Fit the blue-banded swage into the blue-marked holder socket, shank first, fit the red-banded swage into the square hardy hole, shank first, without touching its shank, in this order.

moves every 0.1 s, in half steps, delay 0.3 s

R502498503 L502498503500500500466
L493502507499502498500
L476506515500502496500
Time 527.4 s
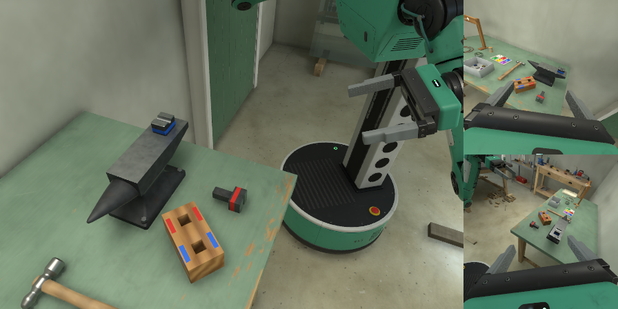C546 R499569473498549413409462481110e517611581 L557582352406534507506497600110e652643368

L458512527497504492500
L442518535495508489500
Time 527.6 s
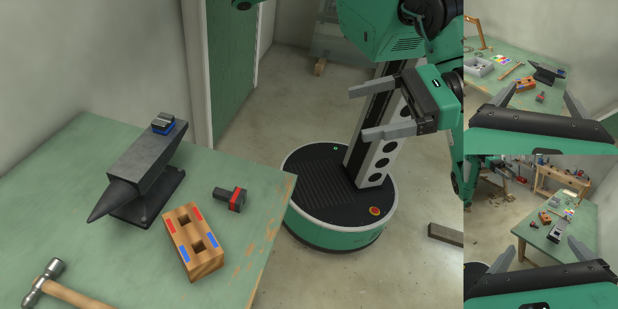C546 R499569473498549413409462481110e517611581 L557582352406535507506497600089e652643368

L427520542495510484500
L419522548495510482500
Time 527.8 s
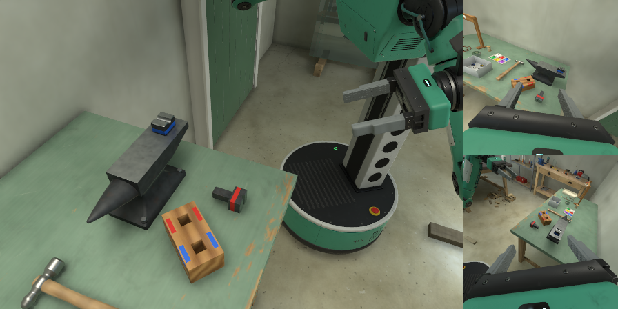C546 R499569473498549413409462481110e517610581 L553583354407537508507497600076e651642367

L414524551494510483500
L413522554495510484500
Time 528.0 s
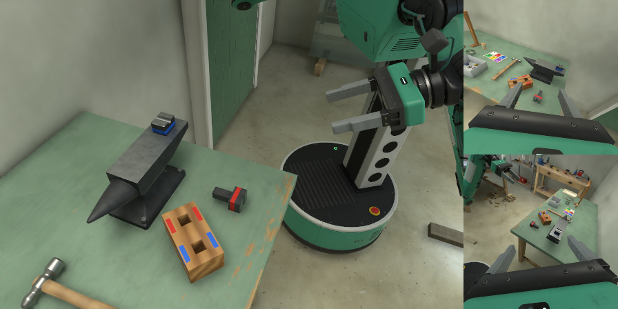C546 R499569473498549413409463481110e517610581 L546586358410541510511498599076e650639364

L415520553496510483500
L415520550494510483500e437416450
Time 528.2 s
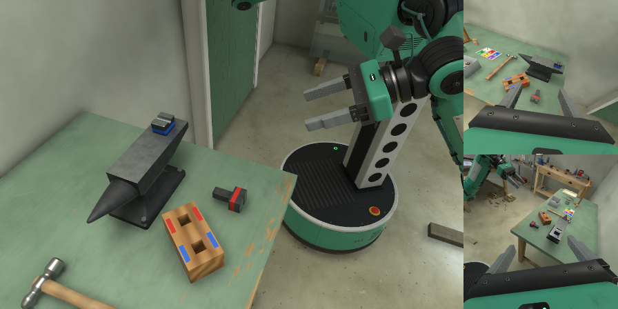C546 R499569473498549413409463481110e517610581 L536589363413548513514499599076e647633358

L419520545494510483500e422434464
L423520543495508484500e406464484
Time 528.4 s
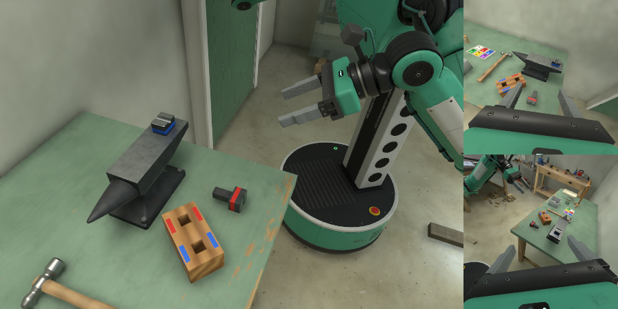C546 R499569473498549413409462481110e517610581 L526591369417554515518500598076e643625352

L424520544496508486500e392498506
L419520548496510486500
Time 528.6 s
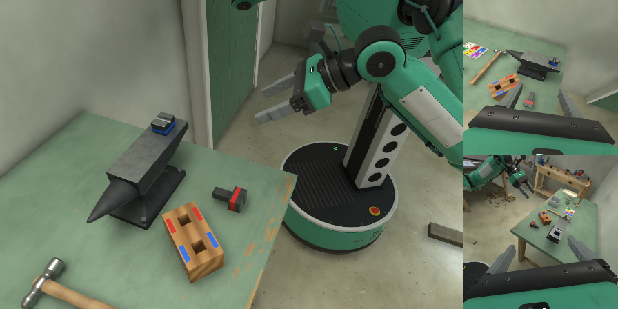C546 R499569473498549413409462481110e517610581 L517594374421560517522501598076e637615346

L414522551496512483500
L412524552495512482500
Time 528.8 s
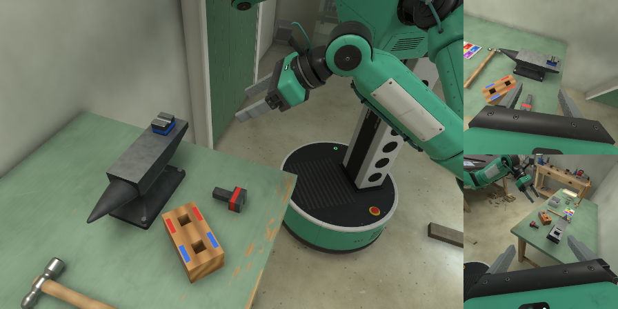C546 R499569473498549413409462481110e517610581 L509597378426565518524501597076e627611344

L415528553494510483500
L417532551494510483500
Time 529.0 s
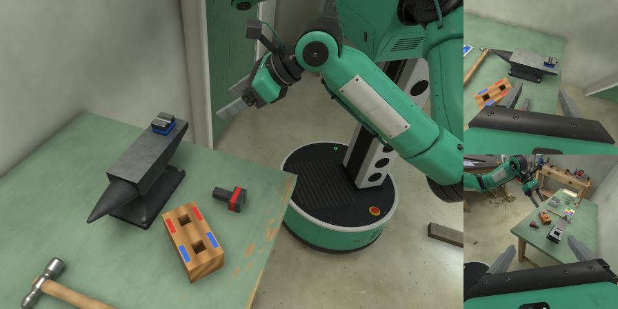C546 R499569473498549413409462481110e517610581 L500599383430569520528501596076e615612346

L422534545495510484500
L432536539495508489500
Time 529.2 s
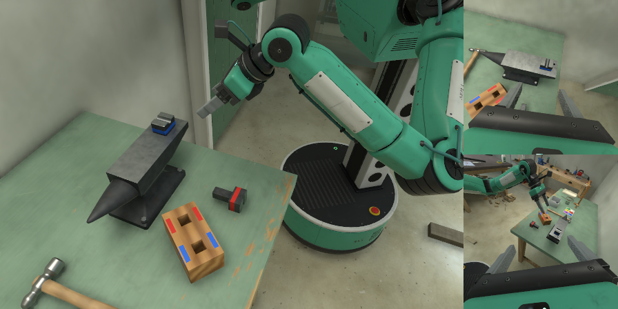C546 R499569473498549413409463481110e517610581 L490602388437574522533501594076e601613350

L446536530498504494500
L464528521
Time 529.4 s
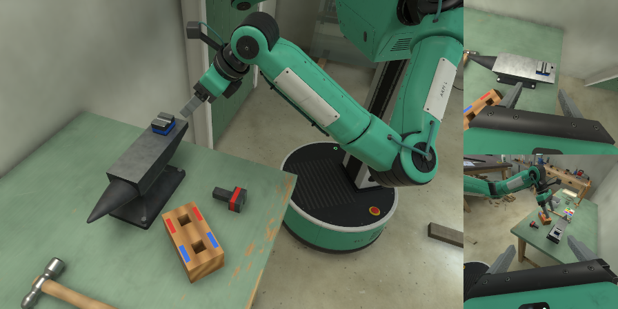C546 R499569473498549413409463481110e517610581 L481606393443579522536500593076e590613355

L479518511500500500500
L492508505
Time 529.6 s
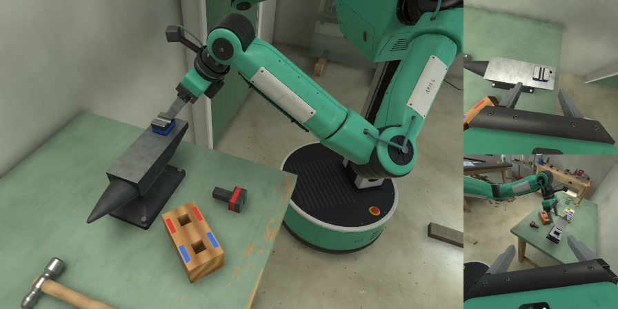C546 R499569473498549413409463481110e517610581 L474611397447581523539500592076e581613360

L498502504
hold
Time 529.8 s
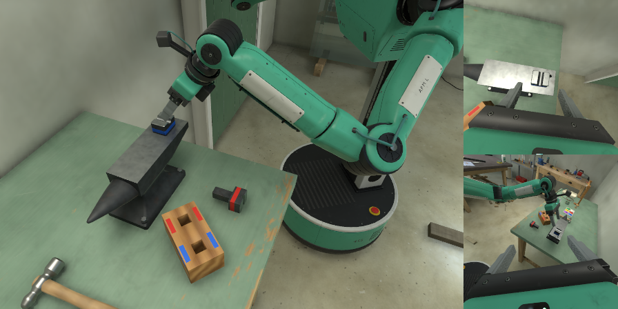C546 R499569473498549413409463481110e517610581 L470614399447582523539499592076e578614363

hold
hold
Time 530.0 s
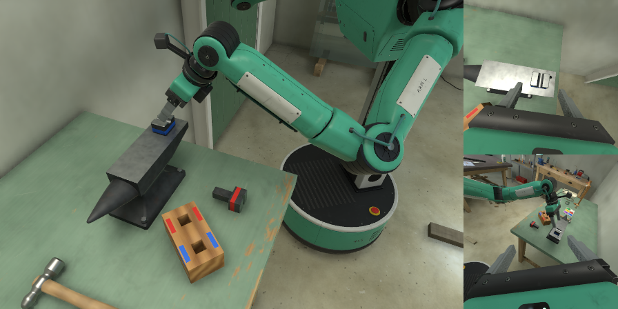C546 R499569473498549413409463481110e517610581 L469615399447582523539500592076e577614364

hold
hold
L503496501
L504494502
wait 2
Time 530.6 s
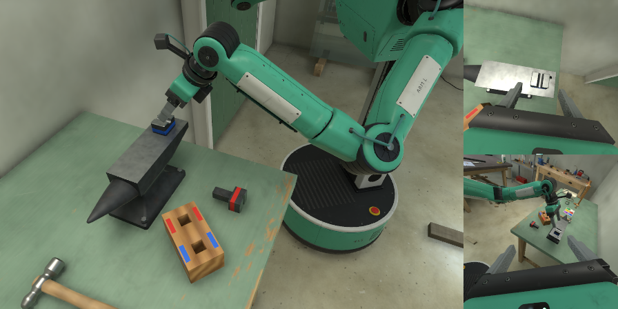C546 R499569473498549413409463481110e517610581 L469615399447582523539500592076e577614364

hold
L495512503
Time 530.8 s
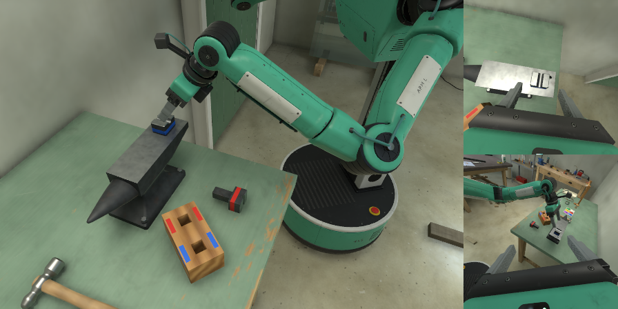C546 R499569473498549413409463481110e517610581 L469614399447582523539500592076e577614364

L485528507
L476542511498500501500
L473548513
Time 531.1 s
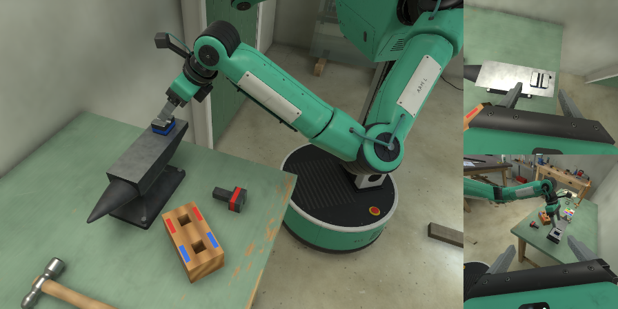C546 R499569473498549413409463481110e517610581 L469614399447582523539500592076e577614364

L475546514
L480538510e486518523
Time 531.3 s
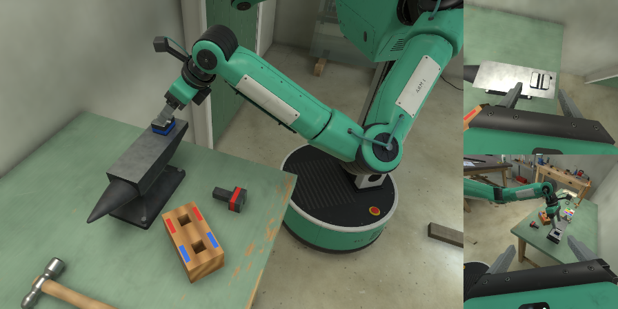C546 R499569473498549413409462481110e517610581 L468617400447582523539500592076e577615365

L487526509
L490516507
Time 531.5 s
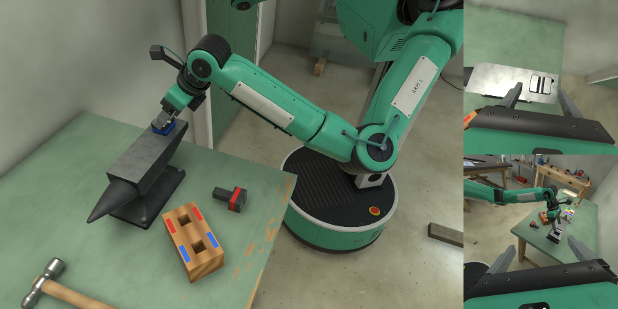C546 R499569473498549413409463481110e517610581 L464623401447582522539500592076e576617367

L495506503
hold
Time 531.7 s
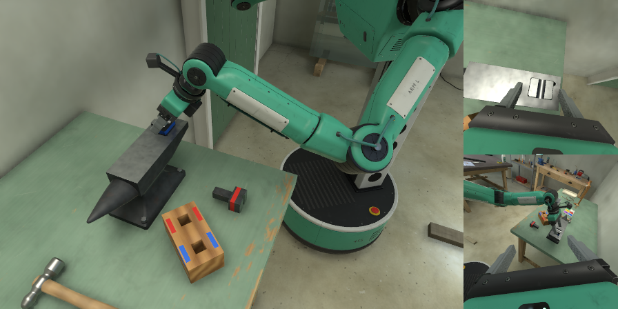C546 R499569473498549413409463481110e517610581 L462627402447582522539500592076e575619369

hold
L504496502500500500460
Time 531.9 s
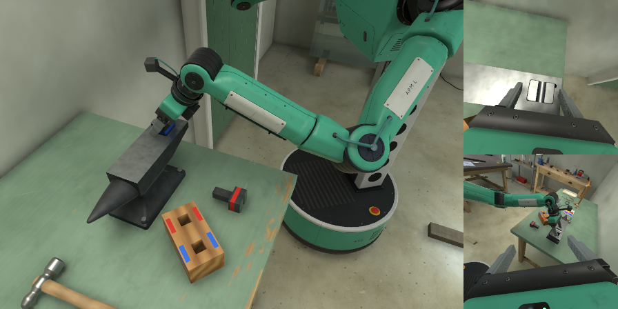C546 R499569473498549413409463481110e517610581 L460630402447582522539500592076e574620370

L504498502500500500460
L501498502500500500460
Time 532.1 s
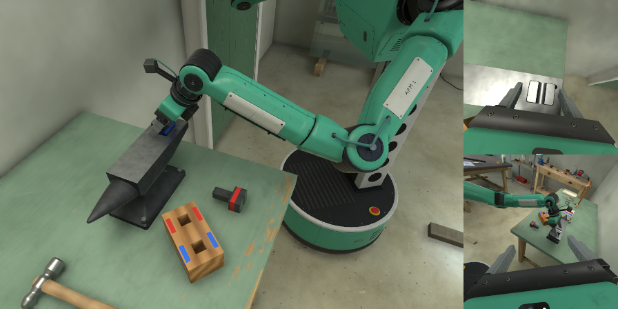C546 R499569473498549413409463481110e517610581 L460630403447582522539500592076e574620370

L501498502500500500490
L501496502500500500490
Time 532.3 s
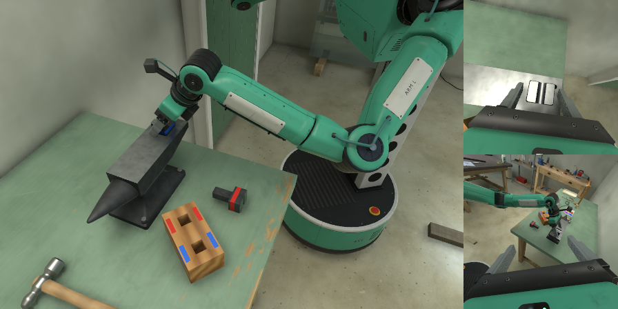C546 R499569473498549413409463481110e517610581 L460630403447582522539500592062e574620370

L501484502500500500490
L501470502
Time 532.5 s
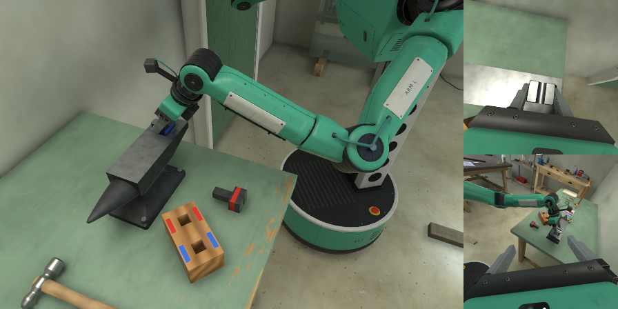C546 R499569473498549413409462481110e517610581 L460630403447582522539500592050e574620370

L501452502
L504440502
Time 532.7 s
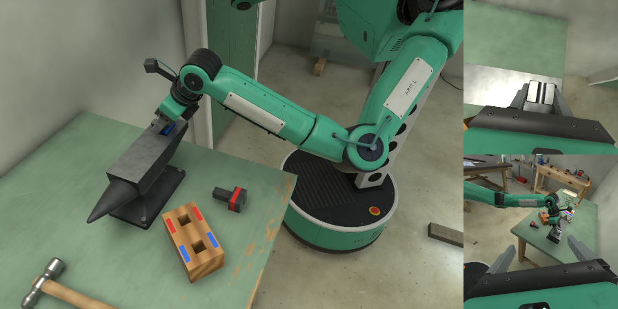C546 R499569473498549413409463481110e517610581 L460630403447582522539500592050e574620370

L504430502
L505428497498498501500
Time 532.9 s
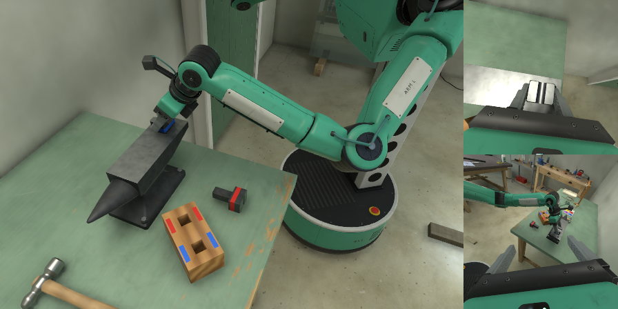C546 R498569473498549413409463481110e517610581 L460627403447582522539500592050e573619370

L513442472500490500500
L522462443501482502500
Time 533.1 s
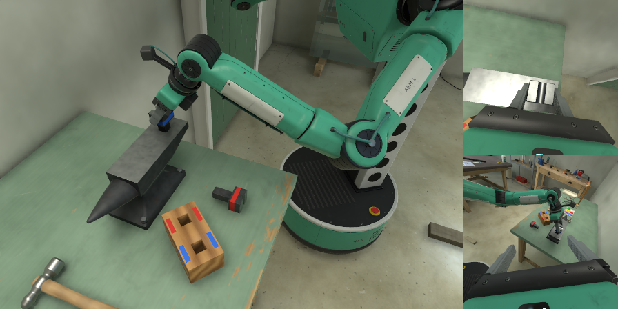C546 R499569473498549413409463481110e517610581 L460621403447582522539500592050e572616369

L531480418501474502500e532500472
L536492408500468500500
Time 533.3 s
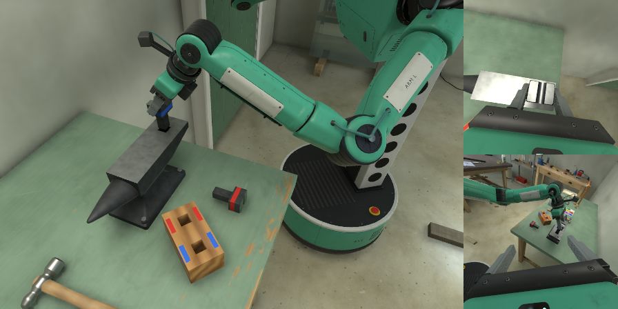C546 R499569473498549413409463481110e517610581 L461614402447582521538501593050e570613369

L537500407498464501500
L537504407498464501500
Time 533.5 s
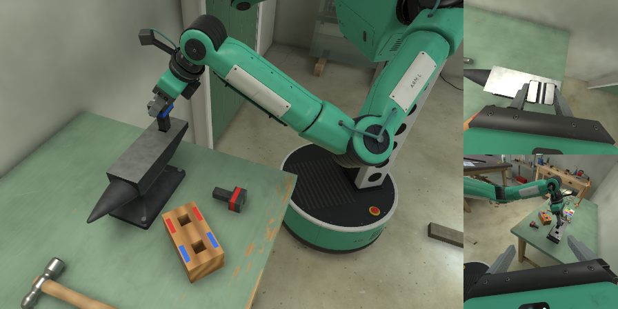C546 R499569473498549413409463481110e517610581 L463611394445582517530500595050e572611366

L537506407500464500500
L536508405500464500500
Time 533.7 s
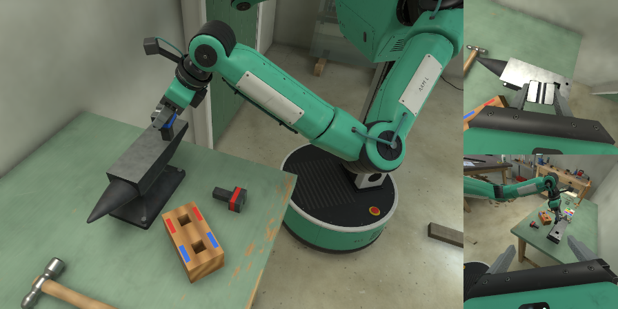C546 R499569473498549413409463481110e517610581 L467611384443582510518500598050e577612363

L536510408498464501500
L537512410498466501500e535504484
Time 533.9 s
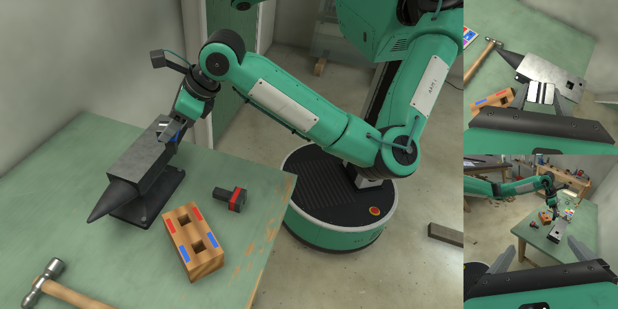C546 R499569473498549413409463481110e517610581 L470613373442582502504500600050e582612359

L537512410500466500500
L537516410500464500500
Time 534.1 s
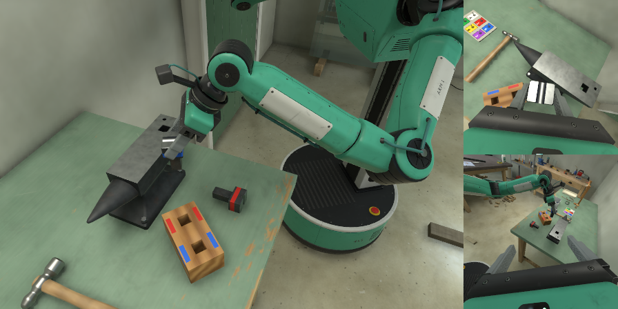C546 R499569473498549413409463481110e517610581 L474614363443582494491500600050e587611356

L538518411498464501500
L535522418498468501500
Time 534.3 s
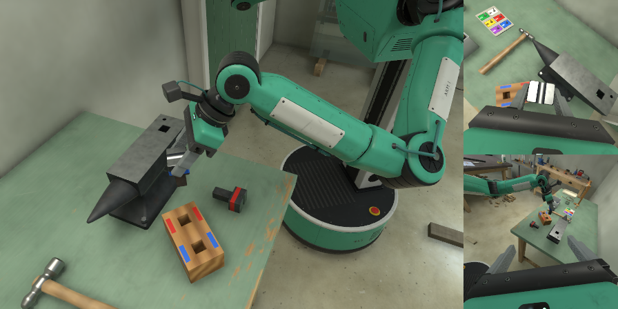C546 R499569473498549413409463481110e517610581 L478616353444582487478500598050e592612354

L529526431500476500500
L522528450500486500500
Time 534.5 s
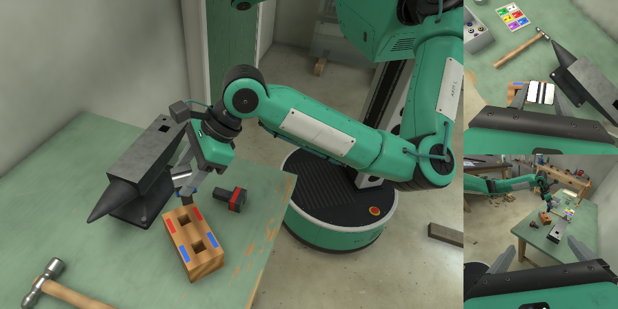C546 R499569473498549413409463481110e517610581 L481619342446582480465500594050e596612352

L514528474498494501500
L508526495498498501500
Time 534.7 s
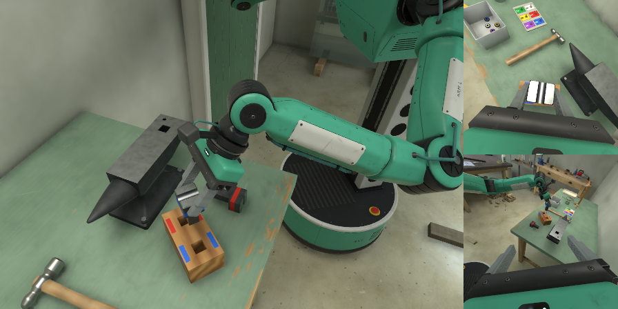C546 R499569473498549413409463481110e517610581 L485622333449582474454500589050e599611350

L503520505
L502510506
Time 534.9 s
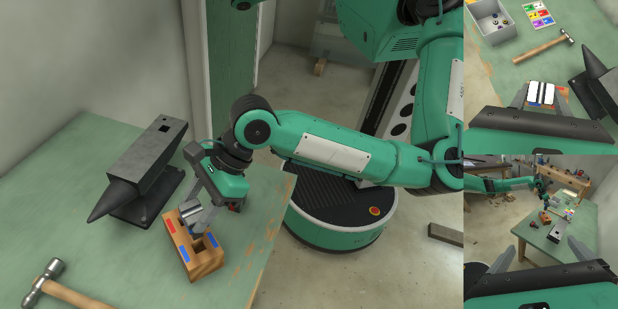C546 R499569473498549413409463481110e517610581 L486626328450582472451500587050e602612350

L502504503
hold
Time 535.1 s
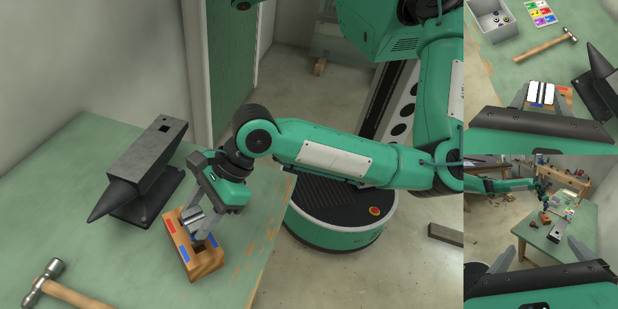C546 R499569473498549413409463481110e517610581 L487630328450582471450500587050e603613350

L504496502
hold
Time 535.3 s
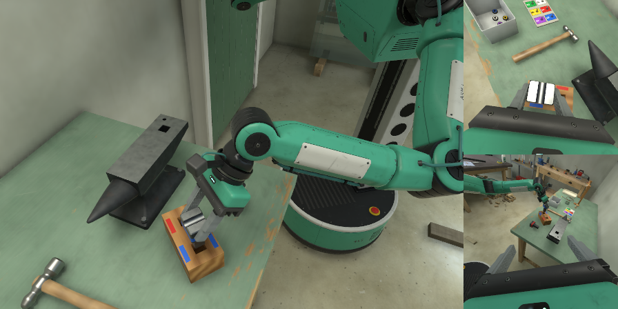C546 R499569473498549413409463481110e517610581 L487631328450582471450500587050e603614350

hold
hold
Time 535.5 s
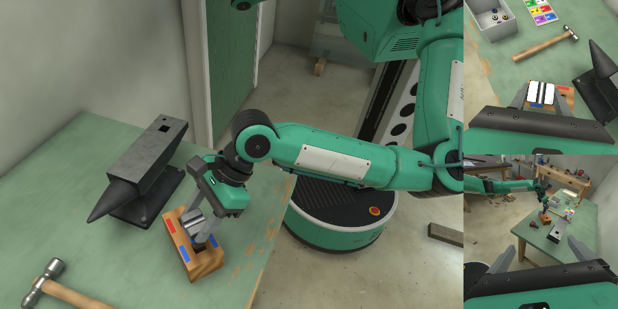C546 R499569473498549413409463481110e517610581 L487632328450582471450500587050e604614350

hold
hold
L502490506
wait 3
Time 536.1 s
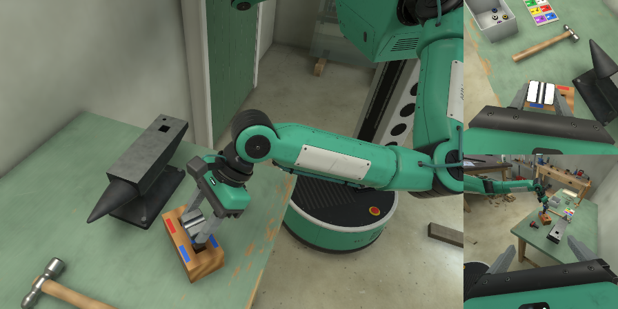C546 R499569473498549413409463481110e517610581 L487632328450582471450500587050e604614350

L502496503
L502500503
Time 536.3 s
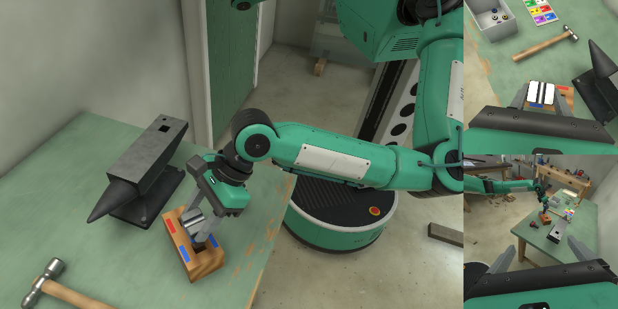C546 R499569473498549413409463481110e517610581 L486632328450582471450500587050e603614350

L503502505
L503504505499500503500
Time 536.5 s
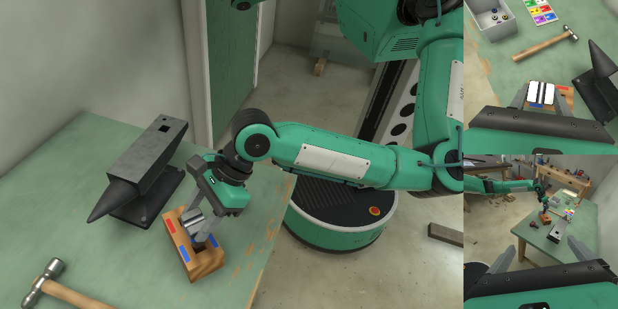C546 R499569473498549413409463481110e517610581 L486632328450582471450500587050e603614350

L502504503
L502504503
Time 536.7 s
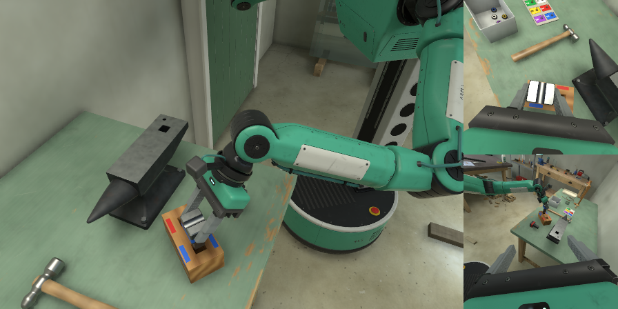C546 R499569473498549413409463481110e517610581 L486633328450582471450500587050e604614350

L502504503500500500500
L502504503
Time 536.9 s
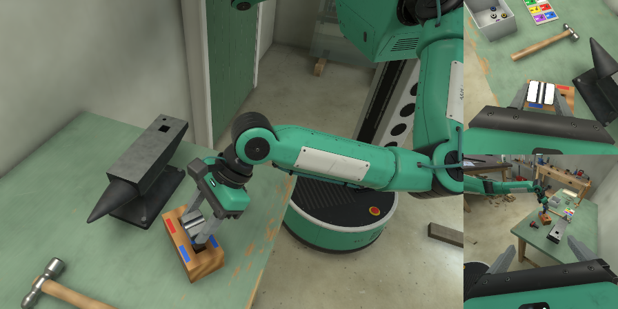C546 R499569473498549413409463481110e517610581 L486634329449581471450500587050e604615350

L504504502
L504504502
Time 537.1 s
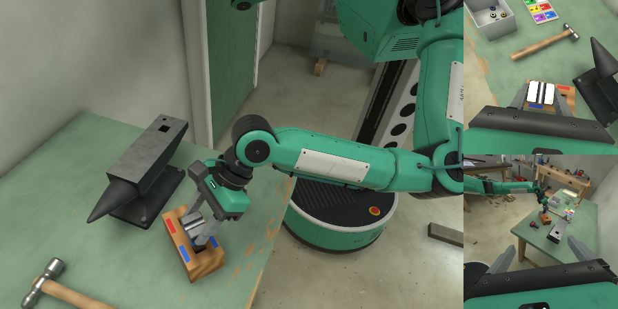C546 R499569473498549413409463481110e517610581 L486635329449581471450500587050e604615350

L502506503
L502504503
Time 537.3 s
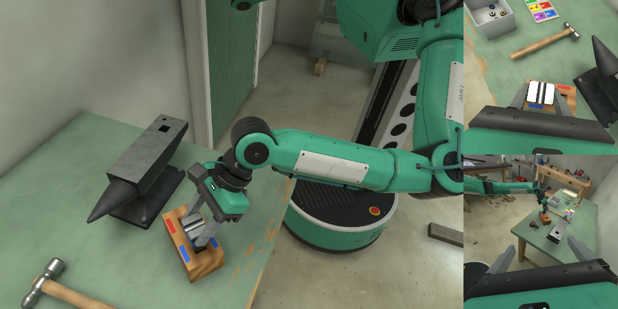C546 R499569473498549413409463481110e517610581 L486636328449581471450500587050e604615350

L502502503
L502502503
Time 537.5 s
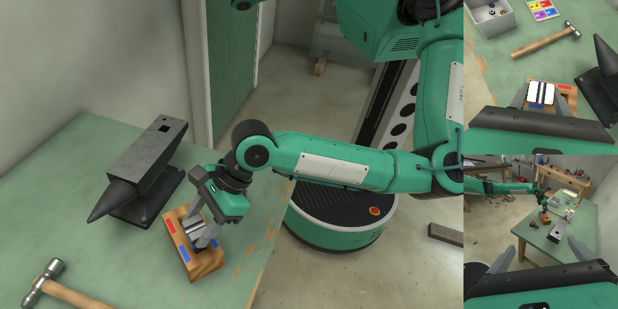C546 R499569473498549413409463481110e517610581 L486638328449581471450500587050e605616351

L502504503
L504504502
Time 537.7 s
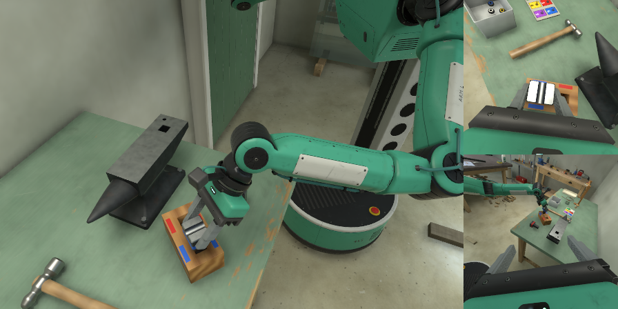C546 R499569473498549413409463481110e517610581 L486639329449581471450500587050e605616351

L505504504
L505504504
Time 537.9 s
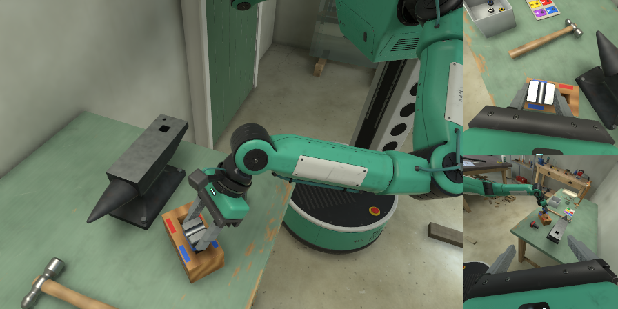C546 R499569473498549413409463481110e517610581 L486640329449581471450500587050e605617351

L502504503
L502504503
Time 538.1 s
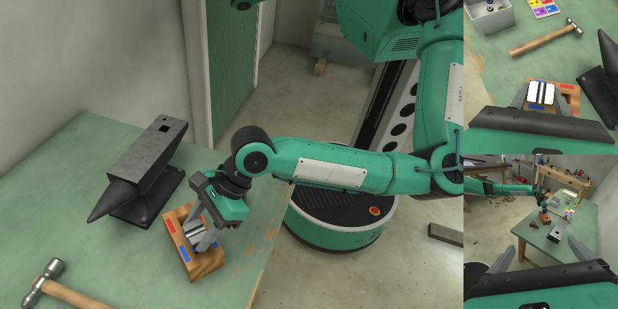C546 R499569473498549413409463481110e517610581 L486641328449581471450500587050e605617351

L502504503
L502504503
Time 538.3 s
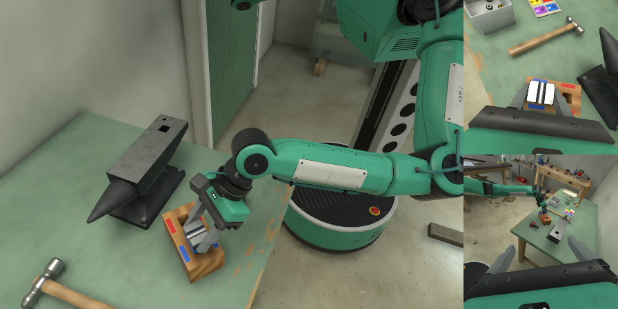C546 R499569473498549413409463481110e517610581 L486643329449581471450500587050e606617351

L502504503
L502504503
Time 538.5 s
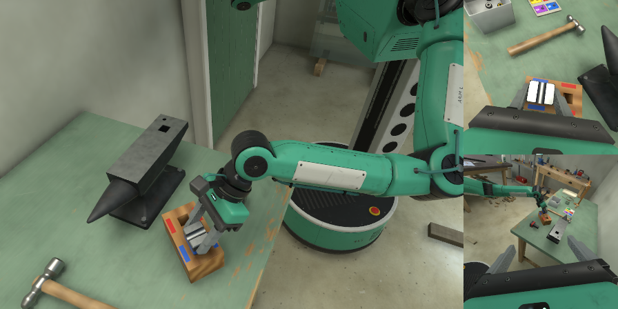C546 R499569473498549413409463481110e517610581 L486644329449581471450500587050e606618351

L502504503
L502504503
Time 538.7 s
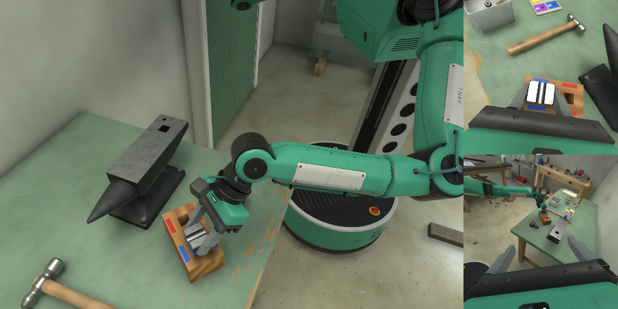C546 R499569473498549413409463481110e517610581 L486645329449581471450500587050e606618351

L502504503
L503504505
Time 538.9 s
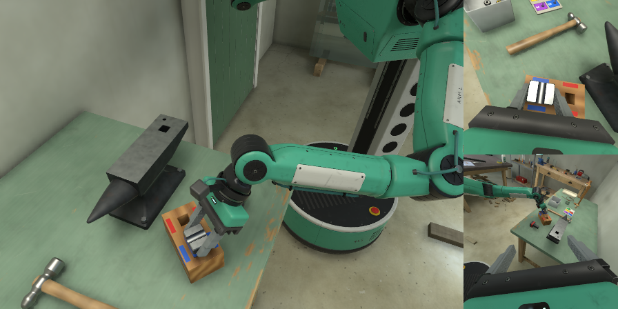C546 R499569473498549413409463481110e517610581 L486646329449581471450500587050e606619352

L505500504e495510508
Le493510507
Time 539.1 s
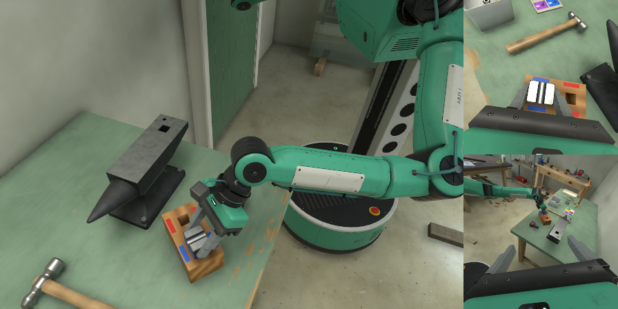C546 R499569473498549413409463481110e517610581 L486648328449581471450500587050e606619352

L502500503
hold
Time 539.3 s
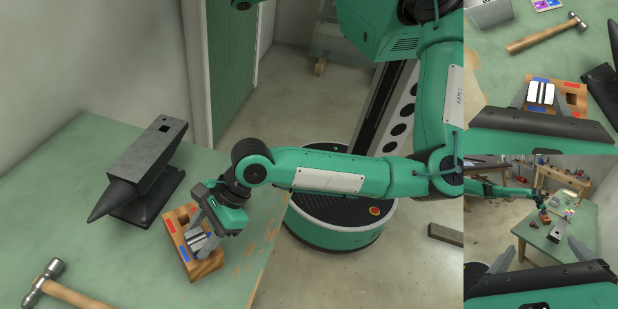C546 R499569473498549413409463481110e517610581 L486648328449581471450500587050e606619352

L502494503
hold
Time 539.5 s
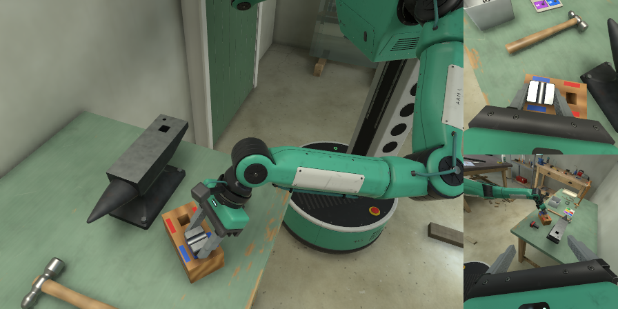C546 R499569473498549413409462481110e517610581 L486648329449581471450500587050e606620353

hold
hold
L502492503
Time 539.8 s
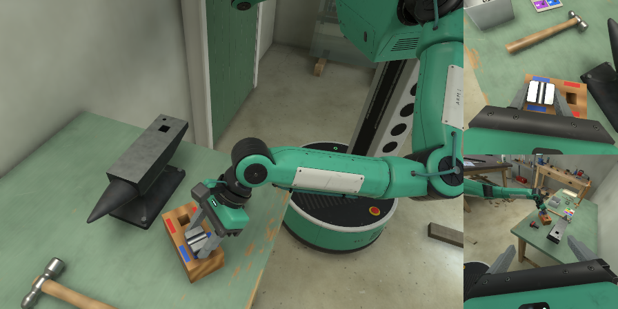C546 R499569473498549413409463481110e517610581 L486648329449581471450500587050e606620353

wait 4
L502496503500500500524
hold
hold
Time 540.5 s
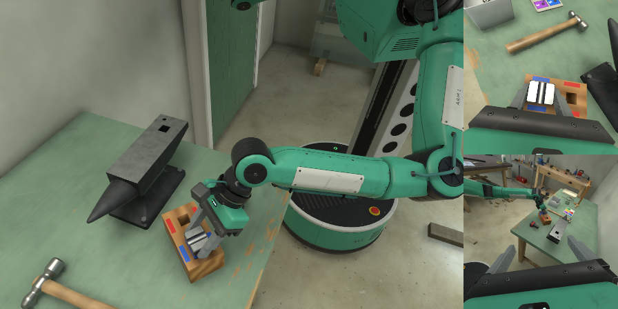C546 R499569473498549413409463481110e517610581 L486648329449581471450500587050e606620352

hold
hold
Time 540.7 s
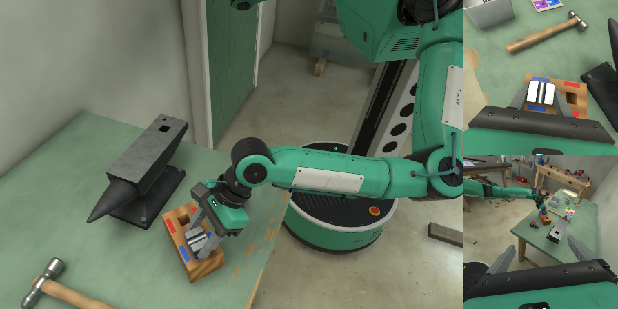C546 R499569473498549413409463481110e517610581 L486648329449581471450500587060e606620352

hold
hold
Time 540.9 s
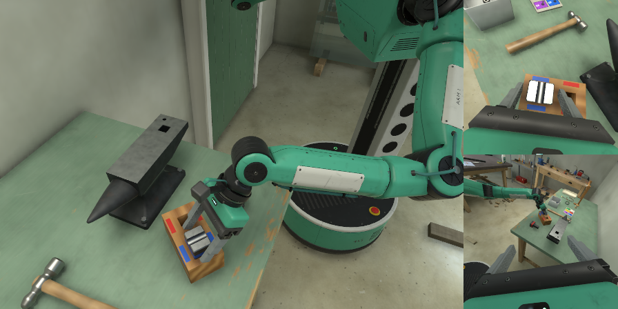C546 R499569473498549413409462481110e517610581 L486648329449581471450500587074e606620352

hold
hold
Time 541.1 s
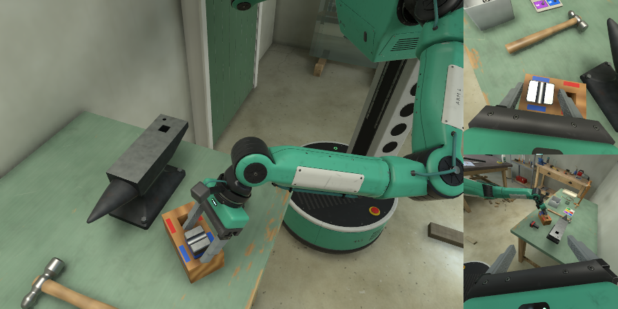C546 R499569473498549413409463481110e517610581 L486648329449581471450500587074e606620352

hold
L503498501
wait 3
L506486506
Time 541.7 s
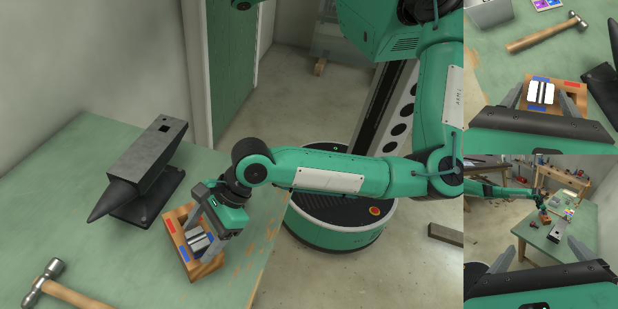C546 R499569473498549413409463481110e517610581 L487648329449581471450500587074e606620352

L513472509
L518456512
L524446515500504500500
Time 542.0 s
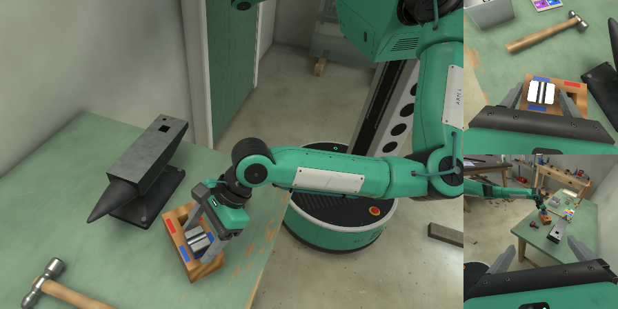C546 R499569473498549413409463481110e517610581 L487648329449581471450500587074e606620352

L533448526500516500500
L545460540500528500500
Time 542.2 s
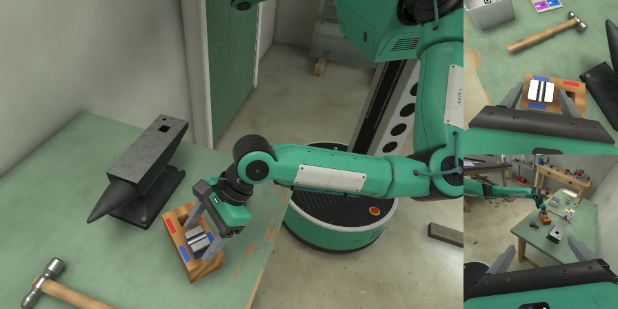C546 R499569473498549413409463481110e517610581 L488646329449581471450500587074e607619352

L555478552501542502500
L563492561501552502500
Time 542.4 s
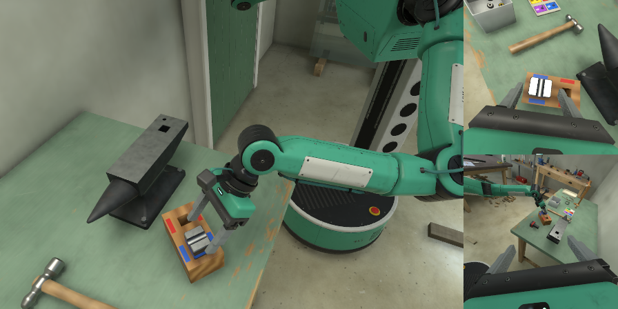C546 R499569473498549413409463481110e517610581 L490640331449581472451500587074e609617350

L568508568501554502500
L567516571501556502500
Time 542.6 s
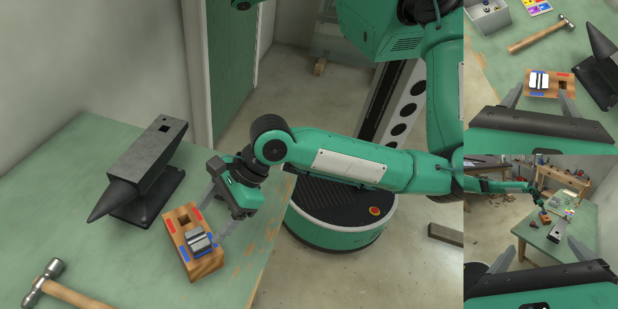C546 R499569473498549413409463481110e517610581 L494636335446581477460500592074e615615347

L562524570501556502500
L556530569501554502500e552470492
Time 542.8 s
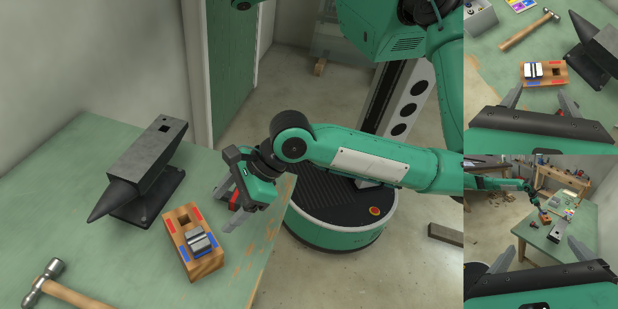C546 R499569473498549413409463481110e517610581 L501635341442581487478500598074e624611345

L547536562501548502500e535486499
L534536552501540502500
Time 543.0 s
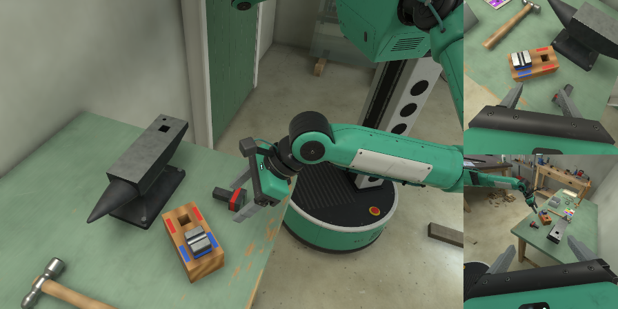C546 R499569473498549413409462481110e517610581 L508637348441580499498500600074e633606342

L517530537500524500500
L505524523500510500500
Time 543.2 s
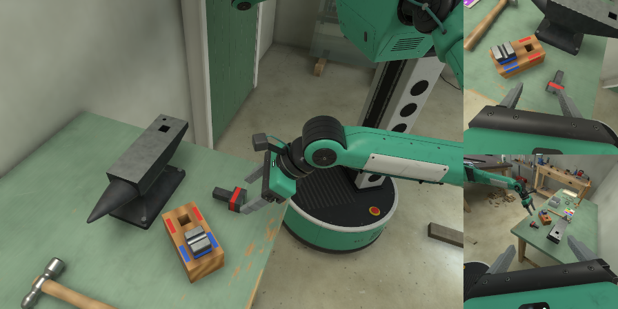C546 R499569473498549413409462481110e517611581 L514640355441580511518500598074e639602341

L500514512
L500506504
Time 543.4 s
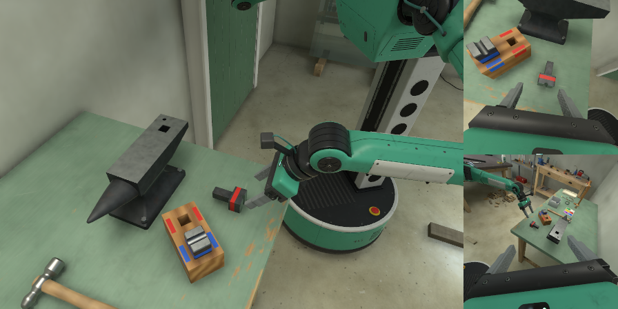C546 R499569473498549413409463481110e517610581 L518644361443580520533500595074e642601341

hold
L502500503
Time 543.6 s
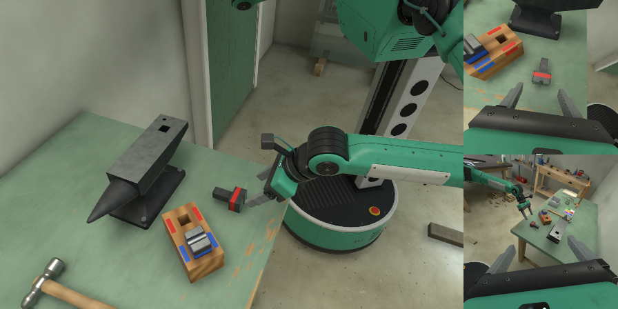C546 R499569473498549413409463481110e517610581 L518647363444580522537500593074e642602342

L502498503
hold
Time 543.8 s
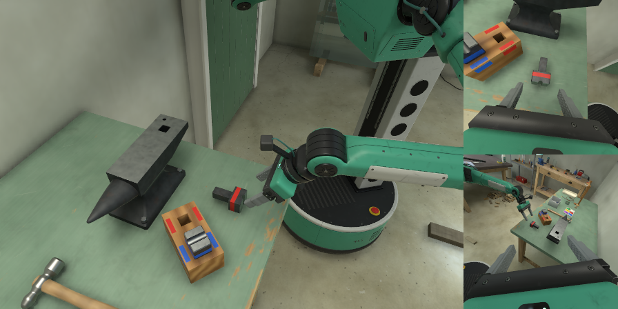C546 R499569473498549413409463481110e517610581 L518648364444580522537500593074e642603342

L501498502
L493510504
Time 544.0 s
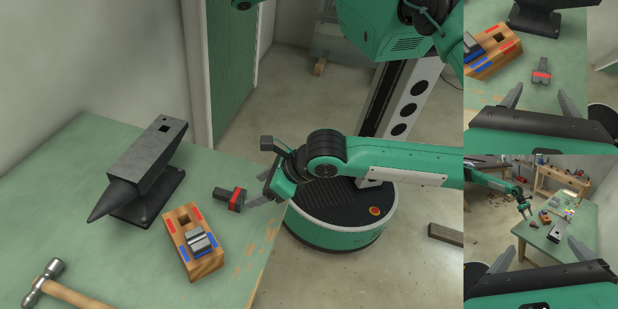C546 R499569473498549413409463481110e517610581 L518648364444580522537500593074e642603342

L484524508
L475538514500502500500
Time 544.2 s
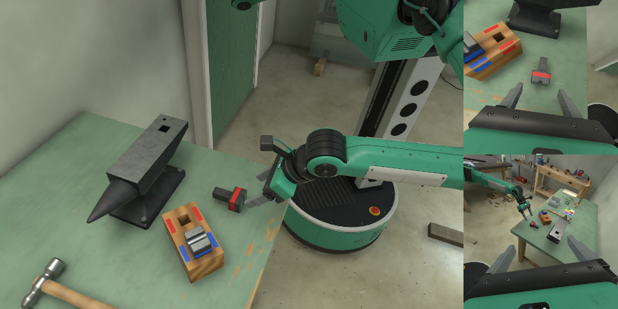C546 R499569473498549413409463481110e517610581 L518648364444580522537500593074e642603342

L471546514
L473544513
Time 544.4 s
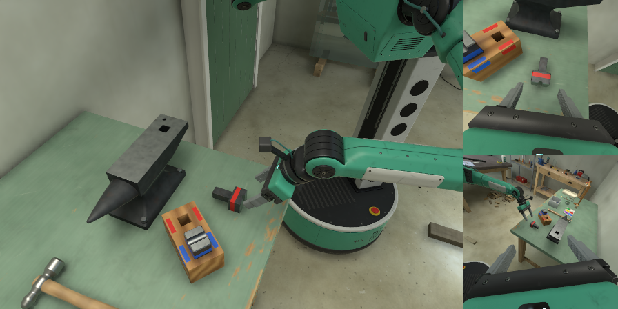C546 R499569473498549413409462481110e517610581 L517650364444580522537500593074e641605342

L479534511
L485524510
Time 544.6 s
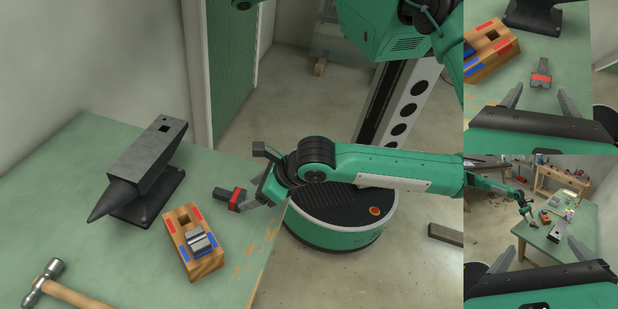C546 R499569473498549413409463481110e517610581 L514655365444580523538500593074e638610344

L490514507
L496506505
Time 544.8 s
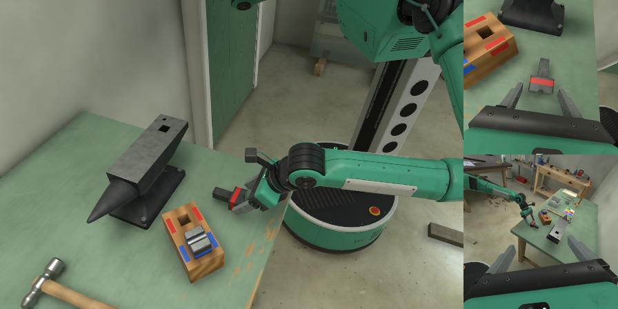C546 R499569473498549413409463481110e517610581 L510660367444580523538500593074e635615346

L499500503
L501498502
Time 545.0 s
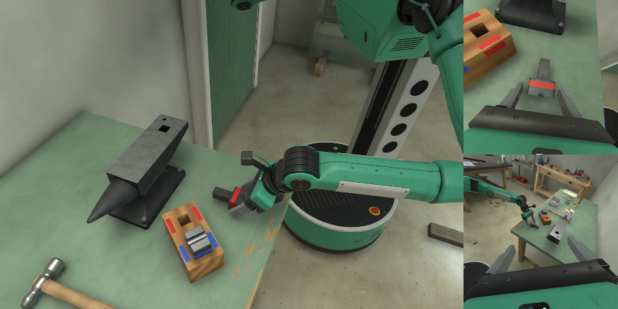C546 R499569473498549413409463481110e517610581 L509663367444580523538500593074e633617347

hold
L501498502500500500460
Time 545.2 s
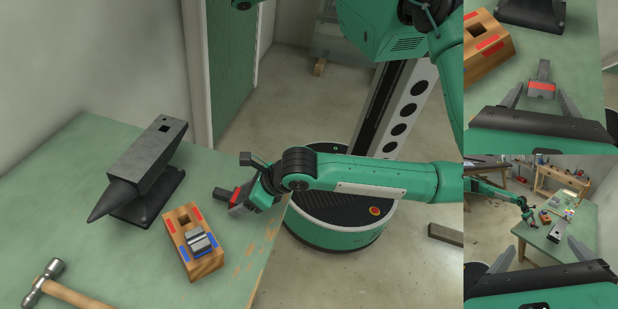C546 R499569473498549413409463481110e517610581 L508663368444580523538500593074e632618348

L501498502500500500460
L501498502500500500460
L502496503500500500460
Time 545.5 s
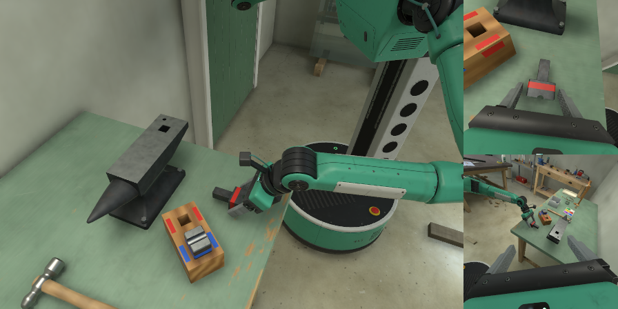C546 R499569473498549413409463481110e517610581 L508663368444580523537500593074e632619348

L504494502500500500490
L503484501500500500490
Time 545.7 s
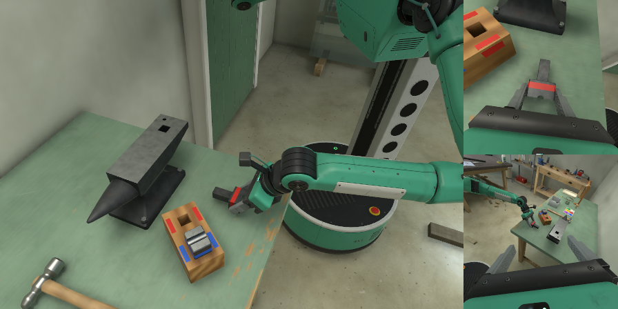C546 R499569473498549413409463481110e517610581 L508663367444580523537500593050e632619348

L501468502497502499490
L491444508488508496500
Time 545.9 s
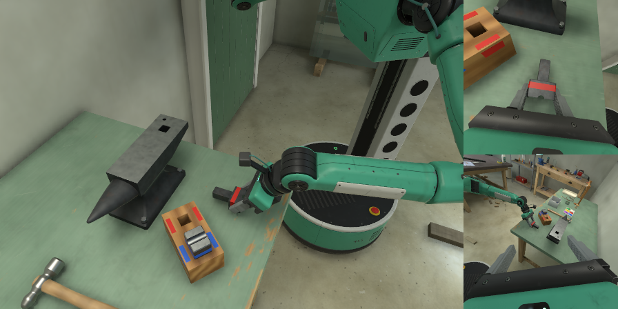C546 R499569473498549413409463481110e517610581 L508663367444580523537500593050e632619348

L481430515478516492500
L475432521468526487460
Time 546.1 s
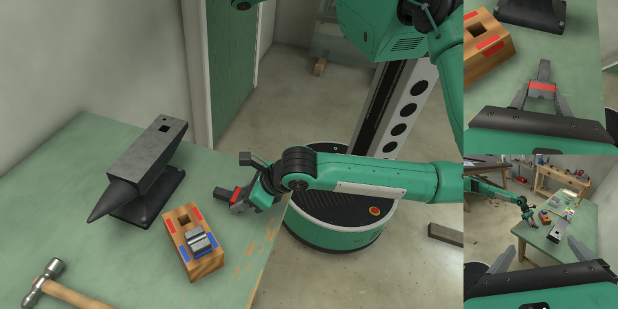C546 R499569473498549413409463481110e517610581 L508662367445580523538500593050e632618348

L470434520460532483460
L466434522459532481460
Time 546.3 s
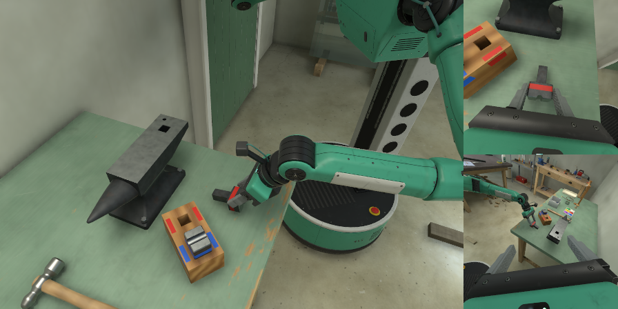C546 R499569473498549413409462481110e517610581 L507656368447582520541505591052e630617347

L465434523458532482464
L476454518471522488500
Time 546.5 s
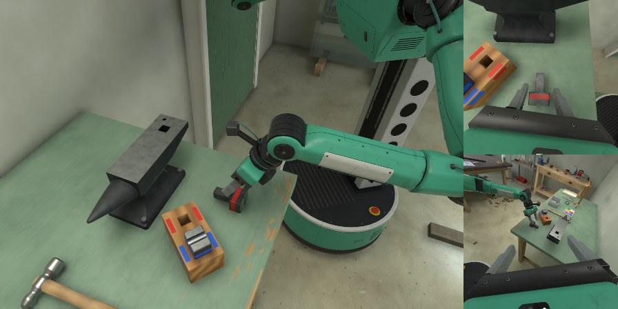C546 R499569473498549413409462481110e517610581 L504649370453587514551514585047e623615347

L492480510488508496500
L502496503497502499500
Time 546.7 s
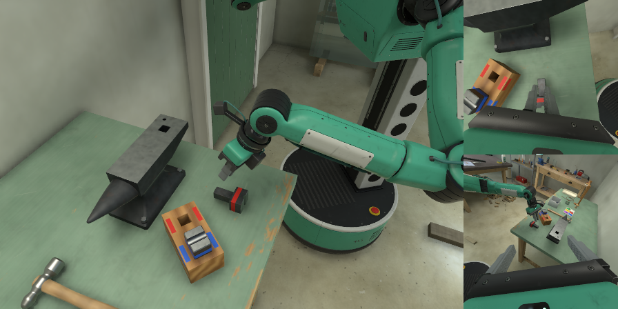C546 R499569473498549413409463481110e517610581 L500642372461592505562522575004e613614348

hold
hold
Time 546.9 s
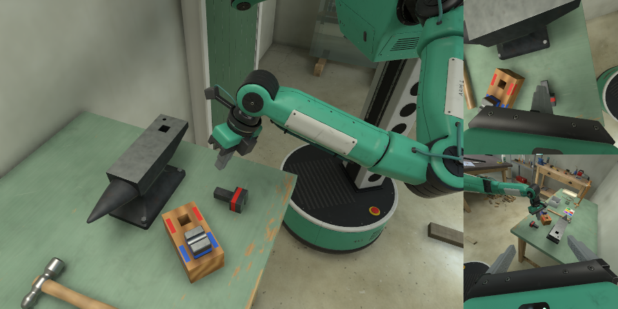C546 R499569473498549413409463481110e517610581 L498638374464593499568526569000e604612349

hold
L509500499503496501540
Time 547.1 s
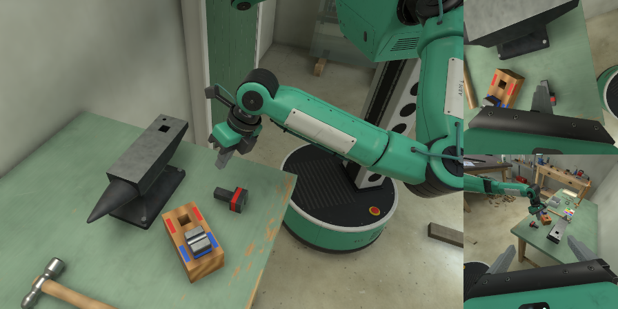C546 R499569473498549413409462481110e517610581 L498638374464593499568527568000e604612349

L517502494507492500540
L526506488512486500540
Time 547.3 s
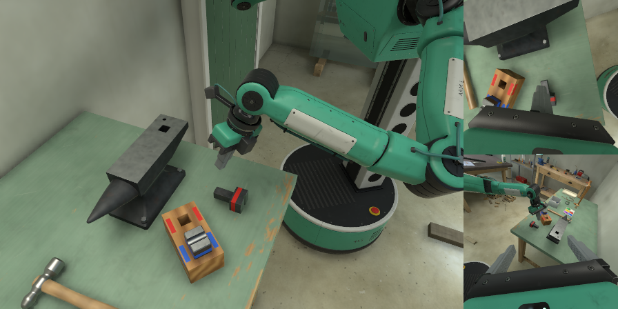C546 R499569473498549413409462481110e517610581 L498638374464593499568527568000e604612349

L532510487517482501540
L539510482520480501535
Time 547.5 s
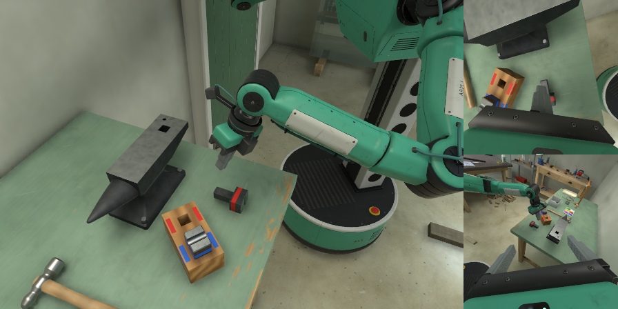C546 R499569473498549413409463481110e517610581 L499638374464593500567526570008e604612349

L545512481520476501500
L546512480522476500500
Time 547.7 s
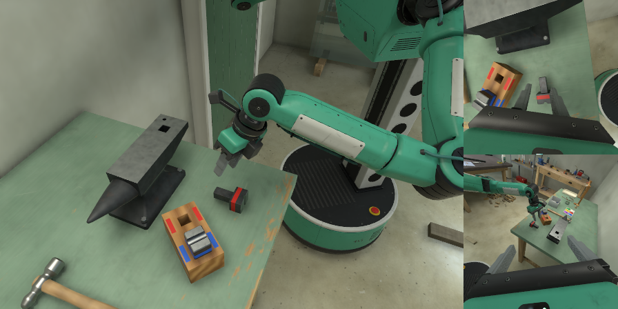C546 R499569473498549413409463481110e517610581 L501639372464593502563522575050e607612348

R502498503 L543514482522476500500
L537514483519480500500
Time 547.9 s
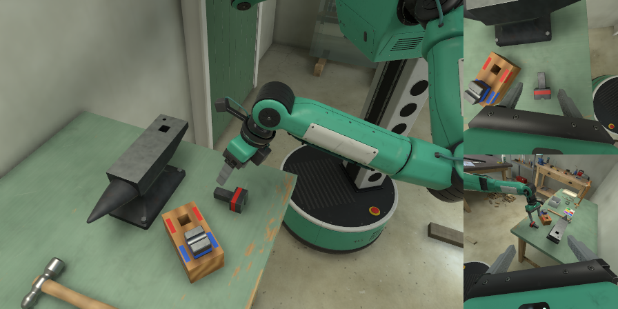C546 R499569473498549413409463481110e517610581 L506641370463593507556516581075e613611346

L527514487514484500500
L516516492510488501500
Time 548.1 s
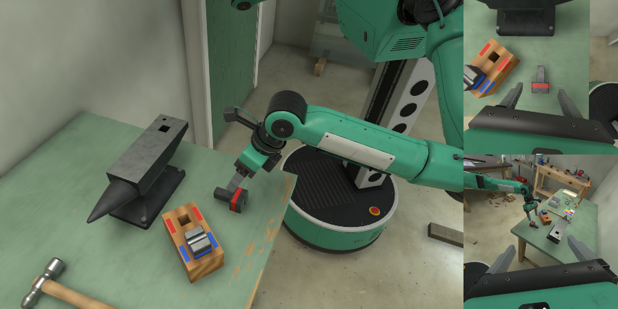C546 R499569473498549413409462481110e517610581 L511642367463592511549509587075e620610345

L509516499
L503510501502498499500
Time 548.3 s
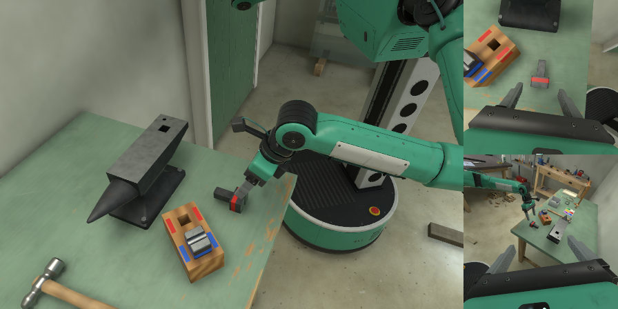C546 R499569473498549413409462481110e517610581 L514644365462591514542503591075e625608343

L501504502
hold
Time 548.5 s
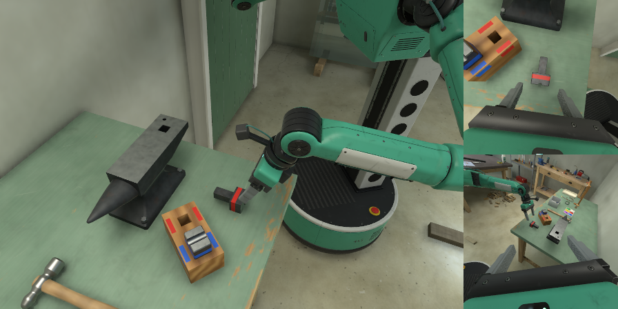C546 R499569473498549413409463481110e517610581 L515646365461591516539500592075e628607343

hold
hold
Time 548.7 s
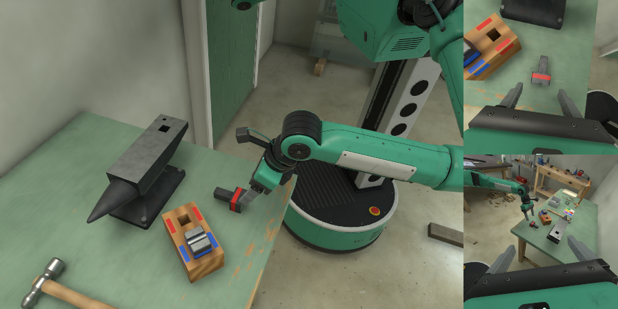C546 R499569473498549413409463481110e517610581 L515647365461591516538500592075e629608343

L498512504
L490530507
L484546508
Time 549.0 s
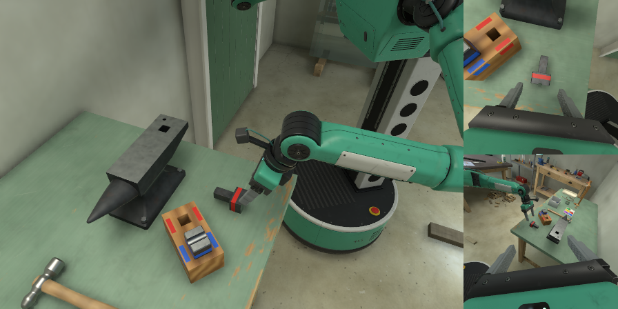C546 R499569473498549413409463481110e517610581 L515648365461591516538500592075e629608343

L480552510
L482550509
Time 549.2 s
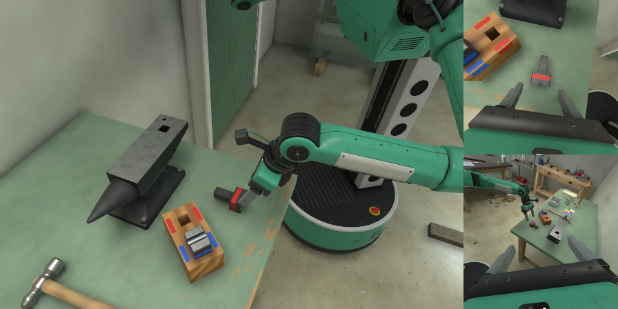C546 R499569473498549413409462481110e517610581 L515650365461591516538500592075e628608343

L485540510
L490528507
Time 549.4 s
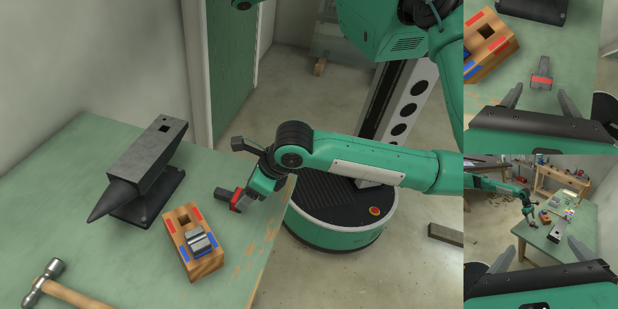C546 R499569473498549413409463481110e517610581 L513655366461591516538500592075e627611345

L494516506499500503500
L498508504
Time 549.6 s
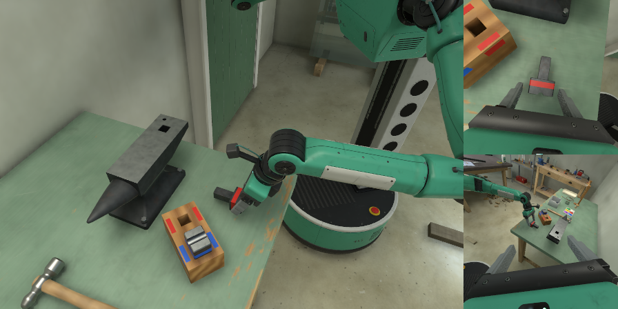C546 R499569473498549413409463481110e517610581 L510661366461591516538500592075e625615346

hold
hold
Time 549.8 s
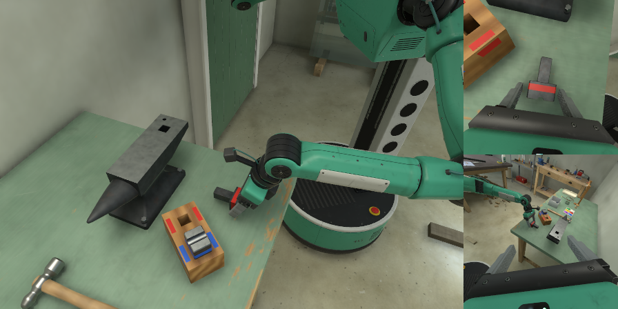C546 R499569473498549413409463481110e517610581 L509664367461591516538500592075e624617347

hold
L501496502500500500460
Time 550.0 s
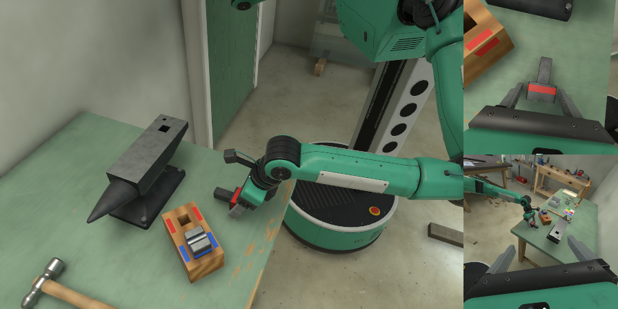C546 R499569473498549413409463481110e517610581 L509665367460590516538500592075e624618348

L501496502500500500460
L501498502500500500460
L501498502500500500460
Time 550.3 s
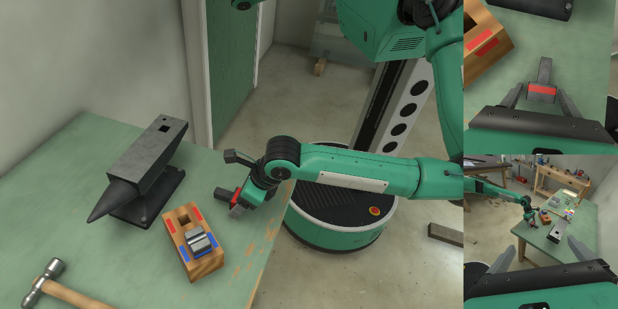C546 R499569473498549413409463481110e517610581 L509664367460590516538500592075e624618348

L501498502500500500490
L501498502500500500490
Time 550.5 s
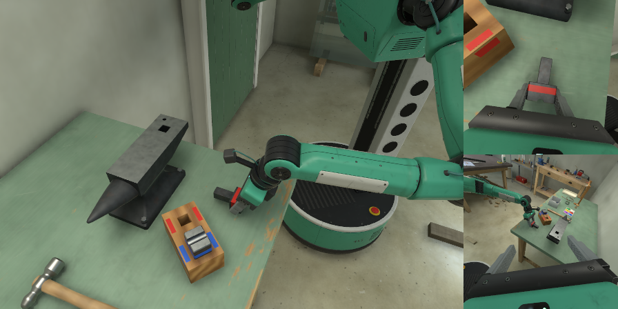C546 R499569473498549413409463481110e517610581 L509664367460590516538500592050e623618348

L501496502500500500490
L501490502
L501482502
L501470502
L502464503
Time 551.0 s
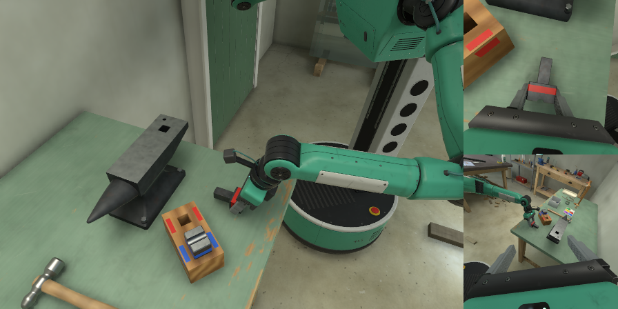C546 R499569473498549413409463481110e517610581 L509664367461590516538500592050e623618348

L504464502
L503472501
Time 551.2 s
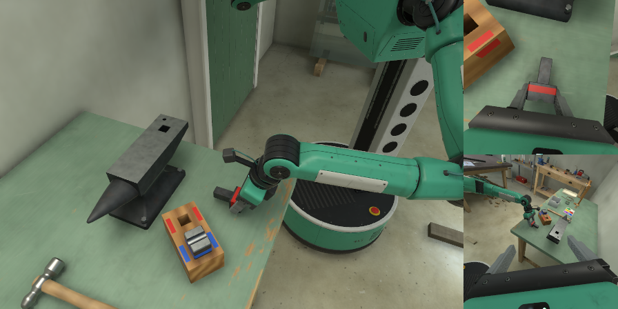C546 R499569473498549413409463481110e517610581 L509663367461591516538500592050e623617348

hold
hold
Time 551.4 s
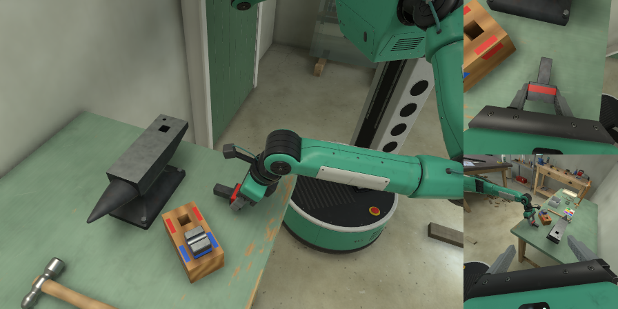C546 R499569473498549413409463481110e517610581 L509660367461591516538500592050e623616347

hold
L502482503
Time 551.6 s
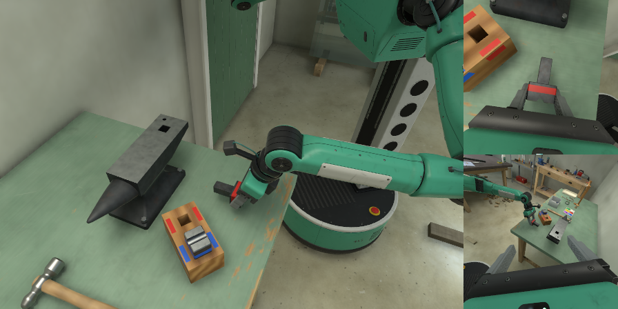C546 R499569473498549413409463481110e517610581 L509658367461591516538500592050e623615347

L500470504498500501500
L493452507489508498500
L483438514477518491500
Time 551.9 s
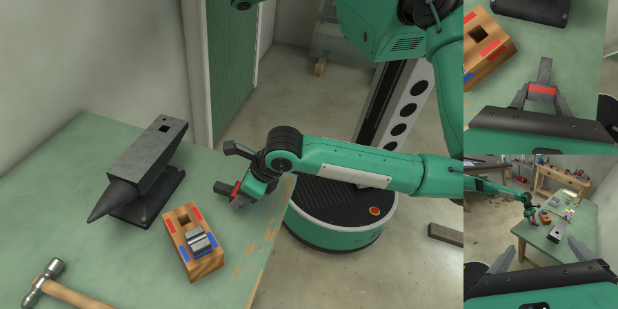C546 R499569473498549413409463481110e517610581 L509658367461591516538500592050e623615347

L473430517468526487500
L468430521460530486500
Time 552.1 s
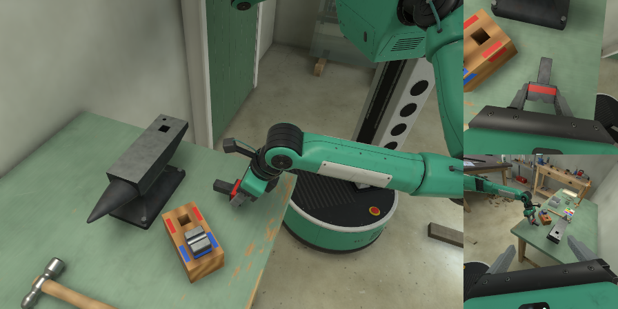C546 R499569473498549413409463481110e517610581 L509656367461591516538500592050e623614346

L465432523457532485500
L464432526459532484500
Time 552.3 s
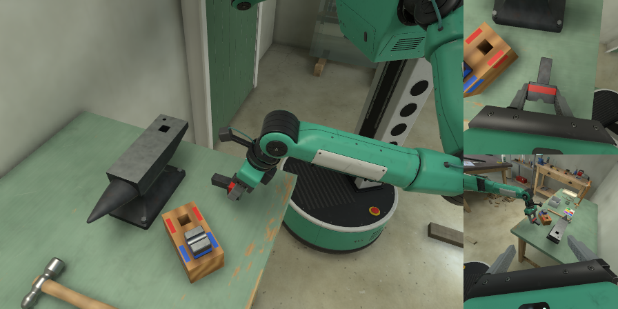C546 R499569473498549413409462481110e517610581 L507650368465593511544506590050e617613346

L464432526459532484500
L461432528456532483500e406460527
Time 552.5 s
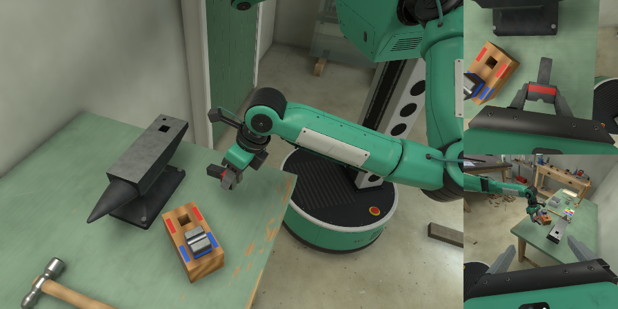C546 R499569473498549413409463481110e517610581 L504643370471596501554516582050e608612348

L460434530456534483500e410434523
L460436530458534482500e419414519
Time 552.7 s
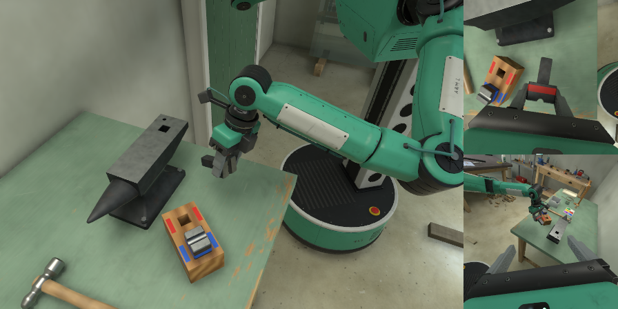C546 R499569473498549413409463481110e517610581 L500637372477597489565524572050e598610350

L460436530459532484500e424404523
L458436532459532484500e427402531
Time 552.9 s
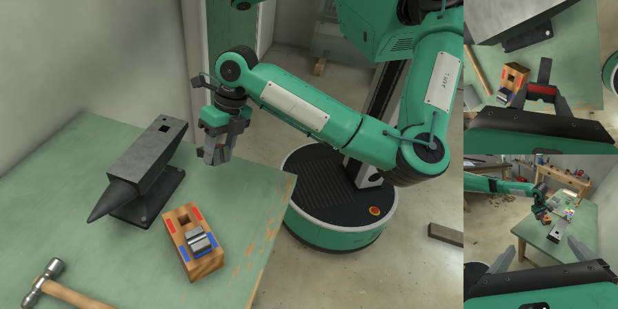C546 R499569473498549413409463481110e517610581 L495630375481595476574530559050e588606353

L457438533459532484500e430400538
L455440534459532484500e434396542
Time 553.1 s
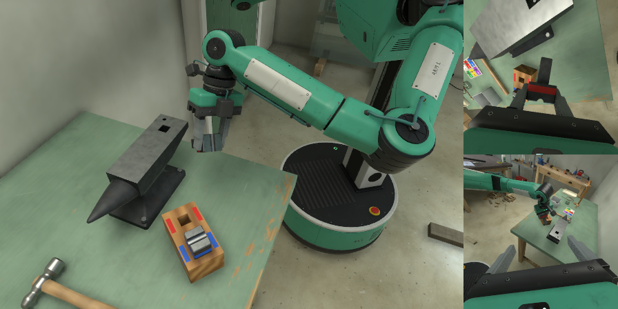C546 R499569473498549413409463481110e517610581 L491624378483591463583533544050e579597355

L455442536459532484500e442400550
L454444539459532484500e445402559
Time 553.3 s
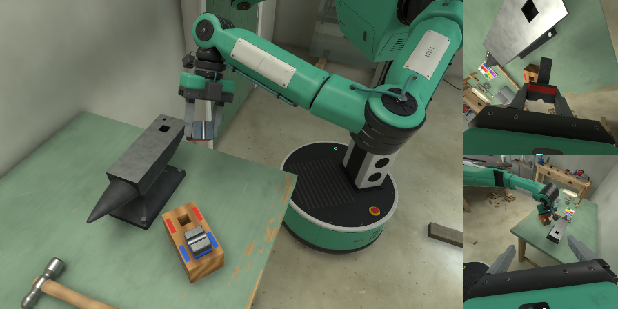C546 R499569473498549413409463481110e517610581 L486618381484585450590533528050e572586358

L451446541459532484500e446412568
L451454541459532484500e451446568
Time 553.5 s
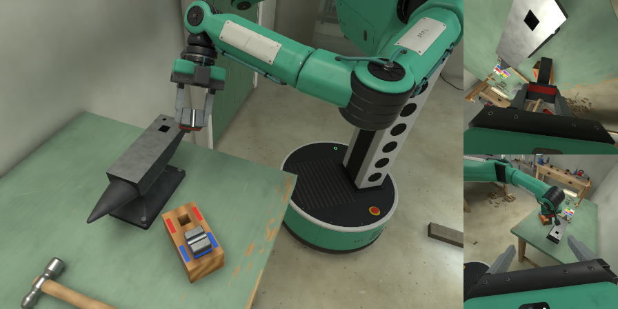C546 R499569473498549413409463481110e517610581 L481613384483578440594530512050e565575362

L448466545459532484500e451460572
L450486544461530484500e455462574
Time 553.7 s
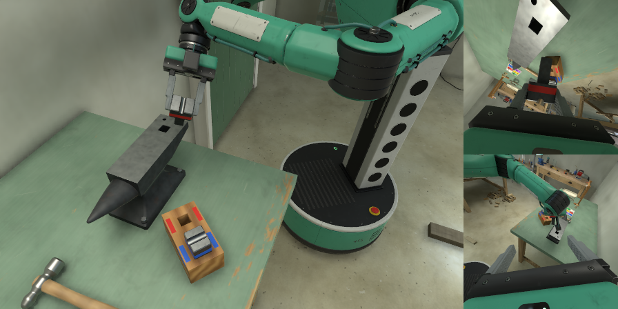C546 R499569473498549413409462481110e517610581 L476607388479569430597525496050e560564368

L462514534469524489500e462486560
L479538523481516493500
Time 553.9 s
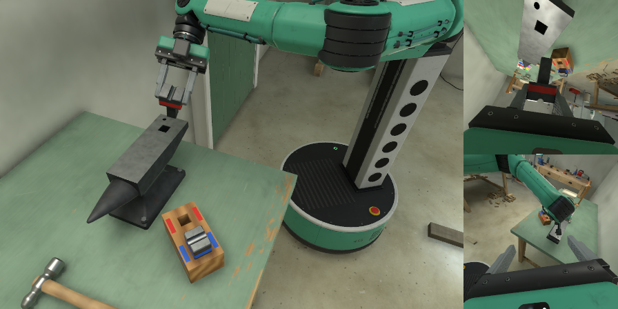C546 R499569473498549413409463481110e517610581 L470603392475558423597517481050e555557375

L494544509491508497500
L502536503
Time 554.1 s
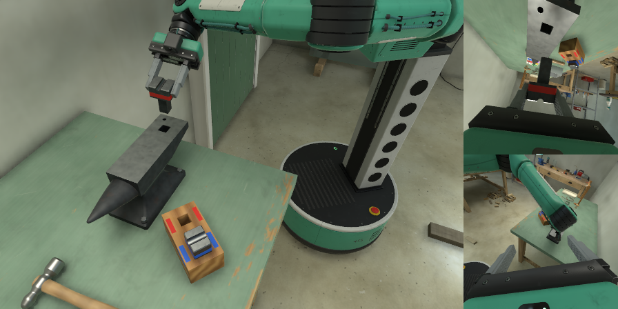C546 R499569473498549413409463481110e517610581 L464601397469548418595507469050e550553383

L504524502
L504514502
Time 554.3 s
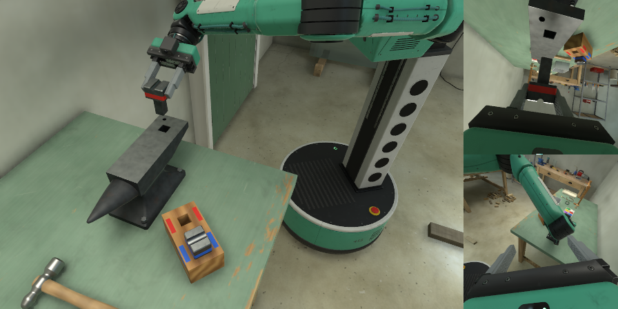C546 R499569474498549413409463481110e517610581 L461606399465542416593502462050e547554386

L504506502
L504502502
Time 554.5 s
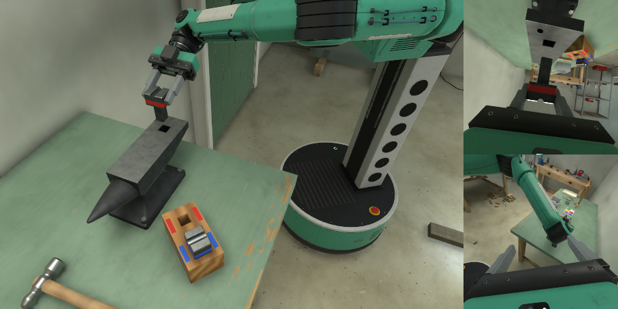C546 R499569473498549413409463481110e517610581 L461610400465542416592500461050e547556387

hold
hold
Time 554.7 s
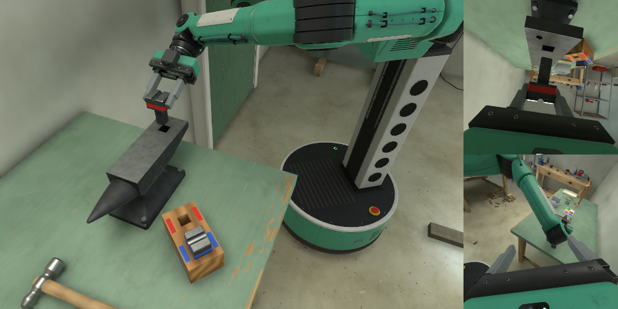C546 R499569473498549413409463481110e517610581 L461612400465542416592501461050e546557387

hold
hold
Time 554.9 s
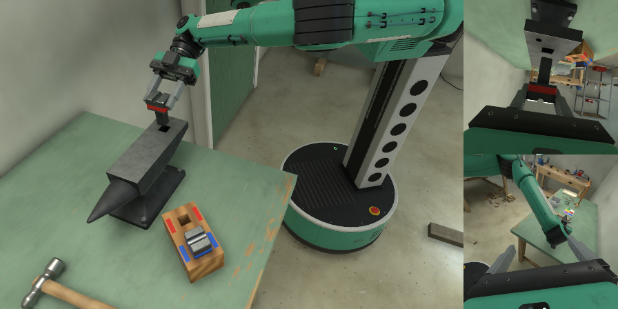C546 R499569474498549413409463481110e517610581 L461613400465542416592501461050e546557387

hold
L504494500
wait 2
L503494501
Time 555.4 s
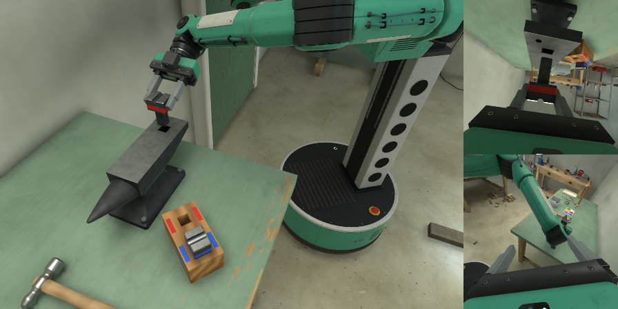C546 R499569474498549413409463481110e517610581 L461613400465542416592501461050e546558387

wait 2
L503498501
L503504501
L501508502
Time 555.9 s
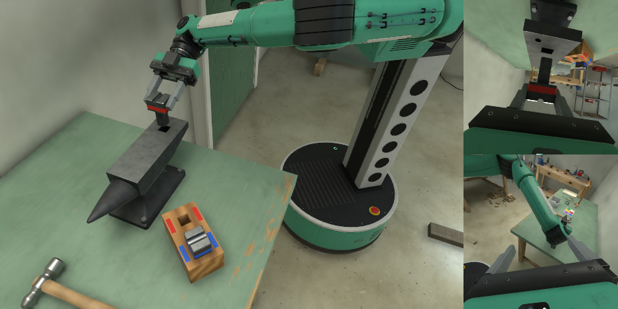C546 R499569473498549413409463481110e517610581 L461613400465542416592501461050e546557387

L501506502
L503506501
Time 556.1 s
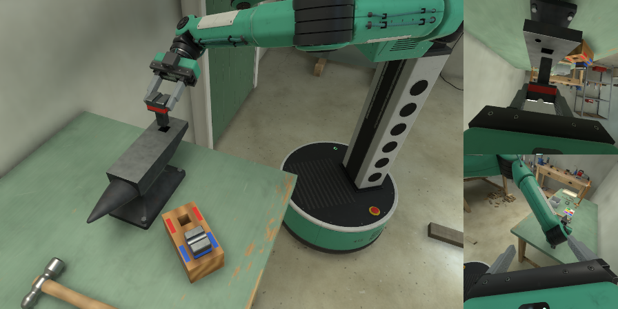C546 R499569473498549413409463481110e517610581 L461614399465542416592501461050e546558387

L504506502
L504506502
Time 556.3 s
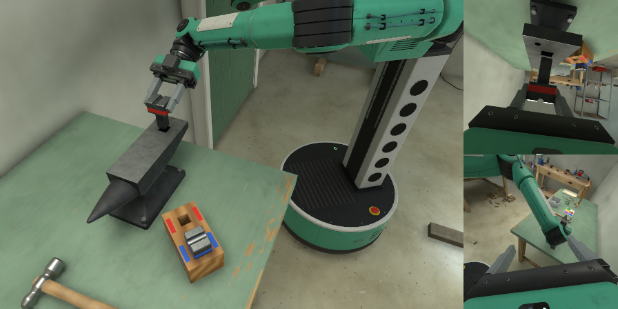C546 R499569473498549413409463481110e517610581 L461615399465542416592500461050e546558387

L504506502
L503506501
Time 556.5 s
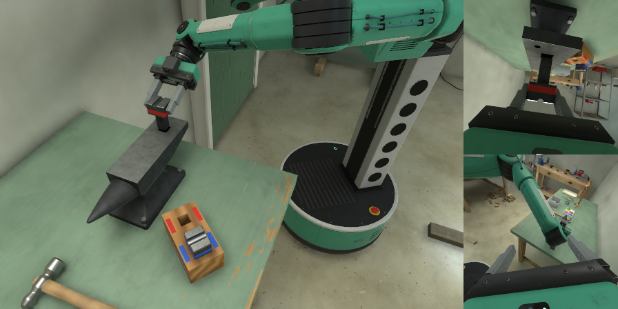C546 R499569473498549413409463481110e517610581 L461616399465542416592500461050e546559388

L503506501
L503508501
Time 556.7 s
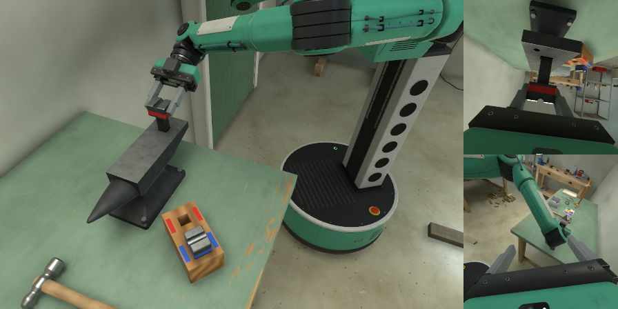C546 R499569473498549413409463481110e517610581 L461617400465542416592501461050e545560388

L503506501
L503506501
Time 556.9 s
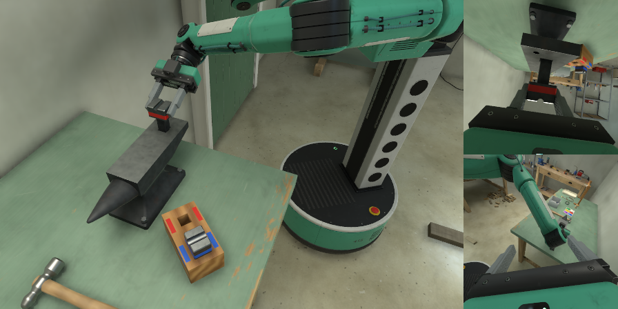C546 R499569474498549413409462481110e517610581 L461619400465542416592501461050e545560388

L503504501
L503506501
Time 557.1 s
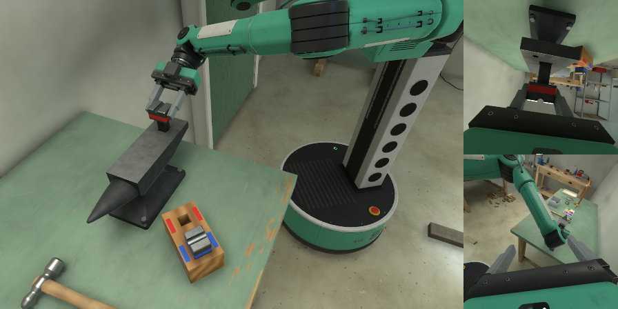C546 R499569473498549413409463481110e517610581 L461620400465542416592501461050e545561388

L503506501
L503508501
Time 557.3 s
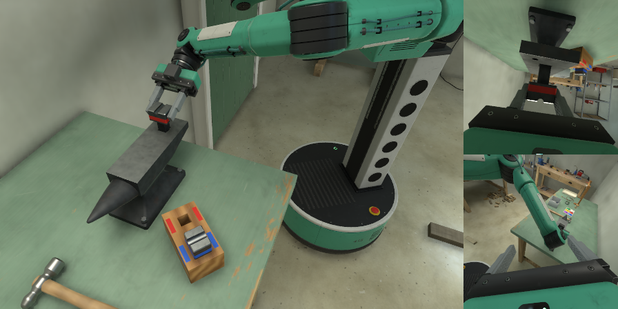C546 R499569474498549413409463481110e517610581 L461621400465542416592501461050e545562388

L503506501
L503506501
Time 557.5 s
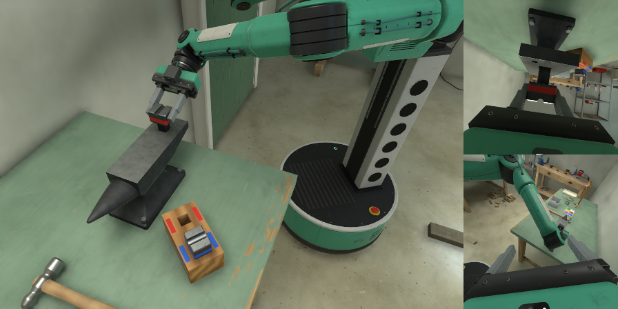C546 R499569473498549413409463481110e517610581 L461622400465542416592501461050e545562388

L503506501
L503506501
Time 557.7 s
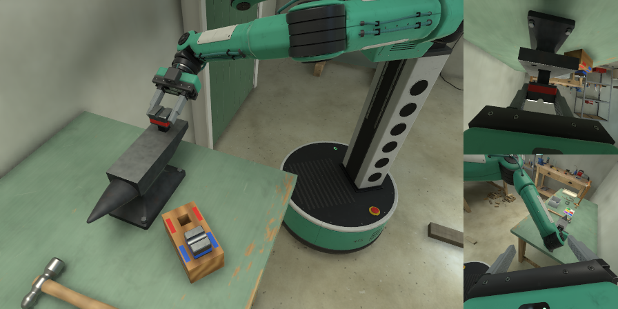C546 R499569474498549413409463481110e517610581 L461624400465542416592500461050e545563388

L503506501
L503506501
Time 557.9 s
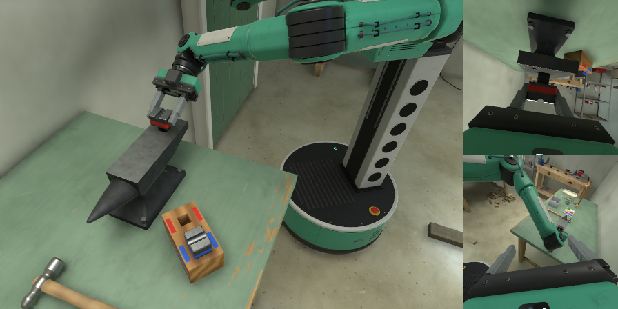C546 R499569473498549413409463481110e517610581 L461625400465542416592501461050e544564389

L503506501
L503506501
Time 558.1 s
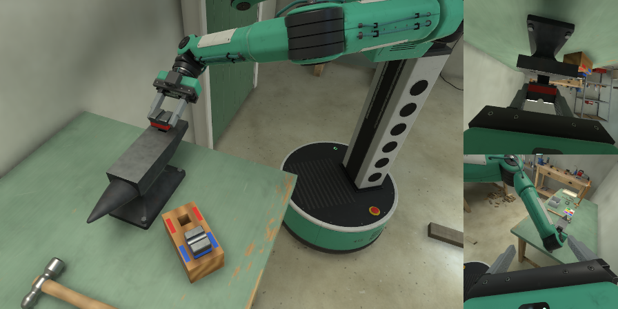C546 R499569473498549413409463481110e517610581 L461626400465542416592501461050e544565389

L503506501
L503506501
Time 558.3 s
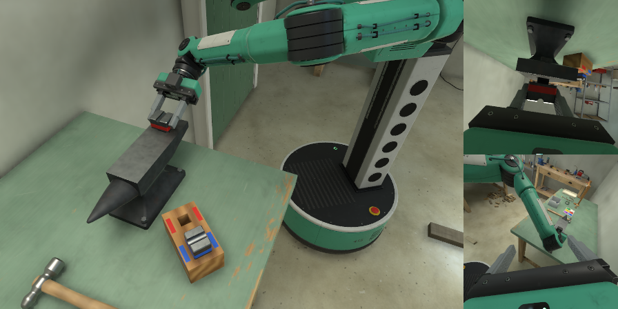C546 R499569474498549413409463481110e517610581 L461627400465542416592501461050e544565389

L503506501
hold
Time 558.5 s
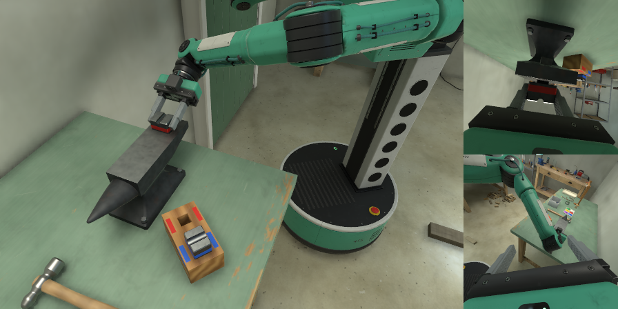C546 R499569474498549413409463481110e517610581 L461629400465542416592501461050e544566389

L504502500500502500500
hold
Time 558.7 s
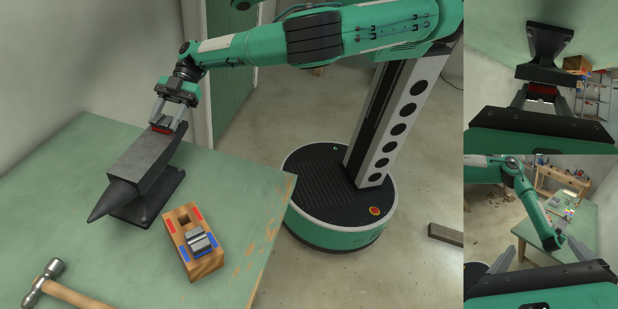C546 R499569474498549413409463481110e517610581 L461630400465542416592500461050e544567389

L504502500500500500500
L503496501
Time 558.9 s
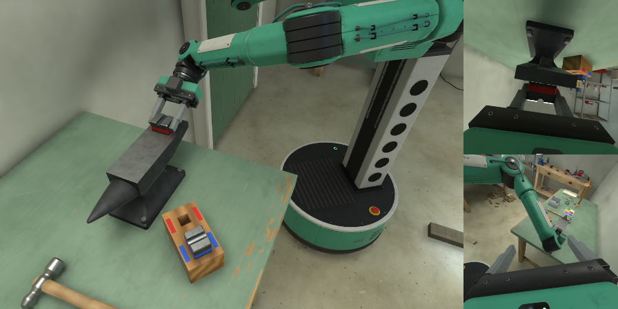C546 R499569474498549413409462481110e517610581 L461630400465542416592500461050e544567390

hold
hold
hold
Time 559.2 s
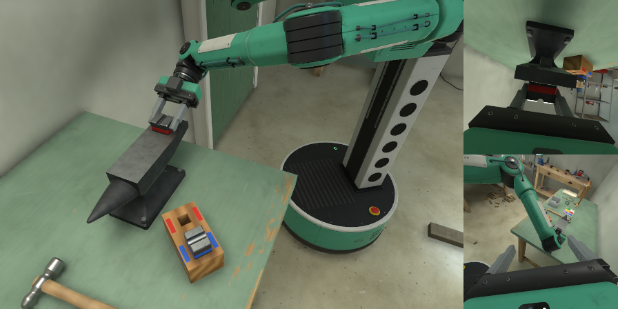C546 R499569474498549413409463481110e517610581 L461630400464542417592500461050e544567389

hold
hold
hold
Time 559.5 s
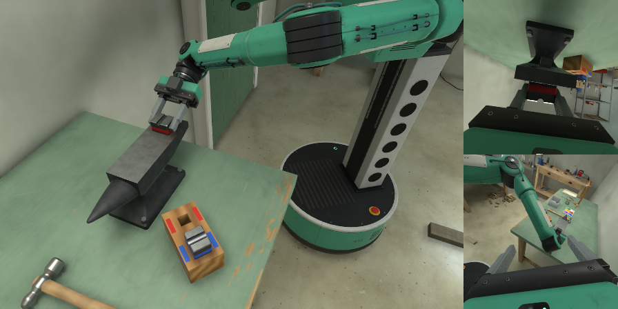C546 R499569474498549413409463481110e517610581 L461630400464542416592500461050e544567389

hold
L503494501498500501524
L503498501500500500500
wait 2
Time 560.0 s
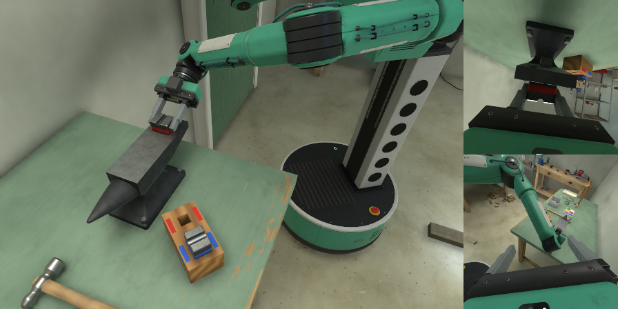C546 R499569474498549413409463481110e517610581 L461630400464542416592500461050e544567389

hold
L506492506
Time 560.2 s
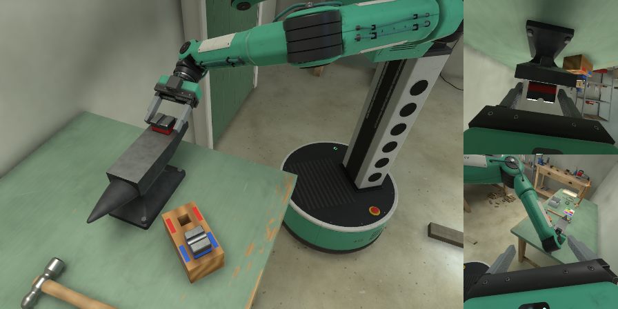C546 R499569474498549413409462481110e517610581 L461629400464542416592500461074e544567389

L510482515
L513466527
L518452539
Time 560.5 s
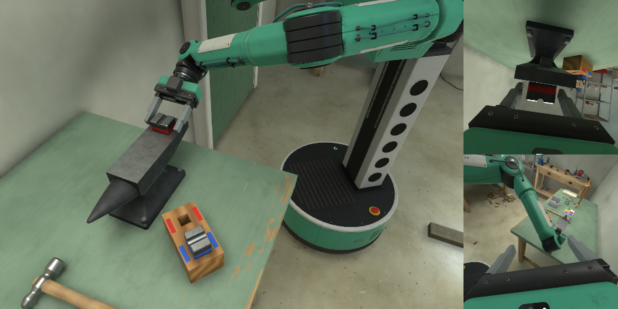C546 R499569474498549413409463481110e517610581 L461630400464542416592500461074e544567389

L523440547
L525432553
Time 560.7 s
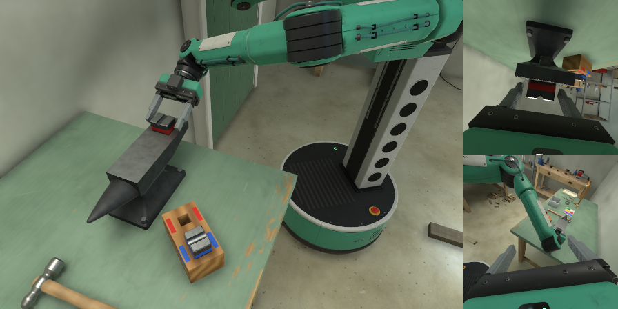C546 R499569474498549413409463481110e517610581 L461628401464542417592500461074e544566390

L524434551e493448530
L520442546e495448532
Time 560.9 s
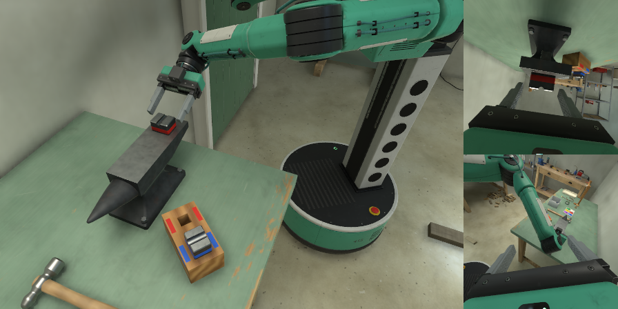C546 R499569474498549413409463481110e517610581 L463623405464542417592500461074e544563390

L516452535e496466524
L512466526e498476518
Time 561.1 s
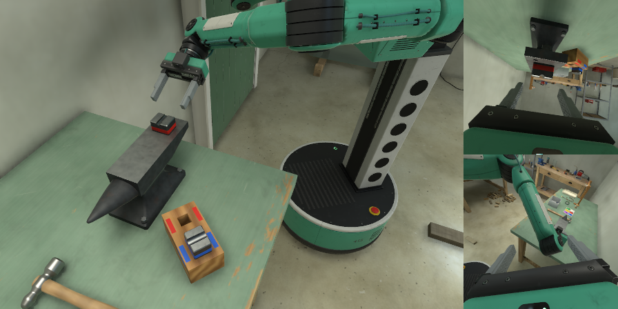C546 R499569474498549413409463481110e517610581 L466616411464542417592500460074e543559392

L509478513e498480516
Le498490511
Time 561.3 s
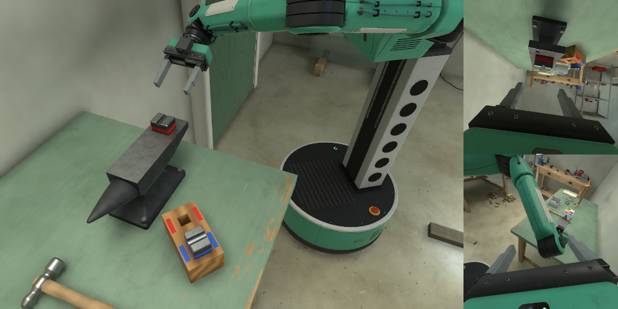C546 R499569474498549413409463481110e517610581 L468610416464542417592500460074e543552395

hold
hold
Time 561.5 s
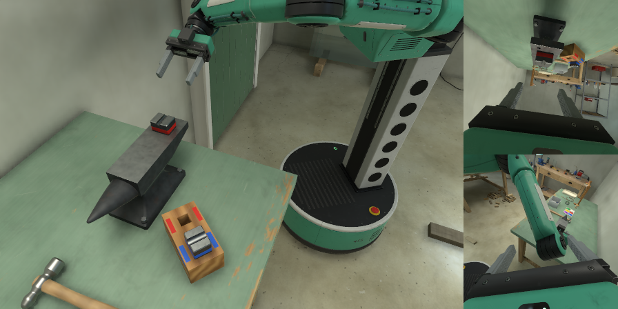C546 R499569474498549413409463481110e517610581 L469606419464542417592500460074e543549397

hold
hold
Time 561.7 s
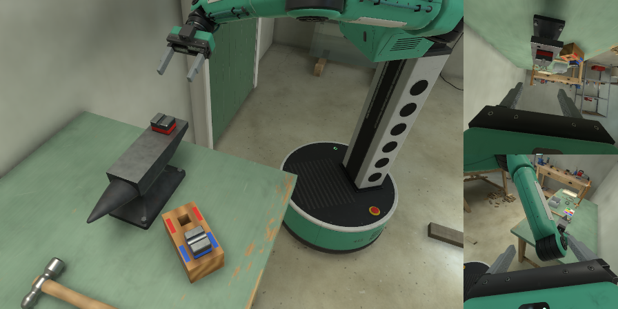C546 R499569474498549413409463481110e517610581 L469605420464542416592500461074e543548398

L502500499
hold
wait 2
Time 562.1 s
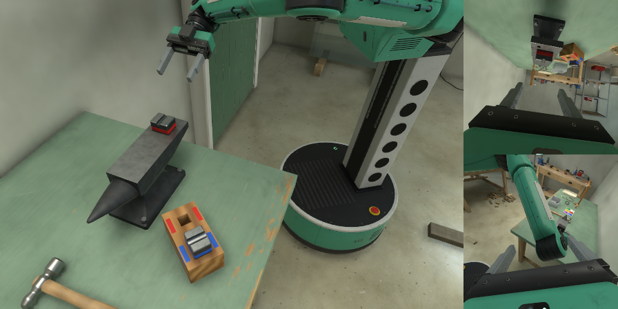C546 R499569474498549413409463481110e517610581 L469605420464542416592500461074e543548398

hold
hold
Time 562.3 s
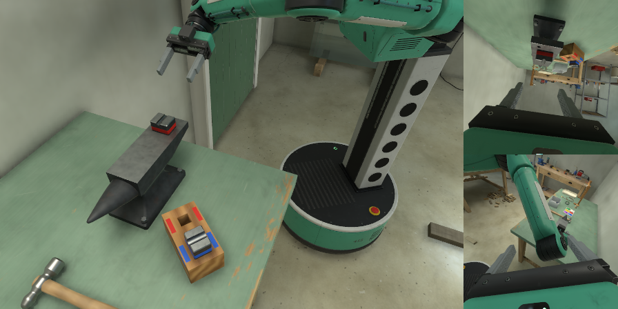C546 R499569474498549413409463481110e517610581 L469606419464542416592500461074e543548398

hold
hold
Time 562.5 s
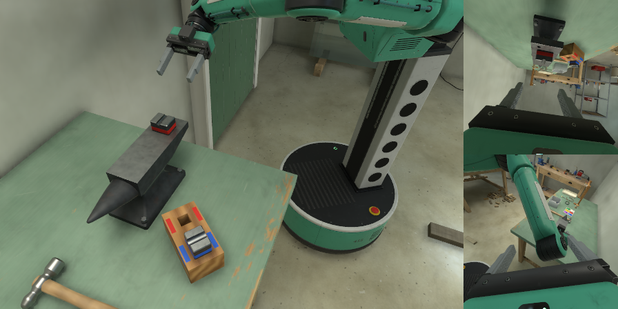C546 R499569474498549413409463481110e517610581 L469606419464542416592500461074e543548398

hold
hold
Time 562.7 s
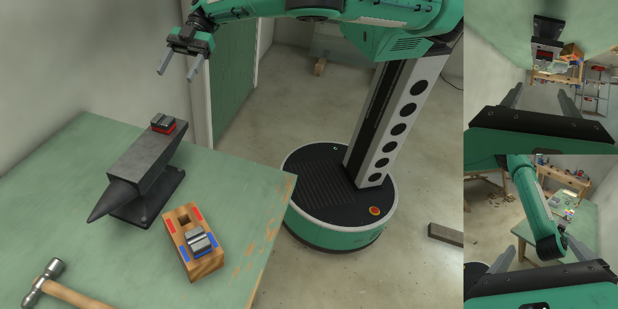C546 R499569474498549413409463481110e517610581 L469606419464542416592500461074e543548398

hold
hold
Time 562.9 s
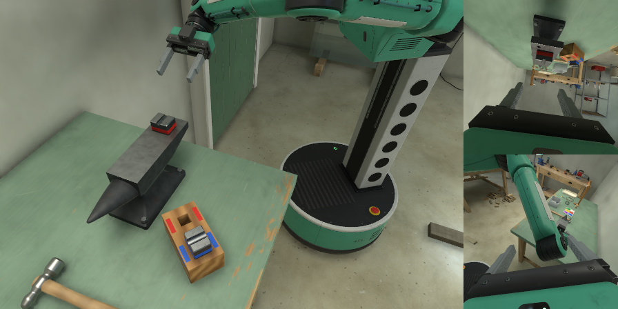C546 R499569474498549413409463481110e517610581 L469606419464542416592500461074e543548398

done
